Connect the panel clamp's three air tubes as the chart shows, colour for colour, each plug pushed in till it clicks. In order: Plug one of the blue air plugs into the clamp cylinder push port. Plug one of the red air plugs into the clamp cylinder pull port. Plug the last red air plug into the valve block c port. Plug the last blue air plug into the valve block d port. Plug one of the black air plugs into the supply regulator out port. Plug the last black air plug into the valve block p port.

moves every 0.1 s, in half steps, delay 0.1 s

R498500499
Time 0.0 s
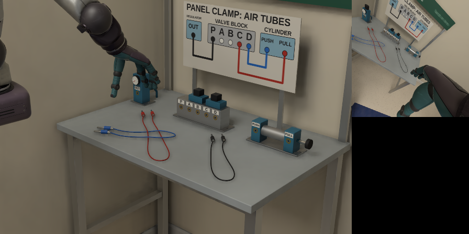C521 R465610606500600500574500567096t515488623i521606624m504606625r487607622l472604602e380506608

Rm500498500
Ri498500500m500481499r500489501l500498501
Ri496500500m500456485r500458494l502476507
Ri495500500m502444462r502436467l506446496
Rm502457456r503448447l507438468
Ri498500500m502481467r502476454l504461454
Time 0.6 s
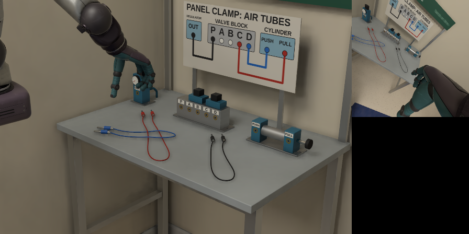C521 R465610606500600500574500567076t515488623i517605624m505554601r488552604l476565606e380506608

Rr501496475l502487462
Rm500499493r500500493l500501484
Rm500500496l501500495
Rr500500498 B503498501
Rl500500498 B512494503
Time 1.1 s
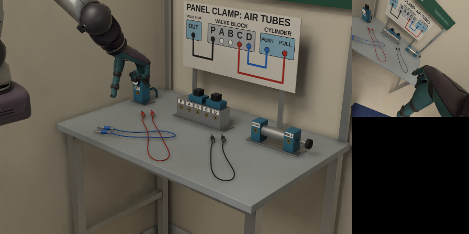C521 R465610606500600500574500567072t515488623i516605624m506544575r490540568l479539561e380506608

B525488505
Rl500500499 B537481507
R509502505 B546476509
B552473511
B556472512
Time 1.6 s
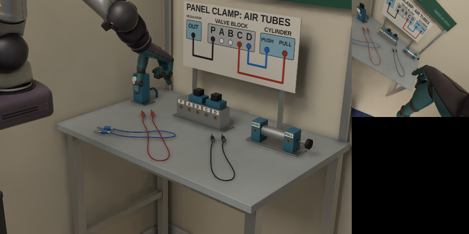C521 R483610614500600500572500569072t515488623i516605624m506544575r490540566l478539560e396506612

B557472512
B555473511
B550475510
B543478509
B533483507
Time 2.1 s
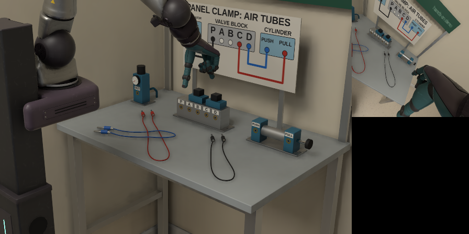C521 R514610629500600500570500572072t515488623i516605624m506544575r490540566l478539560e427506623

B521489504
hold
hold
hold
hold
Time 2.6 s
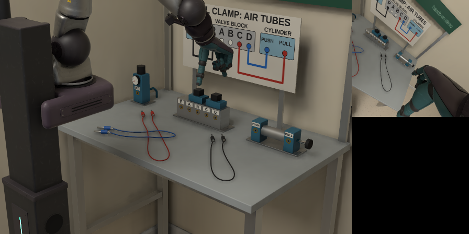C521 R521610632500600500569500572072t515488623i516605624m506544575r490540566l478539560e437506627

hold
hold
hold
hold
R488510513t500505501i499495501
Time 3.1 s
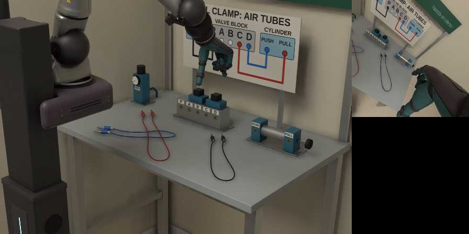C521 R522610632500600500569500573072t515488623i516605624m506544575r490540566l478539560e437506627

R475522530499498502500t500512501i499489501
R458538552500494508500t500512501i500488501
R447550568496490513500t500512499i500487495
R437560582494486519500t500511493i500487488
R430566590491484522500t500513486i501487483
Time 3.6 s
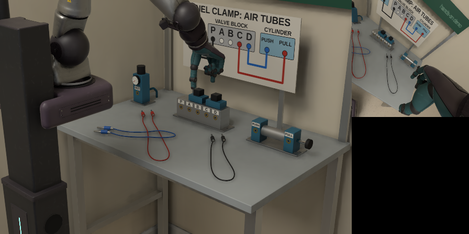C521 R515617641495600499566504575048t515503624i515588623m506544575r490540566l478539560e437505628

R426570595491480524500t500511484i501489487
R426570595489478524500t501510488i502490494
R426570595488474521500t501512494i501490499
R426570597488472519500t501510498i501489500
R424570597487468517500t501510500i500495500
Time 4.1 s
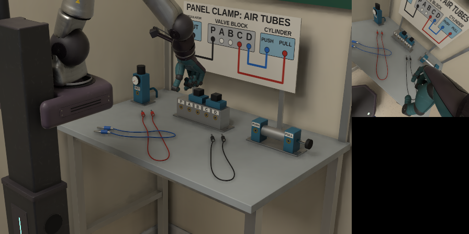C521 R499632661479597489551521583021t516521607i517570608m506544575r490540566l478539560e444507631

R424570597485466516500t500503500i500499499
R421568598481464509500t500500499i501495498m500500498r500501499l501500499
R421566600479462502500i500498500m500500499r500501500l501500500
R416562603478460491500t501502500m500499500
R414558602480462482500m500500501r500500501
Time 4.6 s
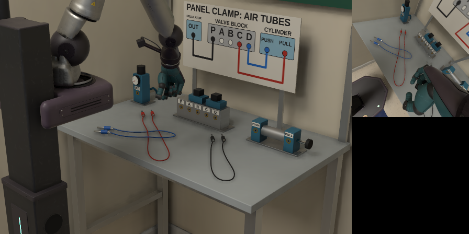C521 R482647681477592470527536589013t517526606i518564607m506544573r490541566l479539559e457511642

R413552600489466472500t501506498i501493497m500500499r500500499l500500499
R414548596499470468500t500502500i500499500m500501500r500499500l499500500
R413544591515478471500i500501500m500500501l499500500
R413544591528486477500r500500501l500500501e513532577
R417544590540496491500e564554544
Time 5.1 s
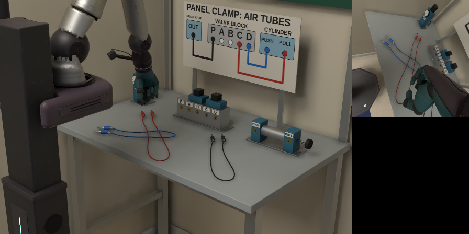C521 R465658701502593464514535593008t517530606i518564608m506544574r490540566l478539559e455515667

R419544591548502508500l501500500e611582520
R421546592553510526500
R426548591554516543500
R433558587550516550500
R441570581540512549500
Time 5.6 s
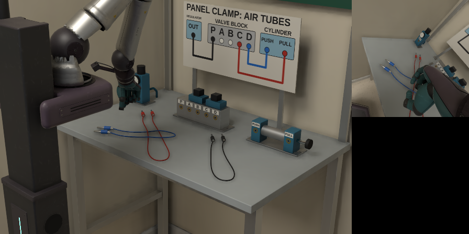C521 R448669722489599496516506599009t517530607i518565608m506543575r490540566l479539560e477533673

R451584569526506539500
R458592559514500529500
R466586544508496517500
R474572532
R482546518
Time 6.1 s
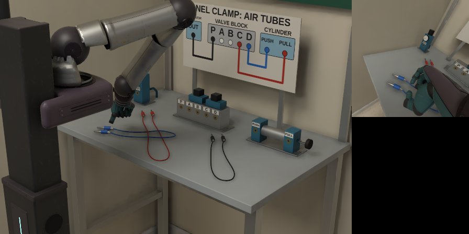C521 R437686736466593511518495598009t517530607i518565608m506543575r490540566l479539560e499570671

hold
R498506501
hold
hold
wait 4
R489506501
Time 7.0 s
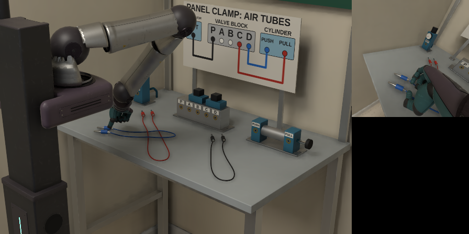C521 R435690738466593511518495598009t517530607i518565608m506543575r490540566l479539560e499578674

R478516504
R468528509500498500500
R468534509e492548527
R477534508e498548514
R487532502e501544504
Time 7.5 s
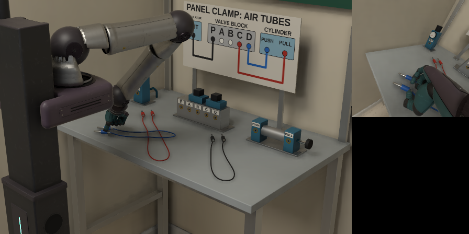C521 R430695739466593511517495598009t517530607i518565608m506543575r490540566l479539560e498582678

R494530498e499536504
R499528498e501528502
R501518498e500518500
Re500510500
hold
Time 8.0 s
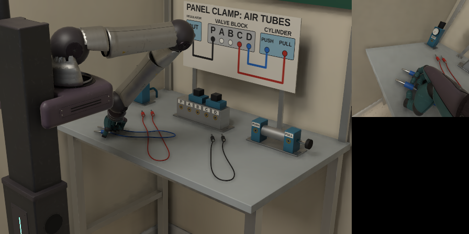C521 R429701739466593511517495598009t518530606i518565608m506543575r490540566l479539560e498590679

Rt500499501
hold
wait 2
R498502499502500501500t499502501i500497500
Rt499504501i500495500
hold
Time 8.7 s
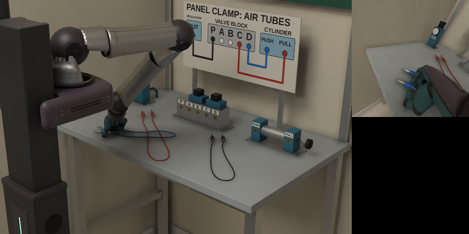C521 R430701739466593511517495598008t518530605i518564608m506543575r490540566l479539560e498590679

Ri501495500
Rt499500500i500499499
Rt500506497i501492495m500500498r500500498l500500498
Rt501513493i503486491m500500497r500500497
Rt502517491i504483490m500500497l501500497
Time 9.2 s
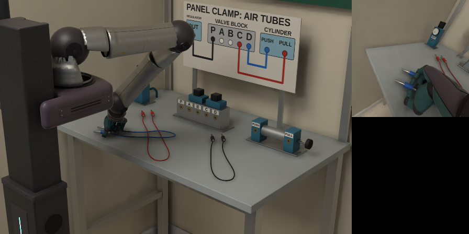C521 R429701739465593511517495598003t518534605i518560607m506543574r490540566l479539559e498590678

Rm500500497r500500497
R501488498t502517491i502483491m500500497r500500497l501501497
R500474500m500500497r500500497
R500448500m500500497r500500497l500500498
R501430496500502500500t501512493i502488493m500500497r500500497l500500498
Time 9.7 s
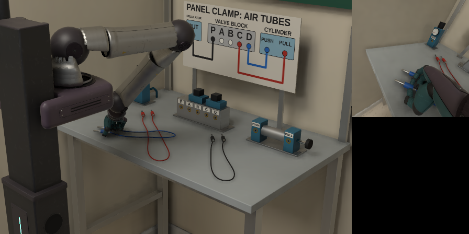C521 R430699740465593511517494598001t518535605i519558607m506543569r490540561l479540555e498589678

R519418491496510501500t501508496i501492496m500500497l500500498
R542418483492522500500t501507496m500500497r500501497l500501498
R574438474487538500500t501508496m500500497l500501498
R600464465483552501500t501509495m500501498
R619486458480560503500t501508496i500493496r499501499l500501499
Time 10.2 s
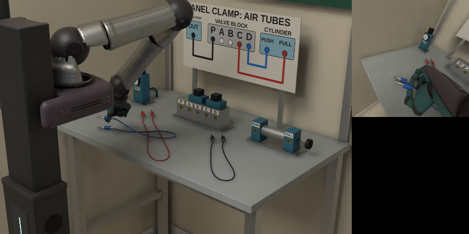C521 R436684738467594511527498596001t518534606i519558607m506543564r490541557l479541552e496570676

R627494456480564505500t502510495i501491495m500501499
R628498454482564505500t502512494i502489494m500501499r499502499
R630498455484566506500t502514492i503487493e494454463
R627498456486564506500t502516491i502486491e494460465
R630498455487566509500e492462471
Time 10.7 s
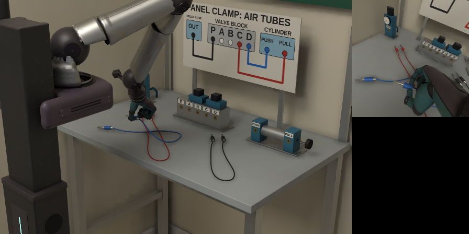C521 R462683729469594513567512573002t518534606i520558607m506545563r490542556l478542551e496558667

R628498454489566509500i503486492e490464476
R628498454491566508500t502513493i503488494e489468482
R628498454494566507500e489474486
R627498456496566507500t501512494i500489494r500501499e490478493
R627498456498564506500t502508496i494493496l500501499e492482498
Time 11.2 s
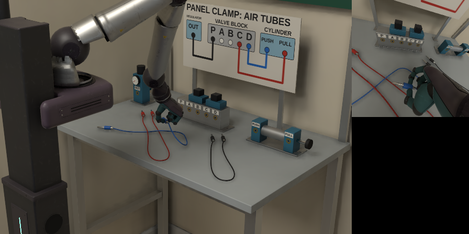C521 R490683720471593521592521533002t518534606i526557607m506545562r490543556l478542551e494551661

R628498454499564504500e493486502
R626498453501566502500t503510494i500491495
R624498455502566501500t502509495i501493496
R624498455504566499500i501493497
R624498455504566499500t502510495i502492496l500499501
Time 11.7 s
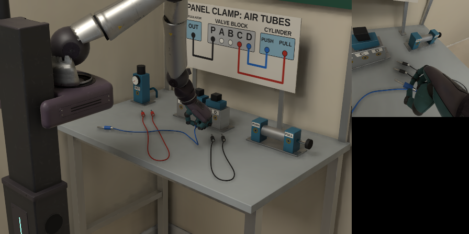C521 R517683711481592533596525486002t519534606i518558608m506545562r490543555l478543550e493548661

R624498455505566497500i501491495e502514521
R623498457504564495500t501508496i501493496e508524517
R614508467504558495500t501510495i502491495
R604522478504550495500t500508496i501493496l501500500
R578536496501534496500
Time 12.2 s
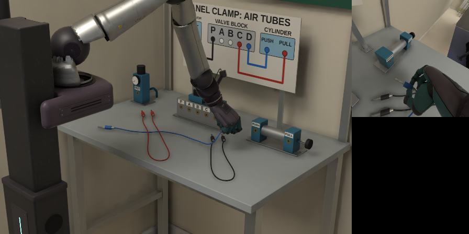C521 R545683703500591541580525445002t520535605i518559608m506545562r490543555l477542551e494552664

R554542509501518498500i501492496
R528532512t501511495i502490495
Rt501508496i502493496
R501504502
Ri501492496
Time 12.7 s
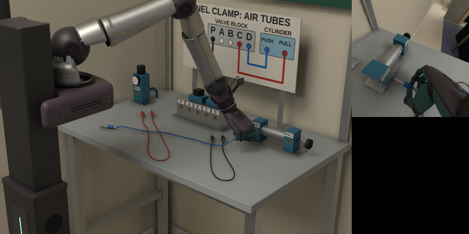C521 R557690704507591541571524434002t519535605i519559608m506545562r490543555l478542551e498562666

hold
hold
hold
R505496510498500501500
R513494518497500503500
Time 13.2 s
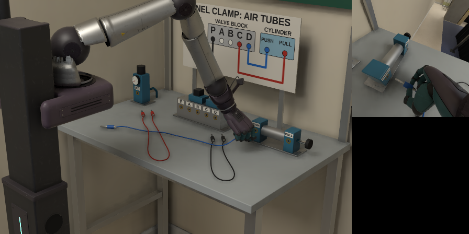C521 R557690704508591541571524434002t519535605i518559608m506545562r490543555l478542551e498563666

R518494524494500505500
R517496522
R513498518
R512498516
hold
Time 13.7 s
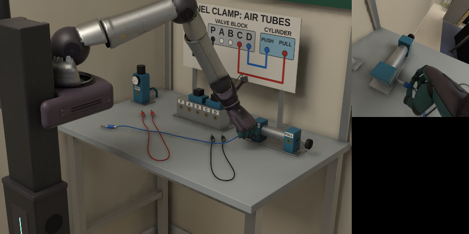C521 R560689708505592538570524433002t519535605i518559608m506545562r490543555l478542551e499566666

hold
hold
hold
hold
hold
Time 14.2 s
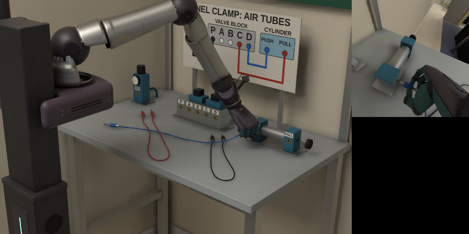C521 R561689710505592538570524433002t519535605i518559608m506545562r490543555l478542551e499567666

Rt500507497
hold
hold
R503500503501496498500
R510500509503494497500
R514500515503492497500
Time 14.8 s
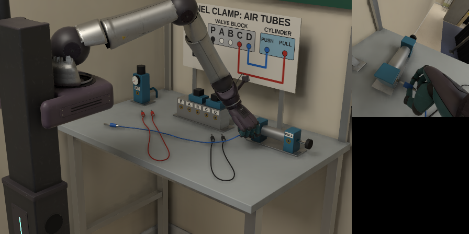C521 R561689710505592539571524434002t519535606i518559608m506545562r490543555l478542551e499567666

R514498517
R515494519t501509495i502490494
R517494522t501511494i502488493
R515496521t502513493i503487492
R516494525t502515492i503485491
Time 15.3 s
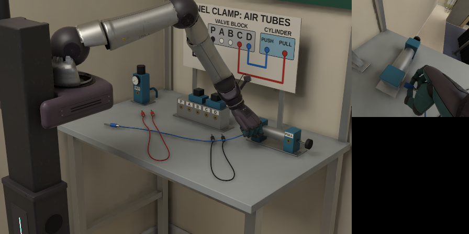C521 R564690712505592540573523436002t517535605i518559607m506545562r490543555l478542551e500569666

R517496528t504516491i504484490
R519494528t504517490i504483489
R514494523
Rt504517491
hold
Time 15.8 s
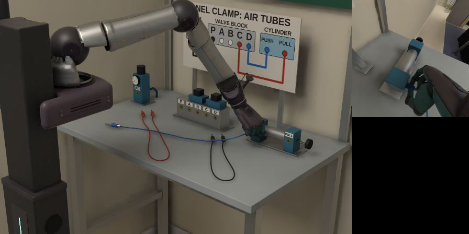C521 R566690715505592539573523435001t516535604i518559607m506545562r490543555l478542551e500572667

hold
R500494508t503513493i503486492
R495494503t501504498i501495498
R494494500t500499500i500501500
Rt500496501i500503500
Rt500495500i500503499
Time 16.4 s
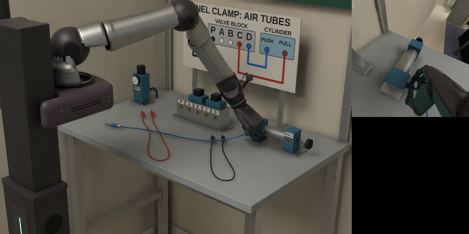C521 R566690715506592540573524436002t516535605i518560608m506545562r490543555l478542551e500571667

R496494501
R495482494t500499500
R494464486
R485446473
R472436469500498500500i499500500m500499502r500499502l500499501
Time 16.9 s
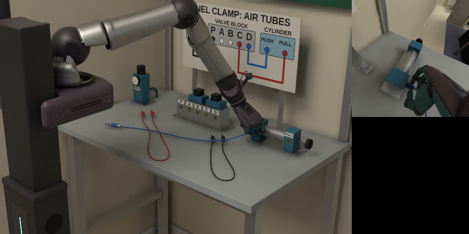C521 R566687714505591540573524436008t516531605i518564607m506545562r490543555l478542551e500569666

R446440486499492498500t501499501i500501501m500499507r500499504l500498504
R421452512497486497500i500501501m500499508r500498507l501497504
R402472544495478494500m500499507r500499505l501499505
R394488565494474492500m500500505r500500502
R389498574494472492500t501499500m500500504r500500502l501500503
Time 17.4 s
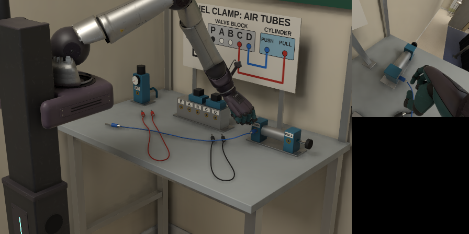C521 R554676713505592539578521441009t517530606i518564608m506544570r490541561l478539555e494554666

R390502576494472492500r500500502l500500502
R390502578496470493500
R392500579496470491500r500500502l500500502
R390500578498470491500
R390502578498472491500
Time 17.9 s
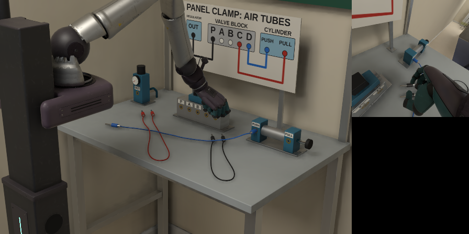C521 R531676730502593536590514458009t518529606i518564608m506543574r490541564l478539559e486549679

R390502578498472491500r500499501
R392502579498472491500
R392502577499470489500
R392502577499470489500
R390500576501472490500
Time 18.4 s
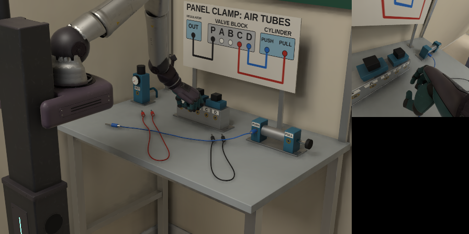C521 R508677747501594535597507478010t518529606i518564608m506543574r490541566l478539560e478549692

R390500576500472492500
R392500577501472490500
R392504577501472490500
R393512575503472490500
R398524570502474492500e460542553
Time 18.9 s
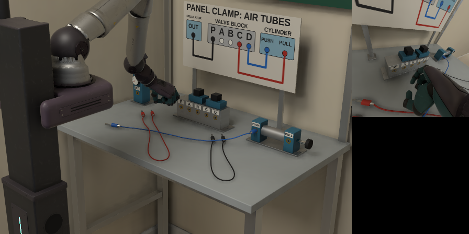C521 R485678763501594535600500499010t518529606i518564608m506543574r490540566l478539560e468552704

R411540564502480494500
R422554554501486496500
R440556541501490496500
R456548529
R475530514
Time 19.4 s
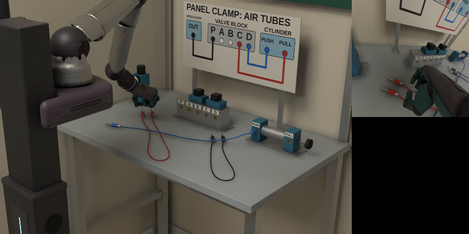C521 R466686777500593536599495513010t518529606i518564608m506543574r490540566l478539560e459563715

R488514505
hold
hold
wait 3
R503496497
hold
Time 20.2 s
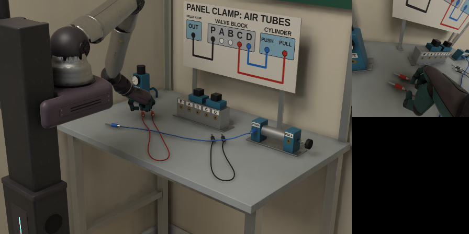C521 R463690779500593536599494514010t518529606i518564608m506543574r490540566l478539560e457568717

hold
hold
hold
R499508510502498501500
R500518523
R501528534499496502500
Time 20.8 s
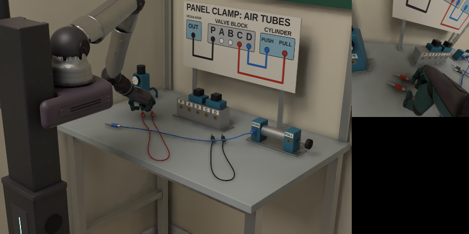C521 R463691780500593537599494514010t518529606i518564608m506543574r490540566l478539560e457568717

R502534536499496502500
R503534526
R500534513
R499530502
R499528498
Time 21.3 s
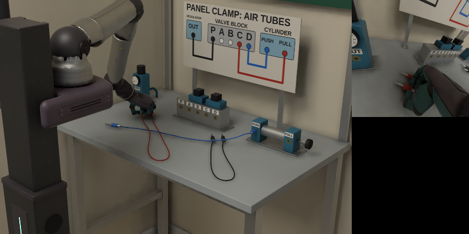C521 R463698786498593536599495516010t518529606i518564608m506543574r490540566l478539560e456575720

R501518498
hold
hold
Rt499499502
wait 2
Rt499502502i500496500
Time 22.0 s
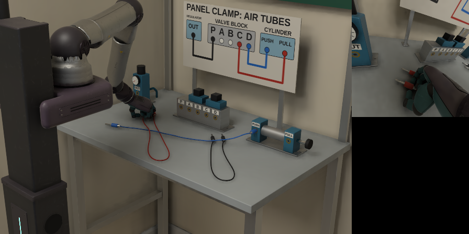C521 R463701786498593536599496516009t518530605i518564608m506543574r490540566l478539560e456579720

Rt499504501i500495500
Ri500495500
Rt500503501i501495500
Rt499500500i500498499
Rt500506497i502491495m500500498r500500499l501500498
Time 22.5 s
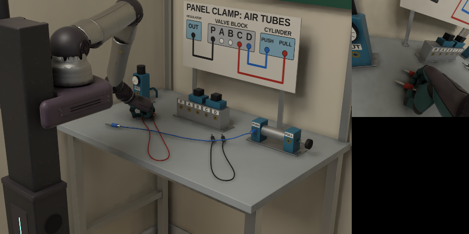C521 R463701786498593536599496516004t518533606i518560608m506543574r490540566l478539560e456579720

Rt501514493i503486490m500500497r500500497
Rt502518491i504483489m500500497l501500497
R501500496t501516492m500500497r500500497
R501488496t501518492i503483491m500500497r500500497l501500497
R501472496m500500497
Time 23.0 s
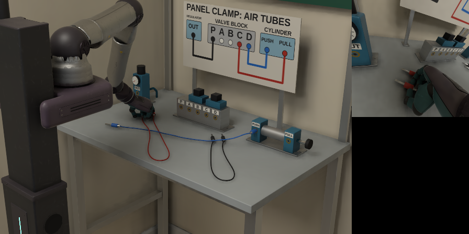C521 R463701786498593536599496516001t519534604i519558606m506544571r490540563l479539557e456579720

R501446496t501517492m500500497r500500497l500500498
R504426495t502513493i502487492m500500497r500501497l500500498
R518416480500504500500t502508496i501491495m500500497l500500498
R538420461499508502500t502507496i501492496m500500497r500501497l500501498
R564440437501514504500i501492496m500500497l500501498
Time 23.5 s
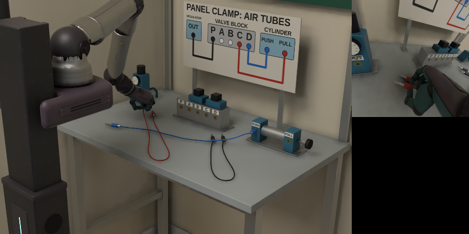C521 R464691785499593536599495516001t518534606i519558608m506544566r490541559l479539553e457569718

R584466420500518506500t501508495i501491495m500501498r500501498
R596486407500522508500t501508496l500501499e559468446
R599496402500524508500m500501499r499501499e562478445
R602498401500524508500r499501499l500501499
R602500401500524506500
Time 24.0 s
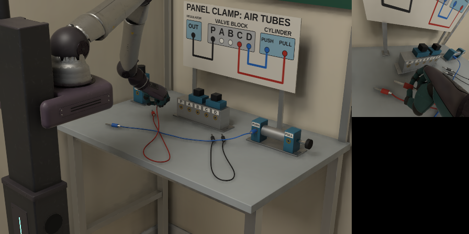C521 R481683770499593537600500503002t518534606i519558608m506545563r490542556l478541551e467559708

R602498401500524506500
R601498402500524506500
R600498400500522508500
R602498401502524509500
R600498400502524507500
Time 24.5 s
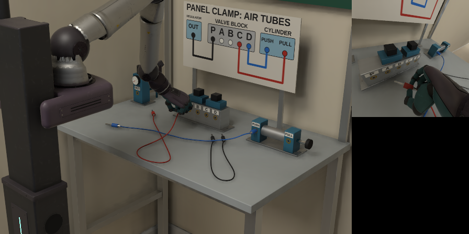C521 R503683749501593537599505485002t518534606i519558608m506545562r490543556l478541551e478555695

R600498400502524507500e545494432
R599498402502522507500e540496433
R601498402502524507500
R601498402502524507500i501492496
R601498402505524506500
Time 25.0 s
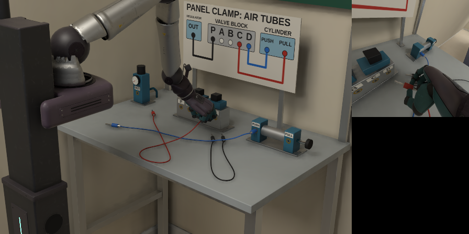C521 R524683729502593538594511469002t518534606i519558608m506545562r490543556l478541551e487553681

R602498401505524506500
R600498400505524506500
R599498402505524506500
R599498404505522506500e519510464
R599498402505522506500e520516468
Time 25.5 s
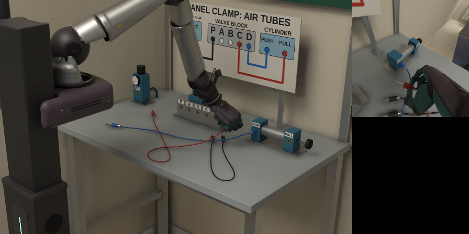C521 R546683709505591540587516453002t518534606i518558608m506545562r490543556l478541551e492553671

R599498402505524506500e521520464
R599498402505524506500
R599498404505524506500
R597508416505522504500
R591522431503518503500
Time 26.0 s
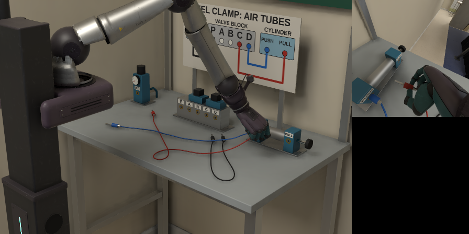C521 R568683689508590542577522440002t518534606i518558608m506545562r490543556l478541551e497557660

R573534463503512503500
R551540490502508501500i502491495
R527532506t501511494i502489494
Rr500501500
Rt501508496i501492496l500501500
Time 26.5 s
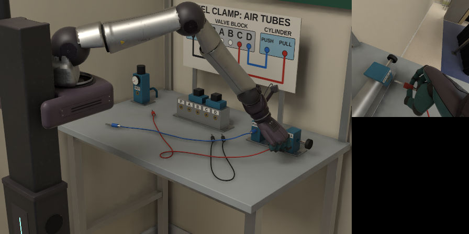C521 R583690681510590543570525433002t518534606i518558608m506545562r490543556l478541551e504572648

hold
hold
hold
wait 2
R495498503
hold
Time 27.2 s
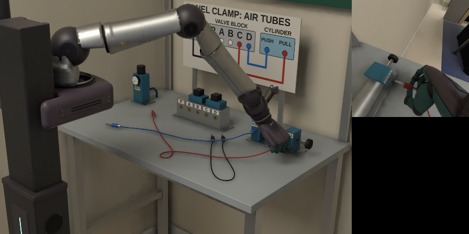C521 R584690681510590543570524433002t518534606i518558608m506545562r490543556l478542551e504573649

hold
hold
R506498508
R514498517
R519498520
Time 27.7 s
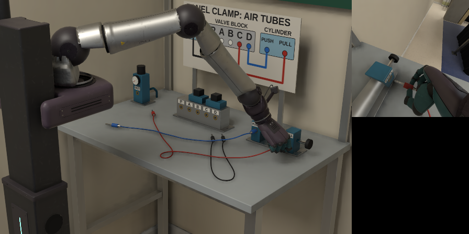C521 R584690682510590543570524433002t518534606i518558608m506545562r490543556l478542551e504573649

R518498518
R511498512
hold
R499496502
hold
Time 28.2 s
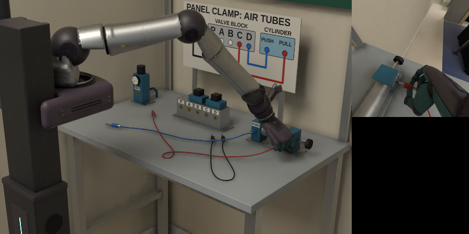C521 R587690685510590543570524433002t518534606i518558608m506545562r490543556l478542551e504577649

hold
R502498507
R509498513499500502500
R511498518
R511496518t501509495i502491495
R513496520t502511495i502489494
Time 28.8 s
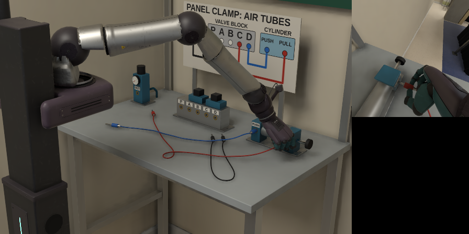C521 R588690687510590543570525433002t518534605i518558608m506545562r490543556l478542551e505578650

R516496525t503513494i503487493
R514498523t502514492i503485491
R517496526t503516491i503484490
R518496524t504517490i503482488
R517494522t504517491i503482489
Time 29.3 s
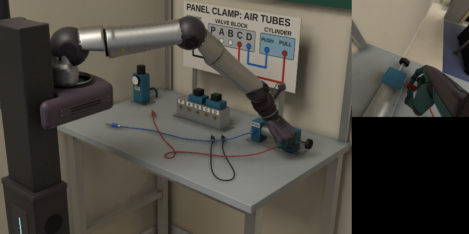C521 R591690690509590543570525433001t517535604i519558608m506545562r490543556l478542551e505582651

R513496520t503517491
hold
hold
hold
R498496506t502509496i502490495
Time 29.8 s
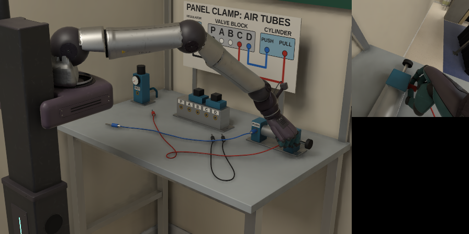C521 R593690692509590543570525433001t516535604i518558607m506545562r490543556l478542551e505585652

R497496503t501500500i500499500
R496496501t500498500i500502500
Rt500495502i500503500
Rt500495500i500503499
R496494499
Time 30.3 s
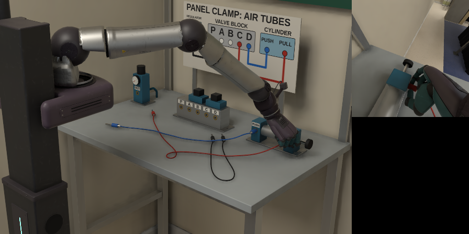C521 R593690692510590543570525433006t516532605i518562608m506545562r490543556l478542551e505584652

R494480492t500500499
R492464483
R483446472
R468436468500498500500t501500500i500501500m500499505r500499502l500499501e488416478
R443440490499492498500t501499501m500498507r500498506l501497503
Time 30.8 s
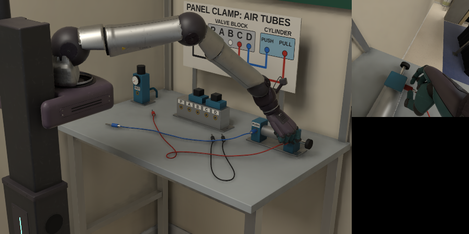C521 R591684689510590543570525433008t516531605i518564607m506545562r490543556l478542551e505579650

R419452522497484497500m500498508r500498504l501498506
R400474556497478497500t501499501m500500506r500498507l501499504
R394488577495474496500t501499501m500501505l500500502
R394496586495472496500r500499505l500500502
R395498590495472496500r500500502
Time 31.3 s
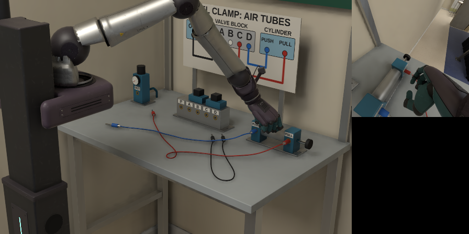C521 R574677697506590542579521442009t517530606i518564607m506543573r490540564l478540556e499560655

R395500588495472494500
R393500588497472495500r500500501l501500502
R393500588497470495500
R393500590497472495500
R395500588497472495500l500499501
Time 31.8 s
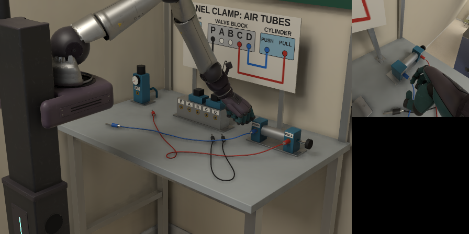C521 R551677716501592540590516460010t517529606i518565607m506544574r490540566l479540559e491551672

R395500590498472493500
R396500591498470493500
R395500590498470493500
R397500589498472493500
R395500588498472493500
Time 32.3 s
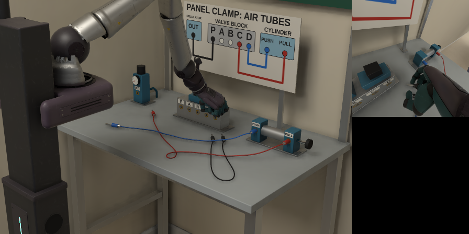C521 R529677735497593538597511479010t517529606i518565607m506544574r490540566l478539560e485549681

R395500588500472494500
R395500588500472494500e472510546
R397500589500472494500e472512546
R397500589500472494500
R395500588500472494500
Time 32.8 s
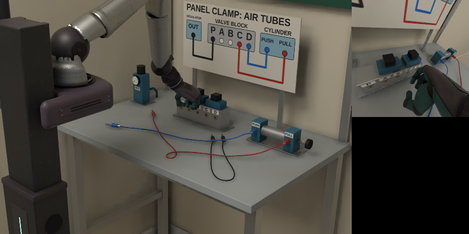C521 R507678754494593536600506500010t517529606i518565607m506544574r490540566l478539560e479550691

R395502588500472494500
R398510587502472494500
R401520584502474494500
R412538574501480496500
R423554563501484496500
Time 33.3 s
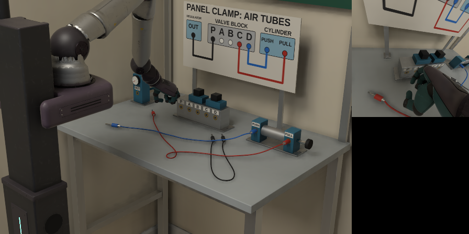C521 R485680773491593535598502520010t517529606i518565607m506544574r490540566l478539560e470554703

R442558548
R459550534502494499500
R476530518
hold
hold
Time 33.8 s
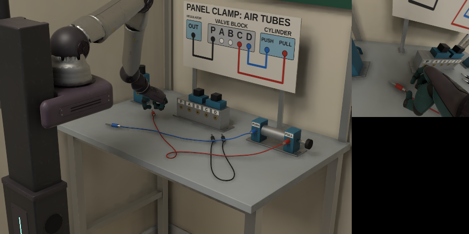C521 R475690781490593535597500525010t517529606i518565607m506544574r490540566l478539560e465566712

R501498498500500500500
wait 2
R499498496
R499506504500502500500
R499518518500508500500
R499532531500514500500
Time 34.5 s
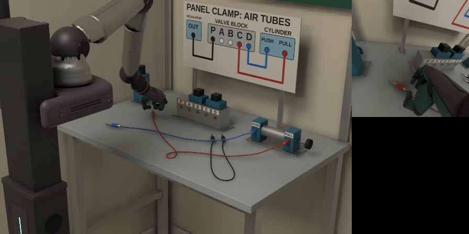C521 R474690782491593535597500525010t517529606i518565607m506544574r490540566l478539560e464566713

R499542531501514498500
R502544523501510498500
R501540511
R501530502
hold
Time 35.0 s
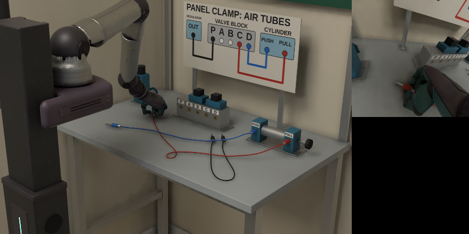C521 R474699788494593535598500518010t517529606i518565607m506544574r490540566l478539560e461576717

hold
hold
Rt500505500i500495500
hold
hold
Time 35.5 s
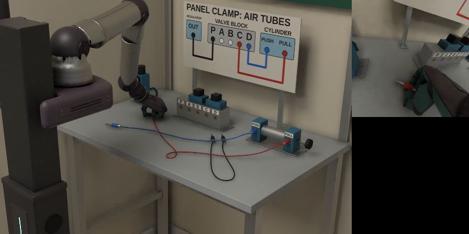C521 R474701788494593535598500518007t518531606i518562607m506544574r490540566l478539560e461578718

Ri501495500
Rt500504498i501494497m500500499r500500498l501500499
Rt501511494i502488493m500500497r500500497l501500497
R499500498t502517490i504484489
R499486496m500500497r500500497
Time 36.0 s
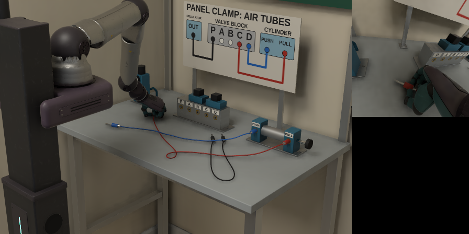C521 R474701788494593535598500518002t518534605i518559606m506544572r490540564l479539558e461578718

R497468495t501514493i502486493m500500497r500500497l501501497
R489446486t501509496i502490496m500500497e506454487
R484430477500502500500t501506497i501492497m500500497r500500497
R489422459499510502500m500500497r500500497l500500498
R506422445500520506500t502508496i500491496m500500497l500500498
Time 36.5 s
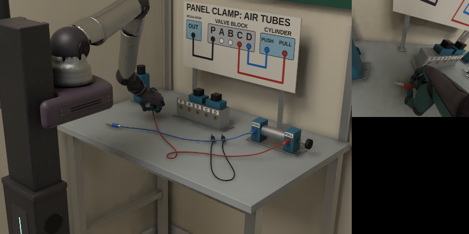C521 R473692785494593535599500517002t518534605i520559607m506544567r490540560l479540554e461572716

R536442427499534510500t501511495i501489495m500500497r500501497l500500498
R565464413500548513500t501513494i502488493m500500497l500501498
R584484404502556515500t502515492i503486491m500501498
R593494402502560515500t502516491i503485490r500501499
R595498403504562516500t502515492i502485491m500501499l500501499
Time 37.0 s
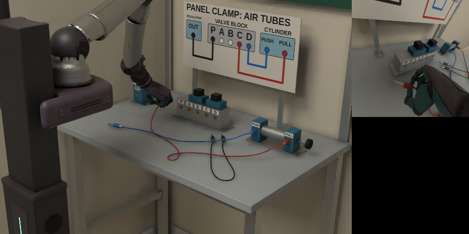C521 R483683770497593537599508488001t518535605i518558607m506544563r490541557l479541551e467559708

R595498403504562516500t502512494i503488494r500501499
R595498403506562514500t501508497i501492496r499501499
R594500405508560515500t501507497r499501499l500501500
R592512419509556513500r499502499
R586526440507546510500
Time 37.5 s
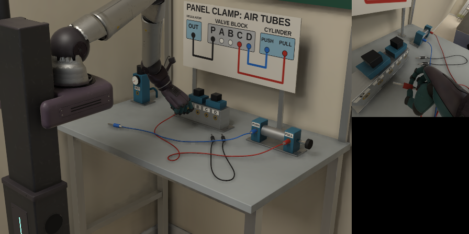C521 R504683750505591541582520446002t517534606i520558608m506545563r490542556l478542551e477556697

R567538470505532506500
R545540494
R524530505
hold
Rt502508496i500493496
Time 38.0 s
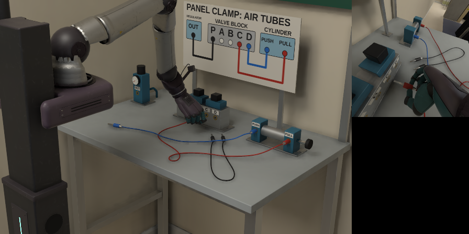C521 R516690746509590542570524433003t518534606i519558607m506545563r489543556l478542551e484563693

hold
hold
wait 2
R501498496
hold
hold
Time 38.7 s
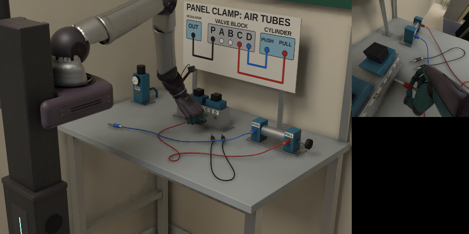C521 R516690746509590542571524433003t519534606i518558607m506545563r489543556l478542551e484564693

R505498506
R506496514
R509496519
R510496515
R511498512
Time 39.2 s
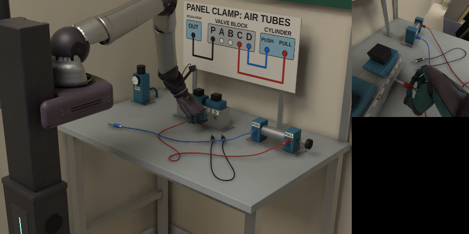C521 R517690748509590542571524433003t519534606i518558607m506545563r489543556l478542551e484565694

R510498509
R507498506
hold
hold
hold
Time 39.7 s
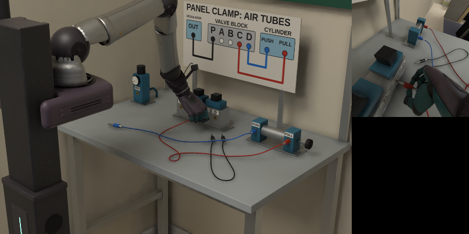C521 R519690750509590542571524433003t519534606i518558607m506545563r489543556l478542551e485566694

R506500502
R512500508502498499500
R515500513
R516498515
R518496518t502510495i502491495
R517496520500498500500t502512494i502489494
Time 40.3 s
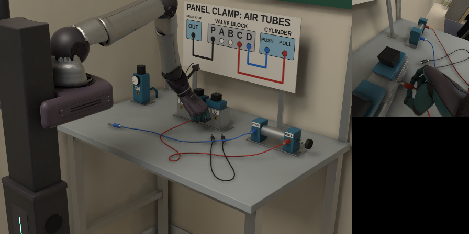C521 R521690752509590543571524434003t518534606i518558607m506545563r489543556l478542551e485568694

R517496520t502514493i503487493
R521494521t503515492i503486492
R519498520t503517491i503484490
R520496523t504517491i504483489
R516496517
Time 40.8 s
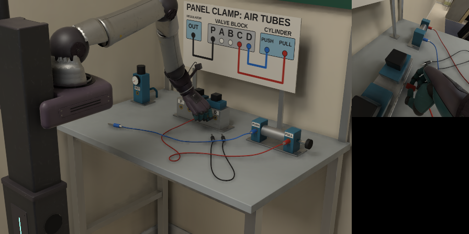C521 R523690754509590543572524434002t517535605i518558607m506545563r489543556l478542551e485570695

Ri503483490
R508494509
hold
hold
R503496503t504513494i503487493
R500496500t501504498i501495498
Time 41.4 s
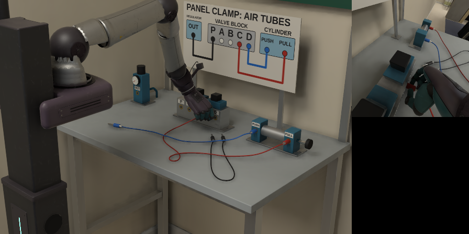C521 R524690756509590543571524434001t517535604i518558607m506545563r489543556l478542551e485571695

R499496498t500499500i500501500
Rt500497500i500503500
Rt500495501i500503500
R499494498
R496480491t500499500
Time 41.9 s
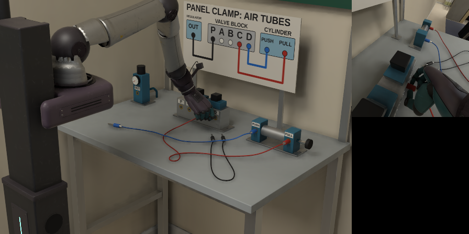C521 R525690756509590543572524435007t517531605i518562607m506545563r489543556l478542551e485570695

R493464481t501500500i499501500m500499504r500498504l500498503
R482444468t501500500i500501500m500498507r500499504l500499503
R468434461501494498500t501499501i500501500m500499508r500498507l500499503
R439440466498474493500t500499501i500501500m500500507r500500504l501499505
R416456473494452484500m500500505r500500504l501499503
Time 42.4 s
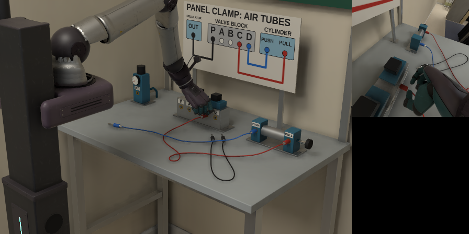C521 R522682752509590543572524435008t517530605i518563607m506543569r490542560l478541553e485562691

R400478487494434479500r500500502l500500503e459444513
R395492496495426476500r500500502l500500502e465464519
R396500501498422477500e480484513
R395502503500420479500r500500501
R395500503501420482500r500499501
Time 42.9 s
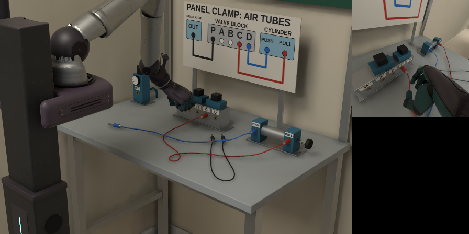C521 R500677749502590543597508478009t517530606i518564608m506543574r490541565l478540558e477550693

R395500503503420484500m500500501l501499501
R397500503501418488500r500499501
R396502505500418492500
R398500506500418494500
R398502506497420495500
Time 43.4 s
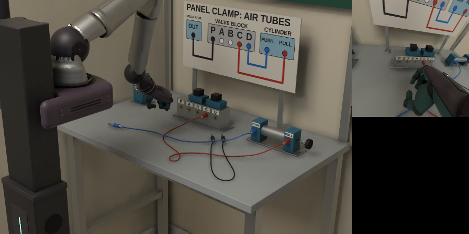C521 R478677750486591539593499536009t517530606i518564608m507543574r490540566l479539559e478550692

R396508507495420496500
R392520506494422498500
R394538507494432498500
R403554505494444498500
R421558506496462499500
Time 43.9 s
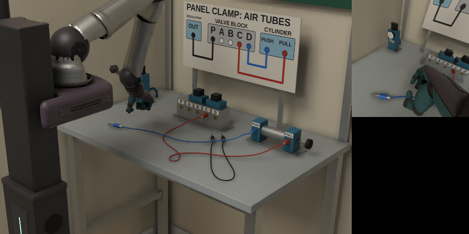C521 R455682751471593523560499580009t517530606i518564608m507543574r490540566l479539559e480553692

R441552502496476499500
R465534500498488499500
hold
hold
hold
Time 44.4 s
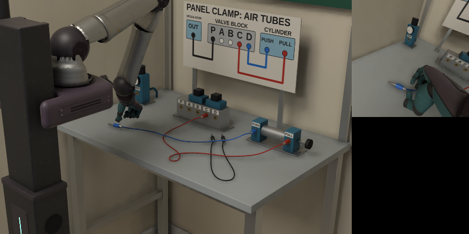C521 R445690751468593517548501588009t517530606i518564608m507543574r490540566l479539559e479562699

hold
R489512509502500501500
R478526519
R472538523
R477542520
R486542513e499548518
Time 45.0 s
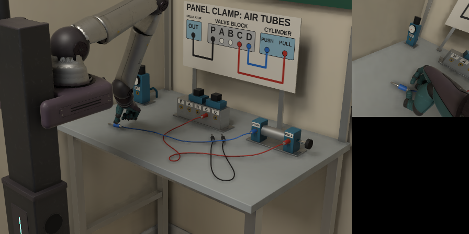C521 R442694754468593517547500588009t517530606i518564608m507543574r490540566l479539559e477566702

R493538504
R498524499
hold
hold
hold
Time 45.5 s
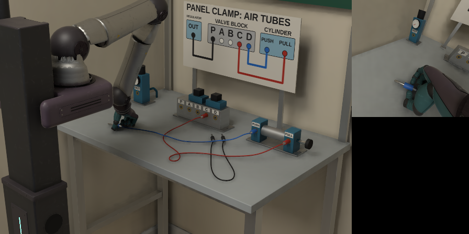C521 R440701756468593517548500588009t518530606i518564607m507543574r490540566l479539559e477573705

Rt500505500i500495500
hold
hold
Rt499500500
Rt500504498i501494497m500500498r500500499l500500499
Rt501511494i503487493m500500497r500500497l500500497
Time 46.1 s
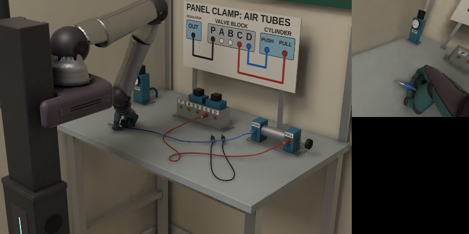C521 R440701756468593517548500588003t518533606i518561608m507543574r490540566l479539559e477573705

Rt502517490i504483489m500500497l501500497
Rt502513493i502488493m500500497r500500497
R501492498t501510496i500491496m500500497r500500497l501501498
R501478498t501507498i501493498m500500497l501501498
R501456496t501507497m500500497r500500497l500500498
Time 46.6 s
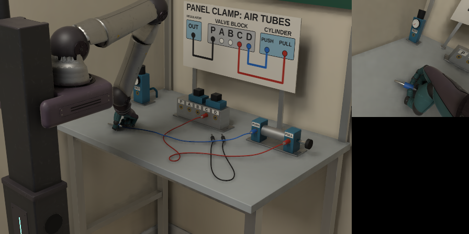C521 R440701756468593517548500588001t518535605i518558607m507543570r490540562l479539556e477573705

R501436496i502492496m500500497r500501497l500500498
R512422493500508500500
R531418488498522501500m500500497r500501497l500501498
R558432479497540503500
R583456472494556505500
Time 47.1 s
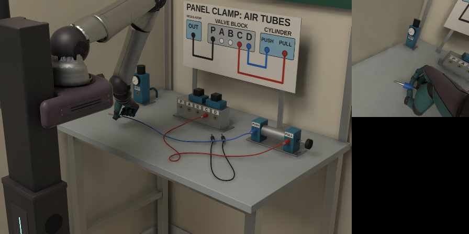C521 R442688755469593518552500586002t518534606i519559608m507543566r490541558l479540553e475560702

R603480468494568507500m500501498r500501499l500501499
R612492466493574508500t501509496i501491495
R613498464493576508500t501511495i501489494l500501499
R613498464495576509500t502513494i502487493m500501499r500501499
R611498464496576507500t502515492i502486491
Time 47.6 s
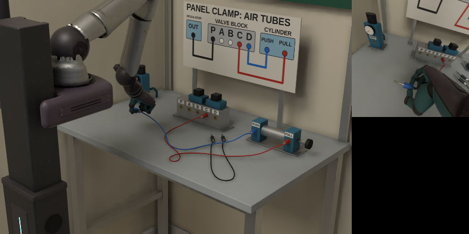C521 R463683750475593528585507553002t518534606i519559607m507544563r490542557l478541551e475552697

R613498464498576508500t502516491i502484490
R610498465499574510500t503518489i499483489
R612496466499574510500
R610498465501576511500e502496494
R610498465502576509500e504502495
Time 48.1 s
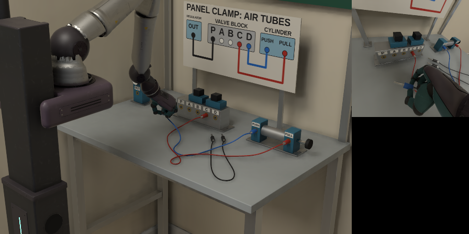C521 R487683743487592537599515500001t517535605i519558607m507545562r490542556l478542551e475549695

R610498465504576509500e510508493
R610498465504574507500t503516491i503485491e518512489
R606506473504570507500t502512494i502489494r499501499
R599520483504562507500t502507497i501493497m500500499l500501499
R582534497503546505500
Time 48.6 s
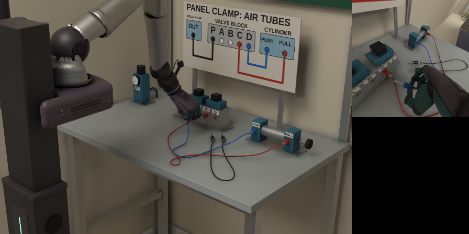C521 R512683737503590543583521449002t518535606i518558607m507545562r490543556l478542551e478551693

R558540509501526502500m500501500
R532536511500512500500t501508496m500500501l501499501
R514520508
hold
hold
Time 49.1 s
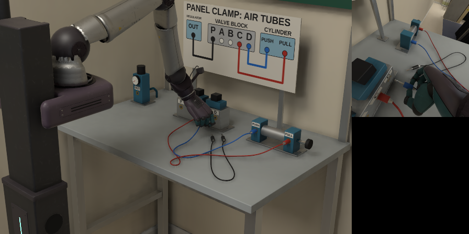C521 R524690738510590542570524433003t519534606i518558608m507545562r489543555l478542551e483561693

hold
R507500506
R512500516
R517500520
R516498517
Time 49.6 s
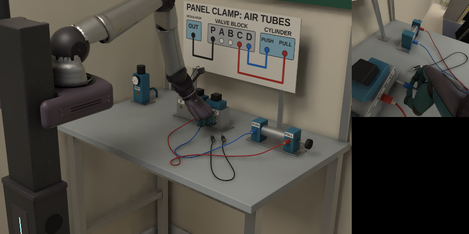C521 R525690740510590542570524433002t519534606i518558608m507545563r489543555l478542551e483562694

R512498510
hold
hold
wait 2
R505498504502498501500
R510498509
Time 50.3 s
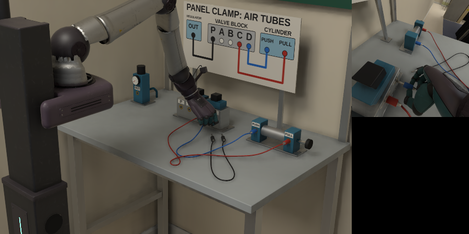C521 R527690742510590542570523433002t519534606i518558608m507545563r489543555l478542551e484563694

R514498515500498500500
R514498517500498500500
R515496519t501510496i502490494
R515498519t502512495i503488493
R517496520t502513494i503486492
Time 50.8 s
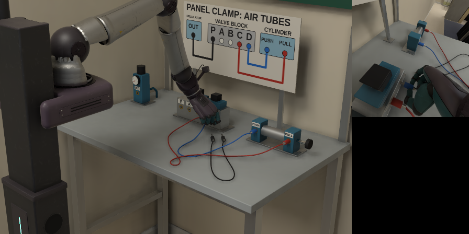C521 R529690745509590542571524434002t518535605i518559608m507545563r489543555l478542551e485565693

R520496523t503515492i502485491
R519496522t504517491i501483489
R515496519t504518490i503483489
R512496516
R507496510
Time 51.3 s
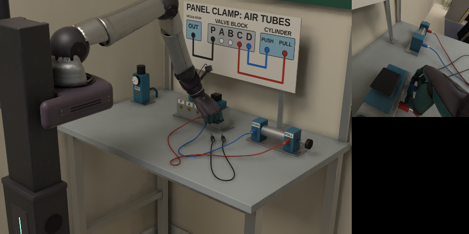C521 R533690748509590542571524434001t518535605i518558607m507545563r489543555l478542551e486568693

hold
hold
R501496502t503512494i503487493
R498496499t501505498i501495498
Rt500499500i500501500
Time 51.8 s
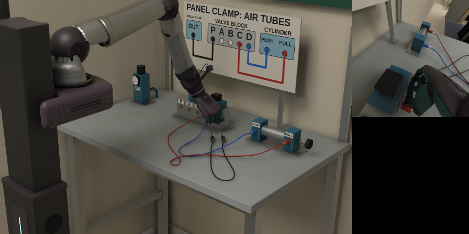C521 R533690749509590542571524434001t518535605i518558607m507545563r489543555l478542551e486569694

Rt500497500i500502500
Rt500496501i500503499
R499494498
R496480491t500499500
R491464481t500500499
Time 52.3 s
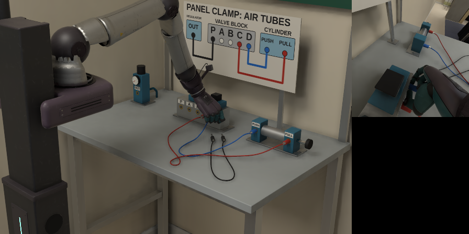C521 R533690749509590543571524434007t517531606i518562607m507545563r489543555l478542551e486568694

R483444466499498498500m500500501r500500501
R474436453497494495500t500499500i499501501m500499505l500499501
R476454439493480481500m500499506r500498506l501498505
R481482428490464470500t500498501i500502501m500500506r501496505l500498504e450450529
R488510421488452463500m500500506r500498506l501498504
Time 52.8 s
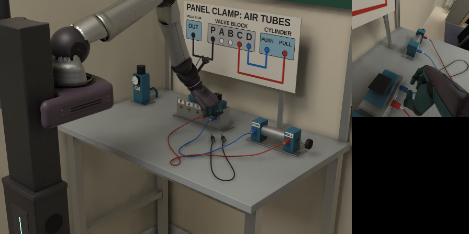C521 R530680742511590542575520437008t517531605i518563607m507544567r490543557l478541552e483556690

R494524421489446466500i500501500m500500505r500500504l501498503
R498532422490442470500m500499504r500501503l501499503
R502536421492438479500r500500502
R505538420493436490500r500500502
R504534428494442498500l500501501
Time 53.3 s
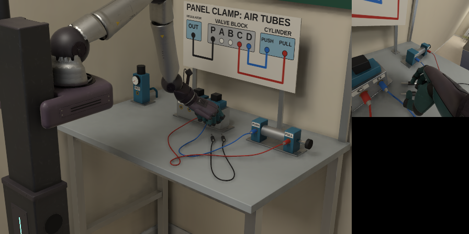C521 R529685726517590540595496470009t517530606i518565608m507543574r490541564l479538558e481556692

R503528440493452502500
R500516463495468503500l500501501
R499508481
hold
hold
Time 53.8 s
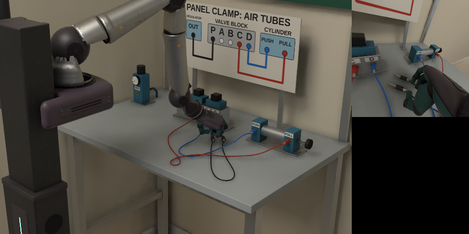C521 R530690715504592539600495501009t517530606i518565608m507543574r490541566l478539559e492559678

R501498498
hold
R499496502502504501500
R499492512501512504500
R497488526500524508500
R496482541500536513500
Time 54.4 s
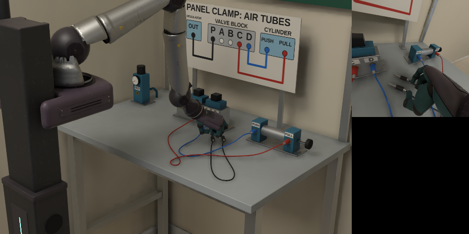C521 R530690715504592539600496499009t517530606i518565608m507543574r490541566l478539559e491559678

R495478553502546515500
R496476557503550518500
R493476558505552518500e397484612
R495476553506548516500
R494476548506540514500
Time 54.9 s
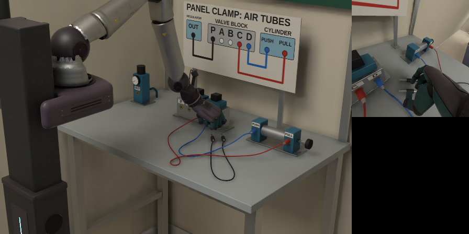C521 R529686726506592539593509465009t518530606i518565608m507543574r490541566l478539559e478554695

R495478544507534510500e430502561
R496482541510532509500e476498518
R496490541509536511500e525498480
R499500546509540513500e550508465
R500512544507536512500e547522474
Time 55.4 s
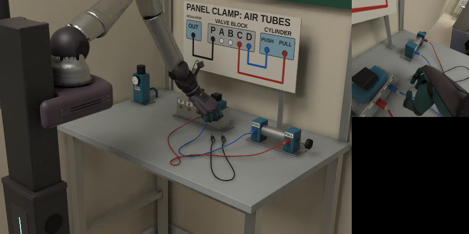C521 R529682736510590543580519443009t518530606i518565608m507543574r490541566l478539559e465553706

R500526535506524508500e534536491
R501536525e519542506
R501538517e511542512
R503530511
hold
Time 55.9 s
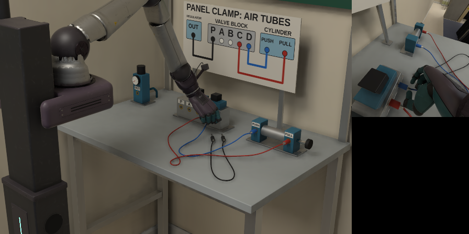C521 R529688743511589544570524433009t518530606i518565608m507543574r490541566l478539559e472560704

hold
R499500498
hold
hold
Rt500505500i500495500
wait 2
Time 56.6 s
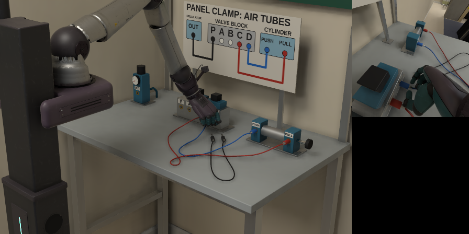C521 R529690744512589544570524433008t518530606i518564608m507543574r490541566l478539559e472562705

Ri501495500
Ri501495500
Rt500496500
hold
Rt501504498i501495497m500500499r500500499l500500499
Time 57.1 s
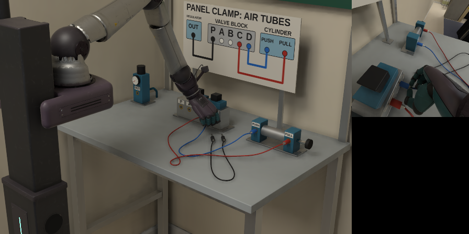C521 R529690744512589544570524433001t517534606i519557608m507543574r490541566l478539559e472562705

Rt501512495i502490494m500500497r500500497l501500497
Rt502518491i503485490
Rm500500497r500500497
Rt502515492i502484489m500500497r500500497l501501498
Rt502513494i503486491m500500497l501500498
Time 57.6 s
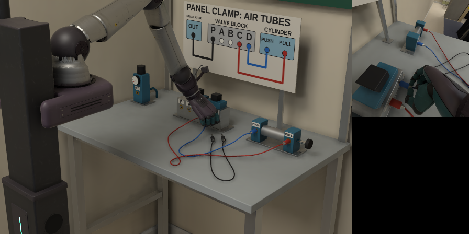C521 R529690744511589544570524433000t518538604i519555608m507543571r490541563l479539557e473562705

R506496502500500500500t502511495i503488492m500500497r500500497l500500498
R508496507t502512494i503486491m500500497l500500498
R512496510t502514492i504484489m500500497r500501497l500500498
R513496512t502516491i504482488m500500497l500501498
R513494512t503517490i504482487r500501498l500501498
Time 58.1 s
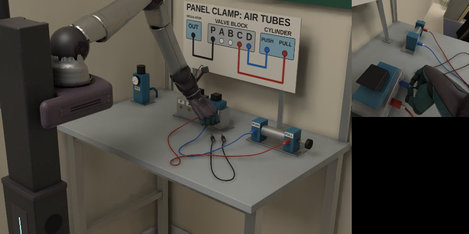C521 R529690744511589543570524433000t517538604i519555608m507543566r490541559l479540553e473563705

R510494509500498500500m500501498r500501498
R510494509l500501499
hold
Rm500501499r499501499
hold
R507494506t503514492i504484489m500500501r500501500
R500494500502500501500t501504498i501495495m500499505r500499504l501499503
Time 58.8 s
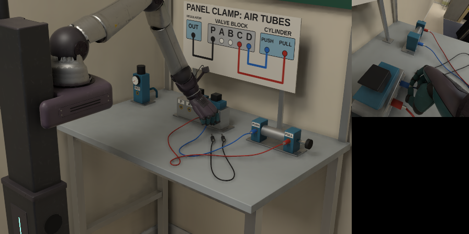C521 R530691745511590543570524433000t517539604i519555608m507545563r490543556l478541551e474563704

R499494498t500494502i499506499m500498508r500498509l501497505
Rt500491503i499510500r500498508l500498505
Rt501489504i499510500l500499503
Rt501492502i499506501m499500502r500500502l500500502
R496490491t501498499m499500504r500500502
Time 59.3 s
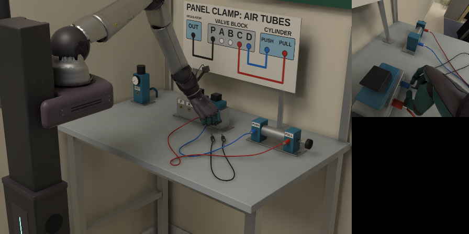C521 R530690745511589544570524433010t517529607i518565608m507543571r490540565l478539557e474562704

R496476486t500501499i500499500l501500502
R490458476
R484446468m500501501l500500502
R480448455497490497500l500500501
R480460440494474492500e451450511
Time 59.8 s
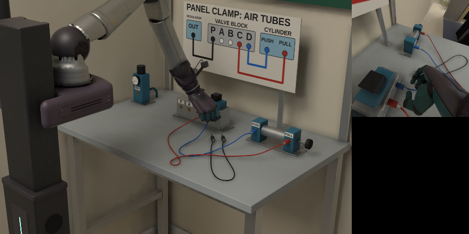C521 R528683741511589544570524433010t518529607i518565608m506543574r490540566l479539559e472556702

R485480437491462489500
R495498444491460489500
R501512452491464489500e479510521
R507522456491466489500e535510479
R510526453491460487500e595508426
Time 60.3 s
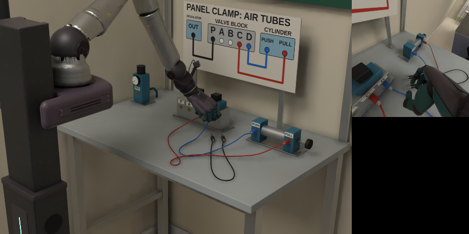C521 R526681730507591540586514452010t518529607i518565608m506544574r490540566l479539559e462551707

R513528450494450484500e620514395
R514530446497444480500e618524387
R513530448500444479500e604536393
R510526453499448481500e584538406
R507522460501458484500e565536421
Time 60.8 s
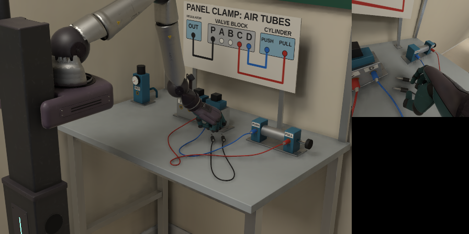C521 R529688719505592538599501485010t518529607i518565608m506544574r490540566l479539559e483554689

R504514472501470488500e541526445
hold
hold
R499500498
hold
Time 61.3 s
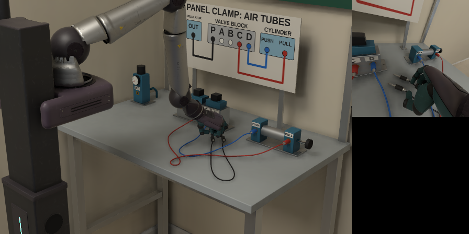C521 R530690714504592539600495501010t518529607i518565608m506544574r490540566l479539559e492559678

hold
R501508511500498500500
R502518521
R503530534
R504534535502498499500
R503534526
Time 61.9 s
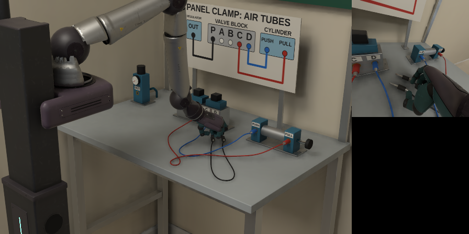C521 R530693717504592539600495502010t518529607i518565608m506544574r490540566l479539559e492562680

R500532513
R499530504
R500528500500500500500
R498518499
hold
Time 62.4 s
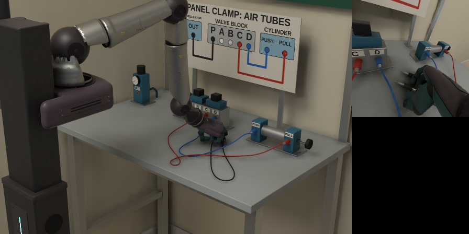C521 R531700721504592540600494503009t518529607i518564607m506544574r490540566l479539559e493569682

hold
hold
Rt499504501i500495500
hold
hold
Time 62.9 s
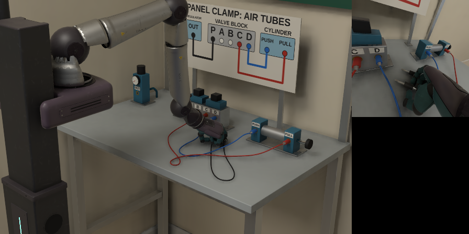C521 R531701721504592540600495503008t518530605i518564608m506544574r490540566l479539559e493570683

Rt499502501i501495500
R501504498t500501499i501496498r500500499
Rt500508496i502490494m500500497r500500497l500501498
Rt501515492i503484489l501500497
Rt501517492i503484490m500500497r500500497
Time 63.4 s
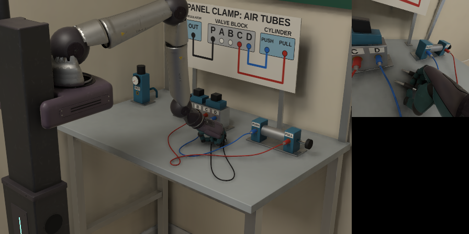C521 R531701721503592540600495503003t519533605i519559607m506544574r490540566l479539559e493570683

R499494498t501518492i503483490m500500497r500500497l501501498
R499480498i503483490m500500497r500500497l501501498
R500458500t501518491m500500497r500500497l500500498
R498434499t501514493i502486492m500500497r500500497l500500498
R489420509499502502500t501509495i502490495m500500497l500500498
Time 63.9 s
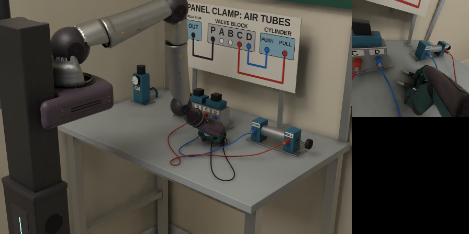C521 R531699721504592540600495503001t518535606i519558607m506544569r490540561l479540555e493568682

R472416523501506504500t501507496i501492496m500500497r500501497l500501498
R451430546500510508500m500500497l500501498
R428456567501516511500t501508496m500500497r500501498l500501498
R413480583502520515500t501509495i502491495m500501498r500501498
R403492590503522518500t501511494i502489494l500501499
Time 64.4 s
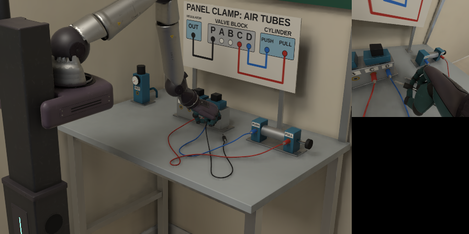C521 R524684727502592540600498498002t518534606i518558608m506544564r490541557l478541552e483553687

R402496592505522518500t501508496i501492496m500501499r499501499
R402498592507522519500r499502499
R403498590508522521500
R405496591508522521500
R403496588510520524500
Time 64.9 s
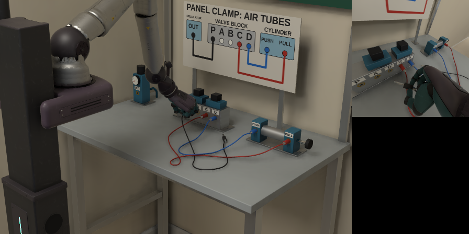C521 R504683747497590543598512482002t518534606i518558608m506545562r490543556l478542551e466550704

R405498589512520524500
R403498588515522527500
R406500587516522530500
R406498587516522530500
R406498587518520532500
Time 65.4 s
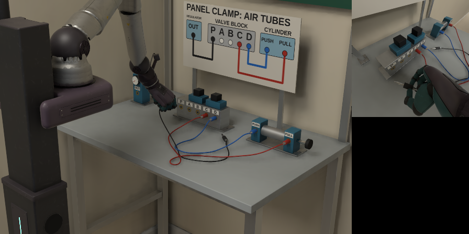C521 R483682767488584552590532469002t518534606i518558608m506545562r490543556l478542551e454551712

R406498587517520534500
R406500587518520537500
R406498587517522536500t502509495
R406500587517522536500t502508496
R405498589515524534500
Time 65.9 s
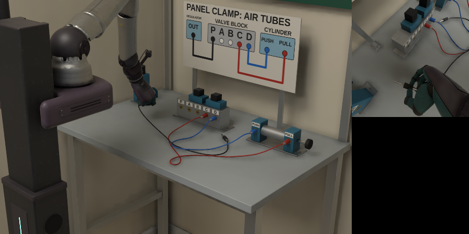C521 R462682787478573565573556461002t518534606i518558608m506545562r490543556l478542551e456556714

R405498589514524531500t501508496
R412504587511522528500
R428518583508520523500
R456532571506516516500
R485540552
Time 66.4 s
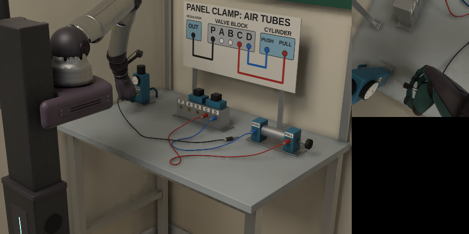C521 R443683806475562575552574456002t519534606i518558608m506545562r490543556l478542551e455568719

R506536531503504503500t501509496i502491496
Ri502492496
hold
Ri501492496
Rt501508496
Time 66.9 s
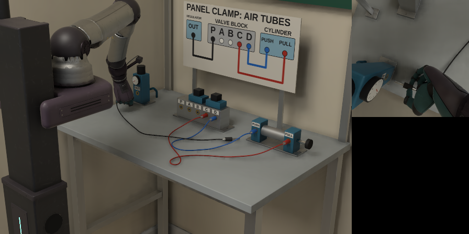C521 R441689814476559577547576456002t519534606i519558608m506545562r490543556l478542551e454579721

hold
hold
R510498507
R519498514
R524498519t500509496i502490495
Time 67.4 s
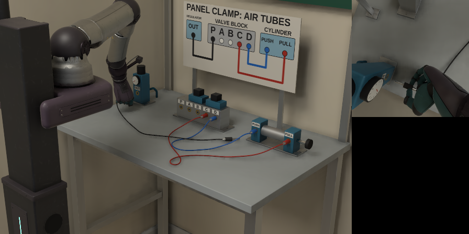C521 R442689814476559577547576456002t519534606i518558608m506545562r490543556l478542551e454579721

R524498519
R520498516
R517498513
hold
R506498502
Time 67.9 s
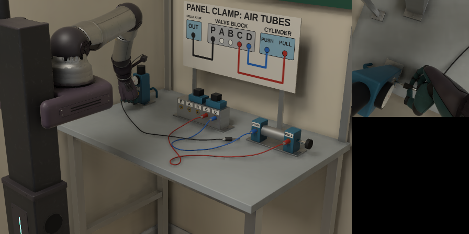C521 R446689819476559577547576456002t518534606i519558608m506545562r490543556l478542551e455584721

hold
hold
hold
R503498503500502500500
R509496511
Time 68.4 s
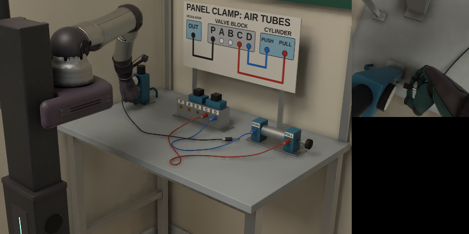C521 R447689819476559577547576456002t518534606i519558608m506545562r490543556l478542551e455585721

R513496514499504502500
R516494515
R518494516t501511495i502488494
R522494519t502513494i503487493
R520496518t502515492i503485491
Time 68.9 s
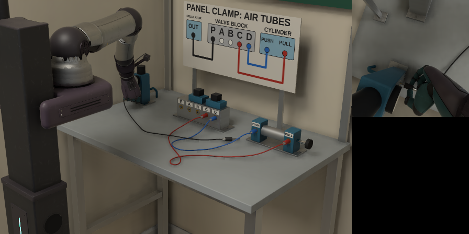C521 R449689822477560577545576454002t517534606i518558608m506545562r490543556l478542551e455588721

R521494521t503516492i503483490
R524494524t504518491i504482489
R528494527t505518490i504481488
hold
hold
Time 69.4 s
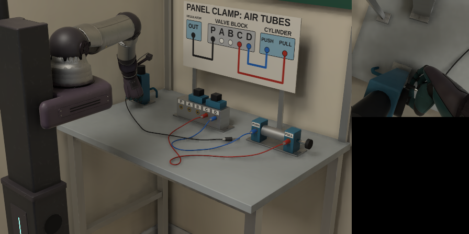C521 R452689825477560577545576454001t514535604i518558607m506545562r490543556l478542551e455592722

hold
hold
R507494504t503509496i502490495
R502494499t500499500i500499500
R501494498t500497501i500501500
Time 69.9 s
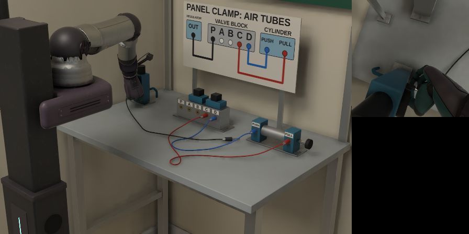C521 R452689825477560577545576454001t514535604i518559607m506545562r490543556l478542551e454592722

Rt500495501i500503500
hold
R500494494t500498499
R501486482t500500499
R505474468e515452490
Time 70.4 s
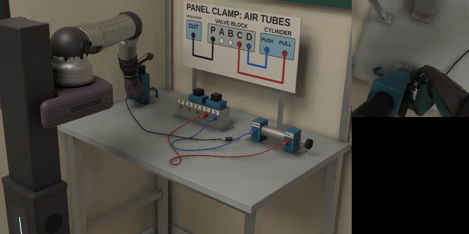C521 R452689825477559577545577454008t514531605i518562608m506545562r490543556l478542551e455591722

R499454452t500501500
R493442440499500498500t501500501i499502500m500499505r500499502l500499501
R508444421493506494500t502499502m500499506r500498506l501498505
R535456408486512490500t503498502m500500507r500498504l500498504
R565474400479516488500m500500506r500498507l501498506
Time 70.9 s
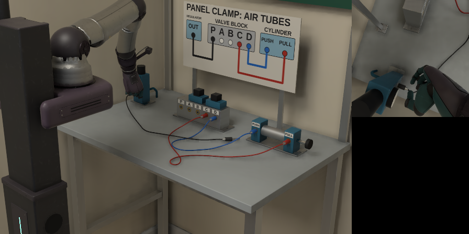C521 R453679814479561576546575453008t515531606i518564608m506544567r490542559l478540554e459575718

R582486397475520486500m500500505
R588494399475520486500t501500500m500499504r500499505l501500504
R592496398475522486500m500500502l500500502e514466481
R592496400475522486500m500500502e514470481
R592496400473522486500m500500501
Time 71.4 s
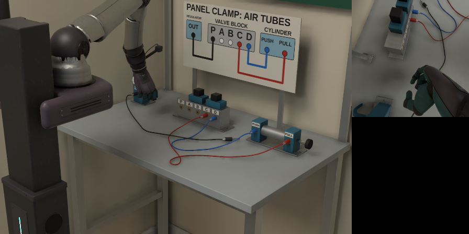C521 R471678792496575566545561434009t517529606i518565608m506543573r490540566l478539559e463563712

R592498400473522486500
R594496400473522486500
R594496400474522488500
R592498400474522488500
R592498400474522488500
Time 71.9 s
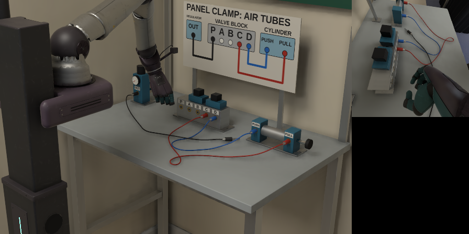C521 R491678771514585550538542418009t517529606i518565608m506543574r490540566l478539559e467558708

R592498400472522488500
R594498400472522490500e520512487
R594498400472524490500e522518490
R593498402473524492500e524522488
R593500402473524492500
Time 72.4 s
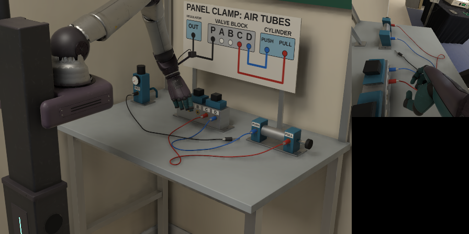C521 R512678750527592529526522406009t517529606i518565608m506543574r490540566l478539559e472559704

R593508404475522493500
R590520405475520493500
R582540413479516494500
R570554425485512496500
R555558441491508495500
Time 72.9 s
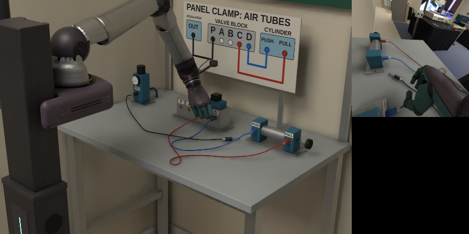C521 R531682730534594508512504401009t517529606i518565608m506543574r490540566l478539559e479567701

R540550455495506496500
R522532475
hold
hold
hold
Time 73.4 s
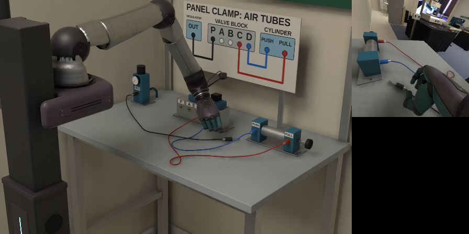C521 R538690723536593504509500400009t517529606i518565608m506543574r490540566l478539559e483577700

R510508495
R521518492500502500500
R532528489
R534534489499504502500
R526534491
R514532494
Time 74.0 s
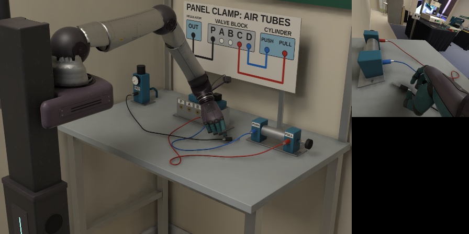C521 R543694722536593503508500400009t517529606i518565608m506543574r490540566l478539559e484582699

R503530497
R501528498
R499518498
hold
R499502498
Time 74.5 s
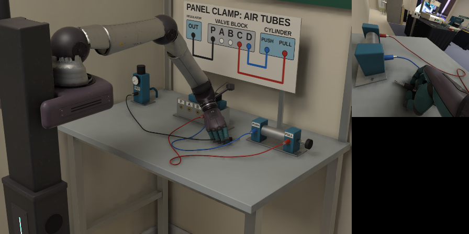C521 R544701721535593502507500400009t518530606i518565608m506543574r490540566l478539559e485590699

hold
hold
hold
Rt500505501i501495501
hold
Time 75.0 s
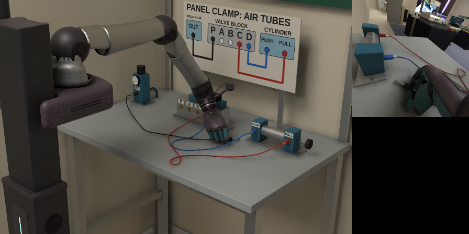C521 R544701721535593503507500400009t518530606i518564607m506543574r490540566l478539559e485590699

Rt500504500
Rt499501500i500495500
Rt500503498i501494497m500500499r500500499
Rt501511494i502488493m500500497r500500497l501501498
Rt502518489i504483488
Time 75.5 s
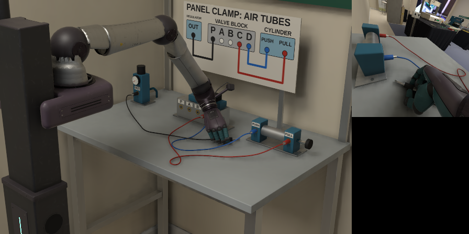C521 R544701721536593503507500400003t518533606i518559608m506543574r490540566l478539559e485590699

Ri503484490m500500497r500500497l501501497
R499494498t502518490i504483490m500500497r500500497
R497480497t502517491m500500497l501500498
R494462492i504484491m500500497r500500497l500500498e498460501
R486442485t501512494i503487493m500500497l500500498
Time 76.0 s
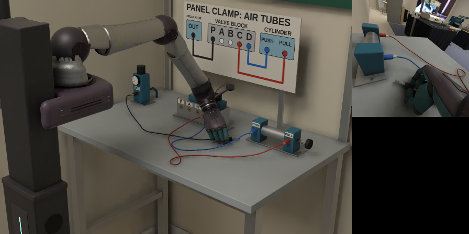C521 R544700721535594503507500400001t518535605i518558607m506543569r490540561l479540556e485589699

R474428482500498500500t501507496i502491496m500500497r500501497l500500498
R455420489502492501500t500507497i501492497m500500497r500501497l500501498
R437426509506486502500t501509495i502490495m500500497l500501498
R420448539508474502500t501512494i502488493m500501498r500501498l500501498
R408472565510466503500t501514493i503486492m500501498
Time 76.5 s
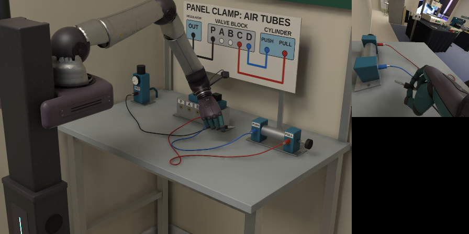C521 R538686720535593505511501401002t518534606i518558608m506543565r490541557l478541552e483571698

R403490582512462503500t502515492i504485491m500501499r500501499l500501499e454458530
R401496588513460504500t502517490i504483489m500501499r500502499e453468534
R401498590513460506500t502514493i503486492e453474532
R401498590513460506500t501509496i502490495m500501499l500501499
R403498590512460508500t501507497i502492496l500500499
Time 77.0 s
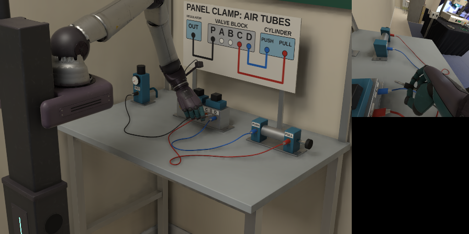C521 R518683737529593522537510408002t518535605i518558607m506545563r490543556l478542551e473560703

R403498588512460508500
R403498588512460508500l501500500
R410502588510460507500
R427514587510464507500
R450528579508472507500
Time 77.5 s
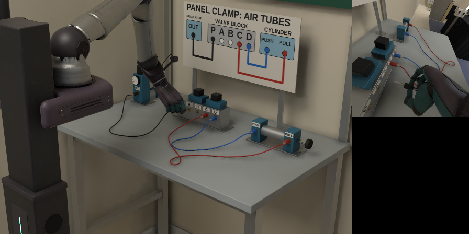C521 R497683757516592536561520423003t518534606i519558608m506546562r490543556l478542550e465558709

R479540558505482506500
R500538537
R508526517t501508496i501491495m500499501
hold
hold
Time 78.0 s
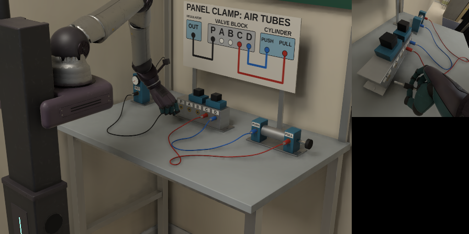C521 R491690769507591540570524433003t518534606i519558608m506545562r490543556l478542550e464566713

hold
R510498503
R519498508
R522498511
R520500510
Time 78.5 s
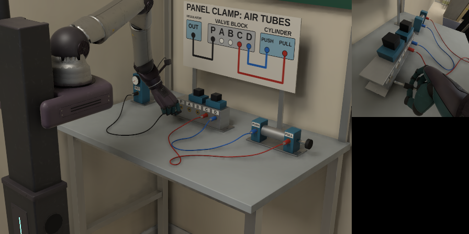C521 R493690770507591541570524433002t518534606i520558608m506545563r490543556l478542550e465567713

R516498511
R512498510
R508498507
hold
hold
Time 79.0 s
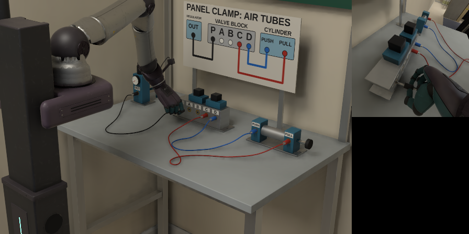C521 R496690773507591541570524433002t518534606i520558608m506545563r490543556l478542550e466569713

hold
R503498505500504500500t502507497
R507498512499508502500
R510496517499510502500
R513496518499508502500t502509496i501491494
R517494520t502511495i501489493
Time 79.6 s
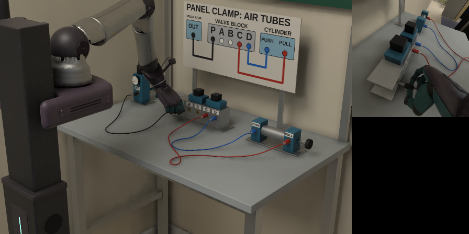C521 R496691774508591540567524430002t518534606i519558608m506545563r490543556l478542550e466572713

R517496520t503513494i502487492
R518496518t503514493i503486491
R521496521t504516492i503484490
R524496524t505518491i504483489
R524496524
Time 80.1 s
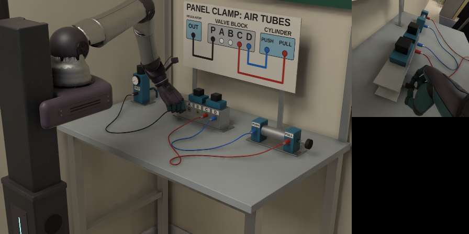C521 R498690777509592539566524429001t517535605i518558607m506545563r490543556l478542550e466575714

hold
Rt503517491
hold
hold
hold
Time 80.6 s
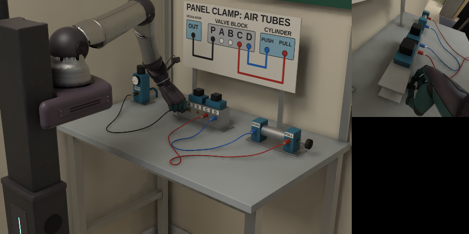C521 R500690779509592539566524429001t515536604i518558607m506545563r490543556l478542550e467577714

hold
R507494504t503508496i502490495e492496506
R501494498t501500500i500499500e494492505
Rt500498500i500501500
R501496498t500495500i500503500
Rt500489500i499510499m500499503r500499502l500499501
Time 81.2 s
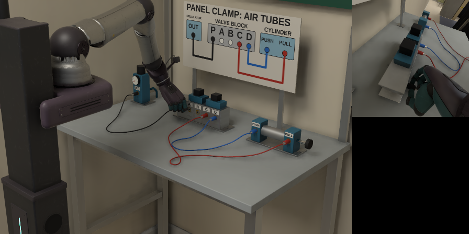C521 R500690779509591540566524429003t514535604i518561608m506545563r490543556l478542550e466576714

R498494493t499481502i498519499m500499506r500497504l501498505
R497480489t500487503i498516500r500499505l500498504
R495464482t501491502i499508500m500500506r500499503l501498506
R486444471t502497501m500500506r499501504l500500503
R475430457l500500503
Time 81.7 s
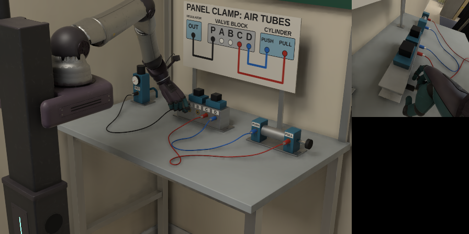C521 R500688778509591540566525429028t514517607i516578607m506544569r490541560l478540555e466573713

R467422436m500500503r500501503l500500502
R463420418r500500502
R467424405
R470432402r500499501l500500501
R477444414r500499501
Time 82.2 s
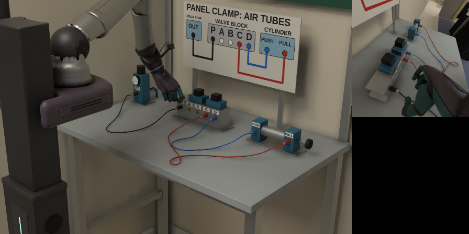C521 R494672765509591540566525429030t516516607i516578607m506543574r490542564l478540559e466552705

R483458430
R490474457r500499501l501499501
Re492484493
hold
hold
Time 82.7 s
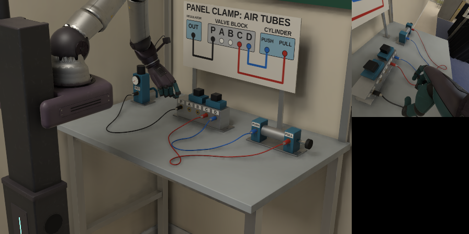C521 R490664752509591540566525429030t516516607i516578607m506543574r490540566l479539560e464540698

hold
hold
hold
R501498496
hold
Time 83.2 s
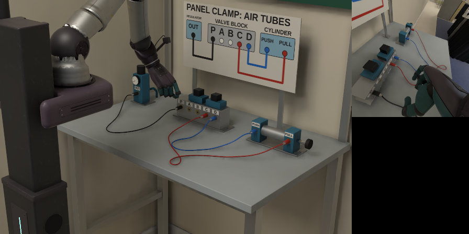C521 R490664752509591540566525429030t516516607i516578607m506543574r490540566l479539560e463540698

hold
hold
hold
hold
hold
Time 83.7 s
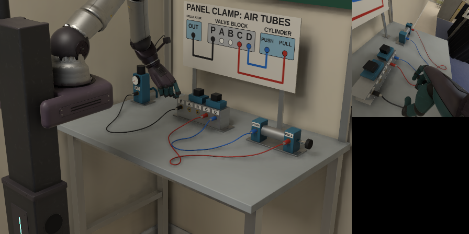C521 R490664752509591540566525429030t516516607i516578607m506543574r490540566l479539560e463540698

done
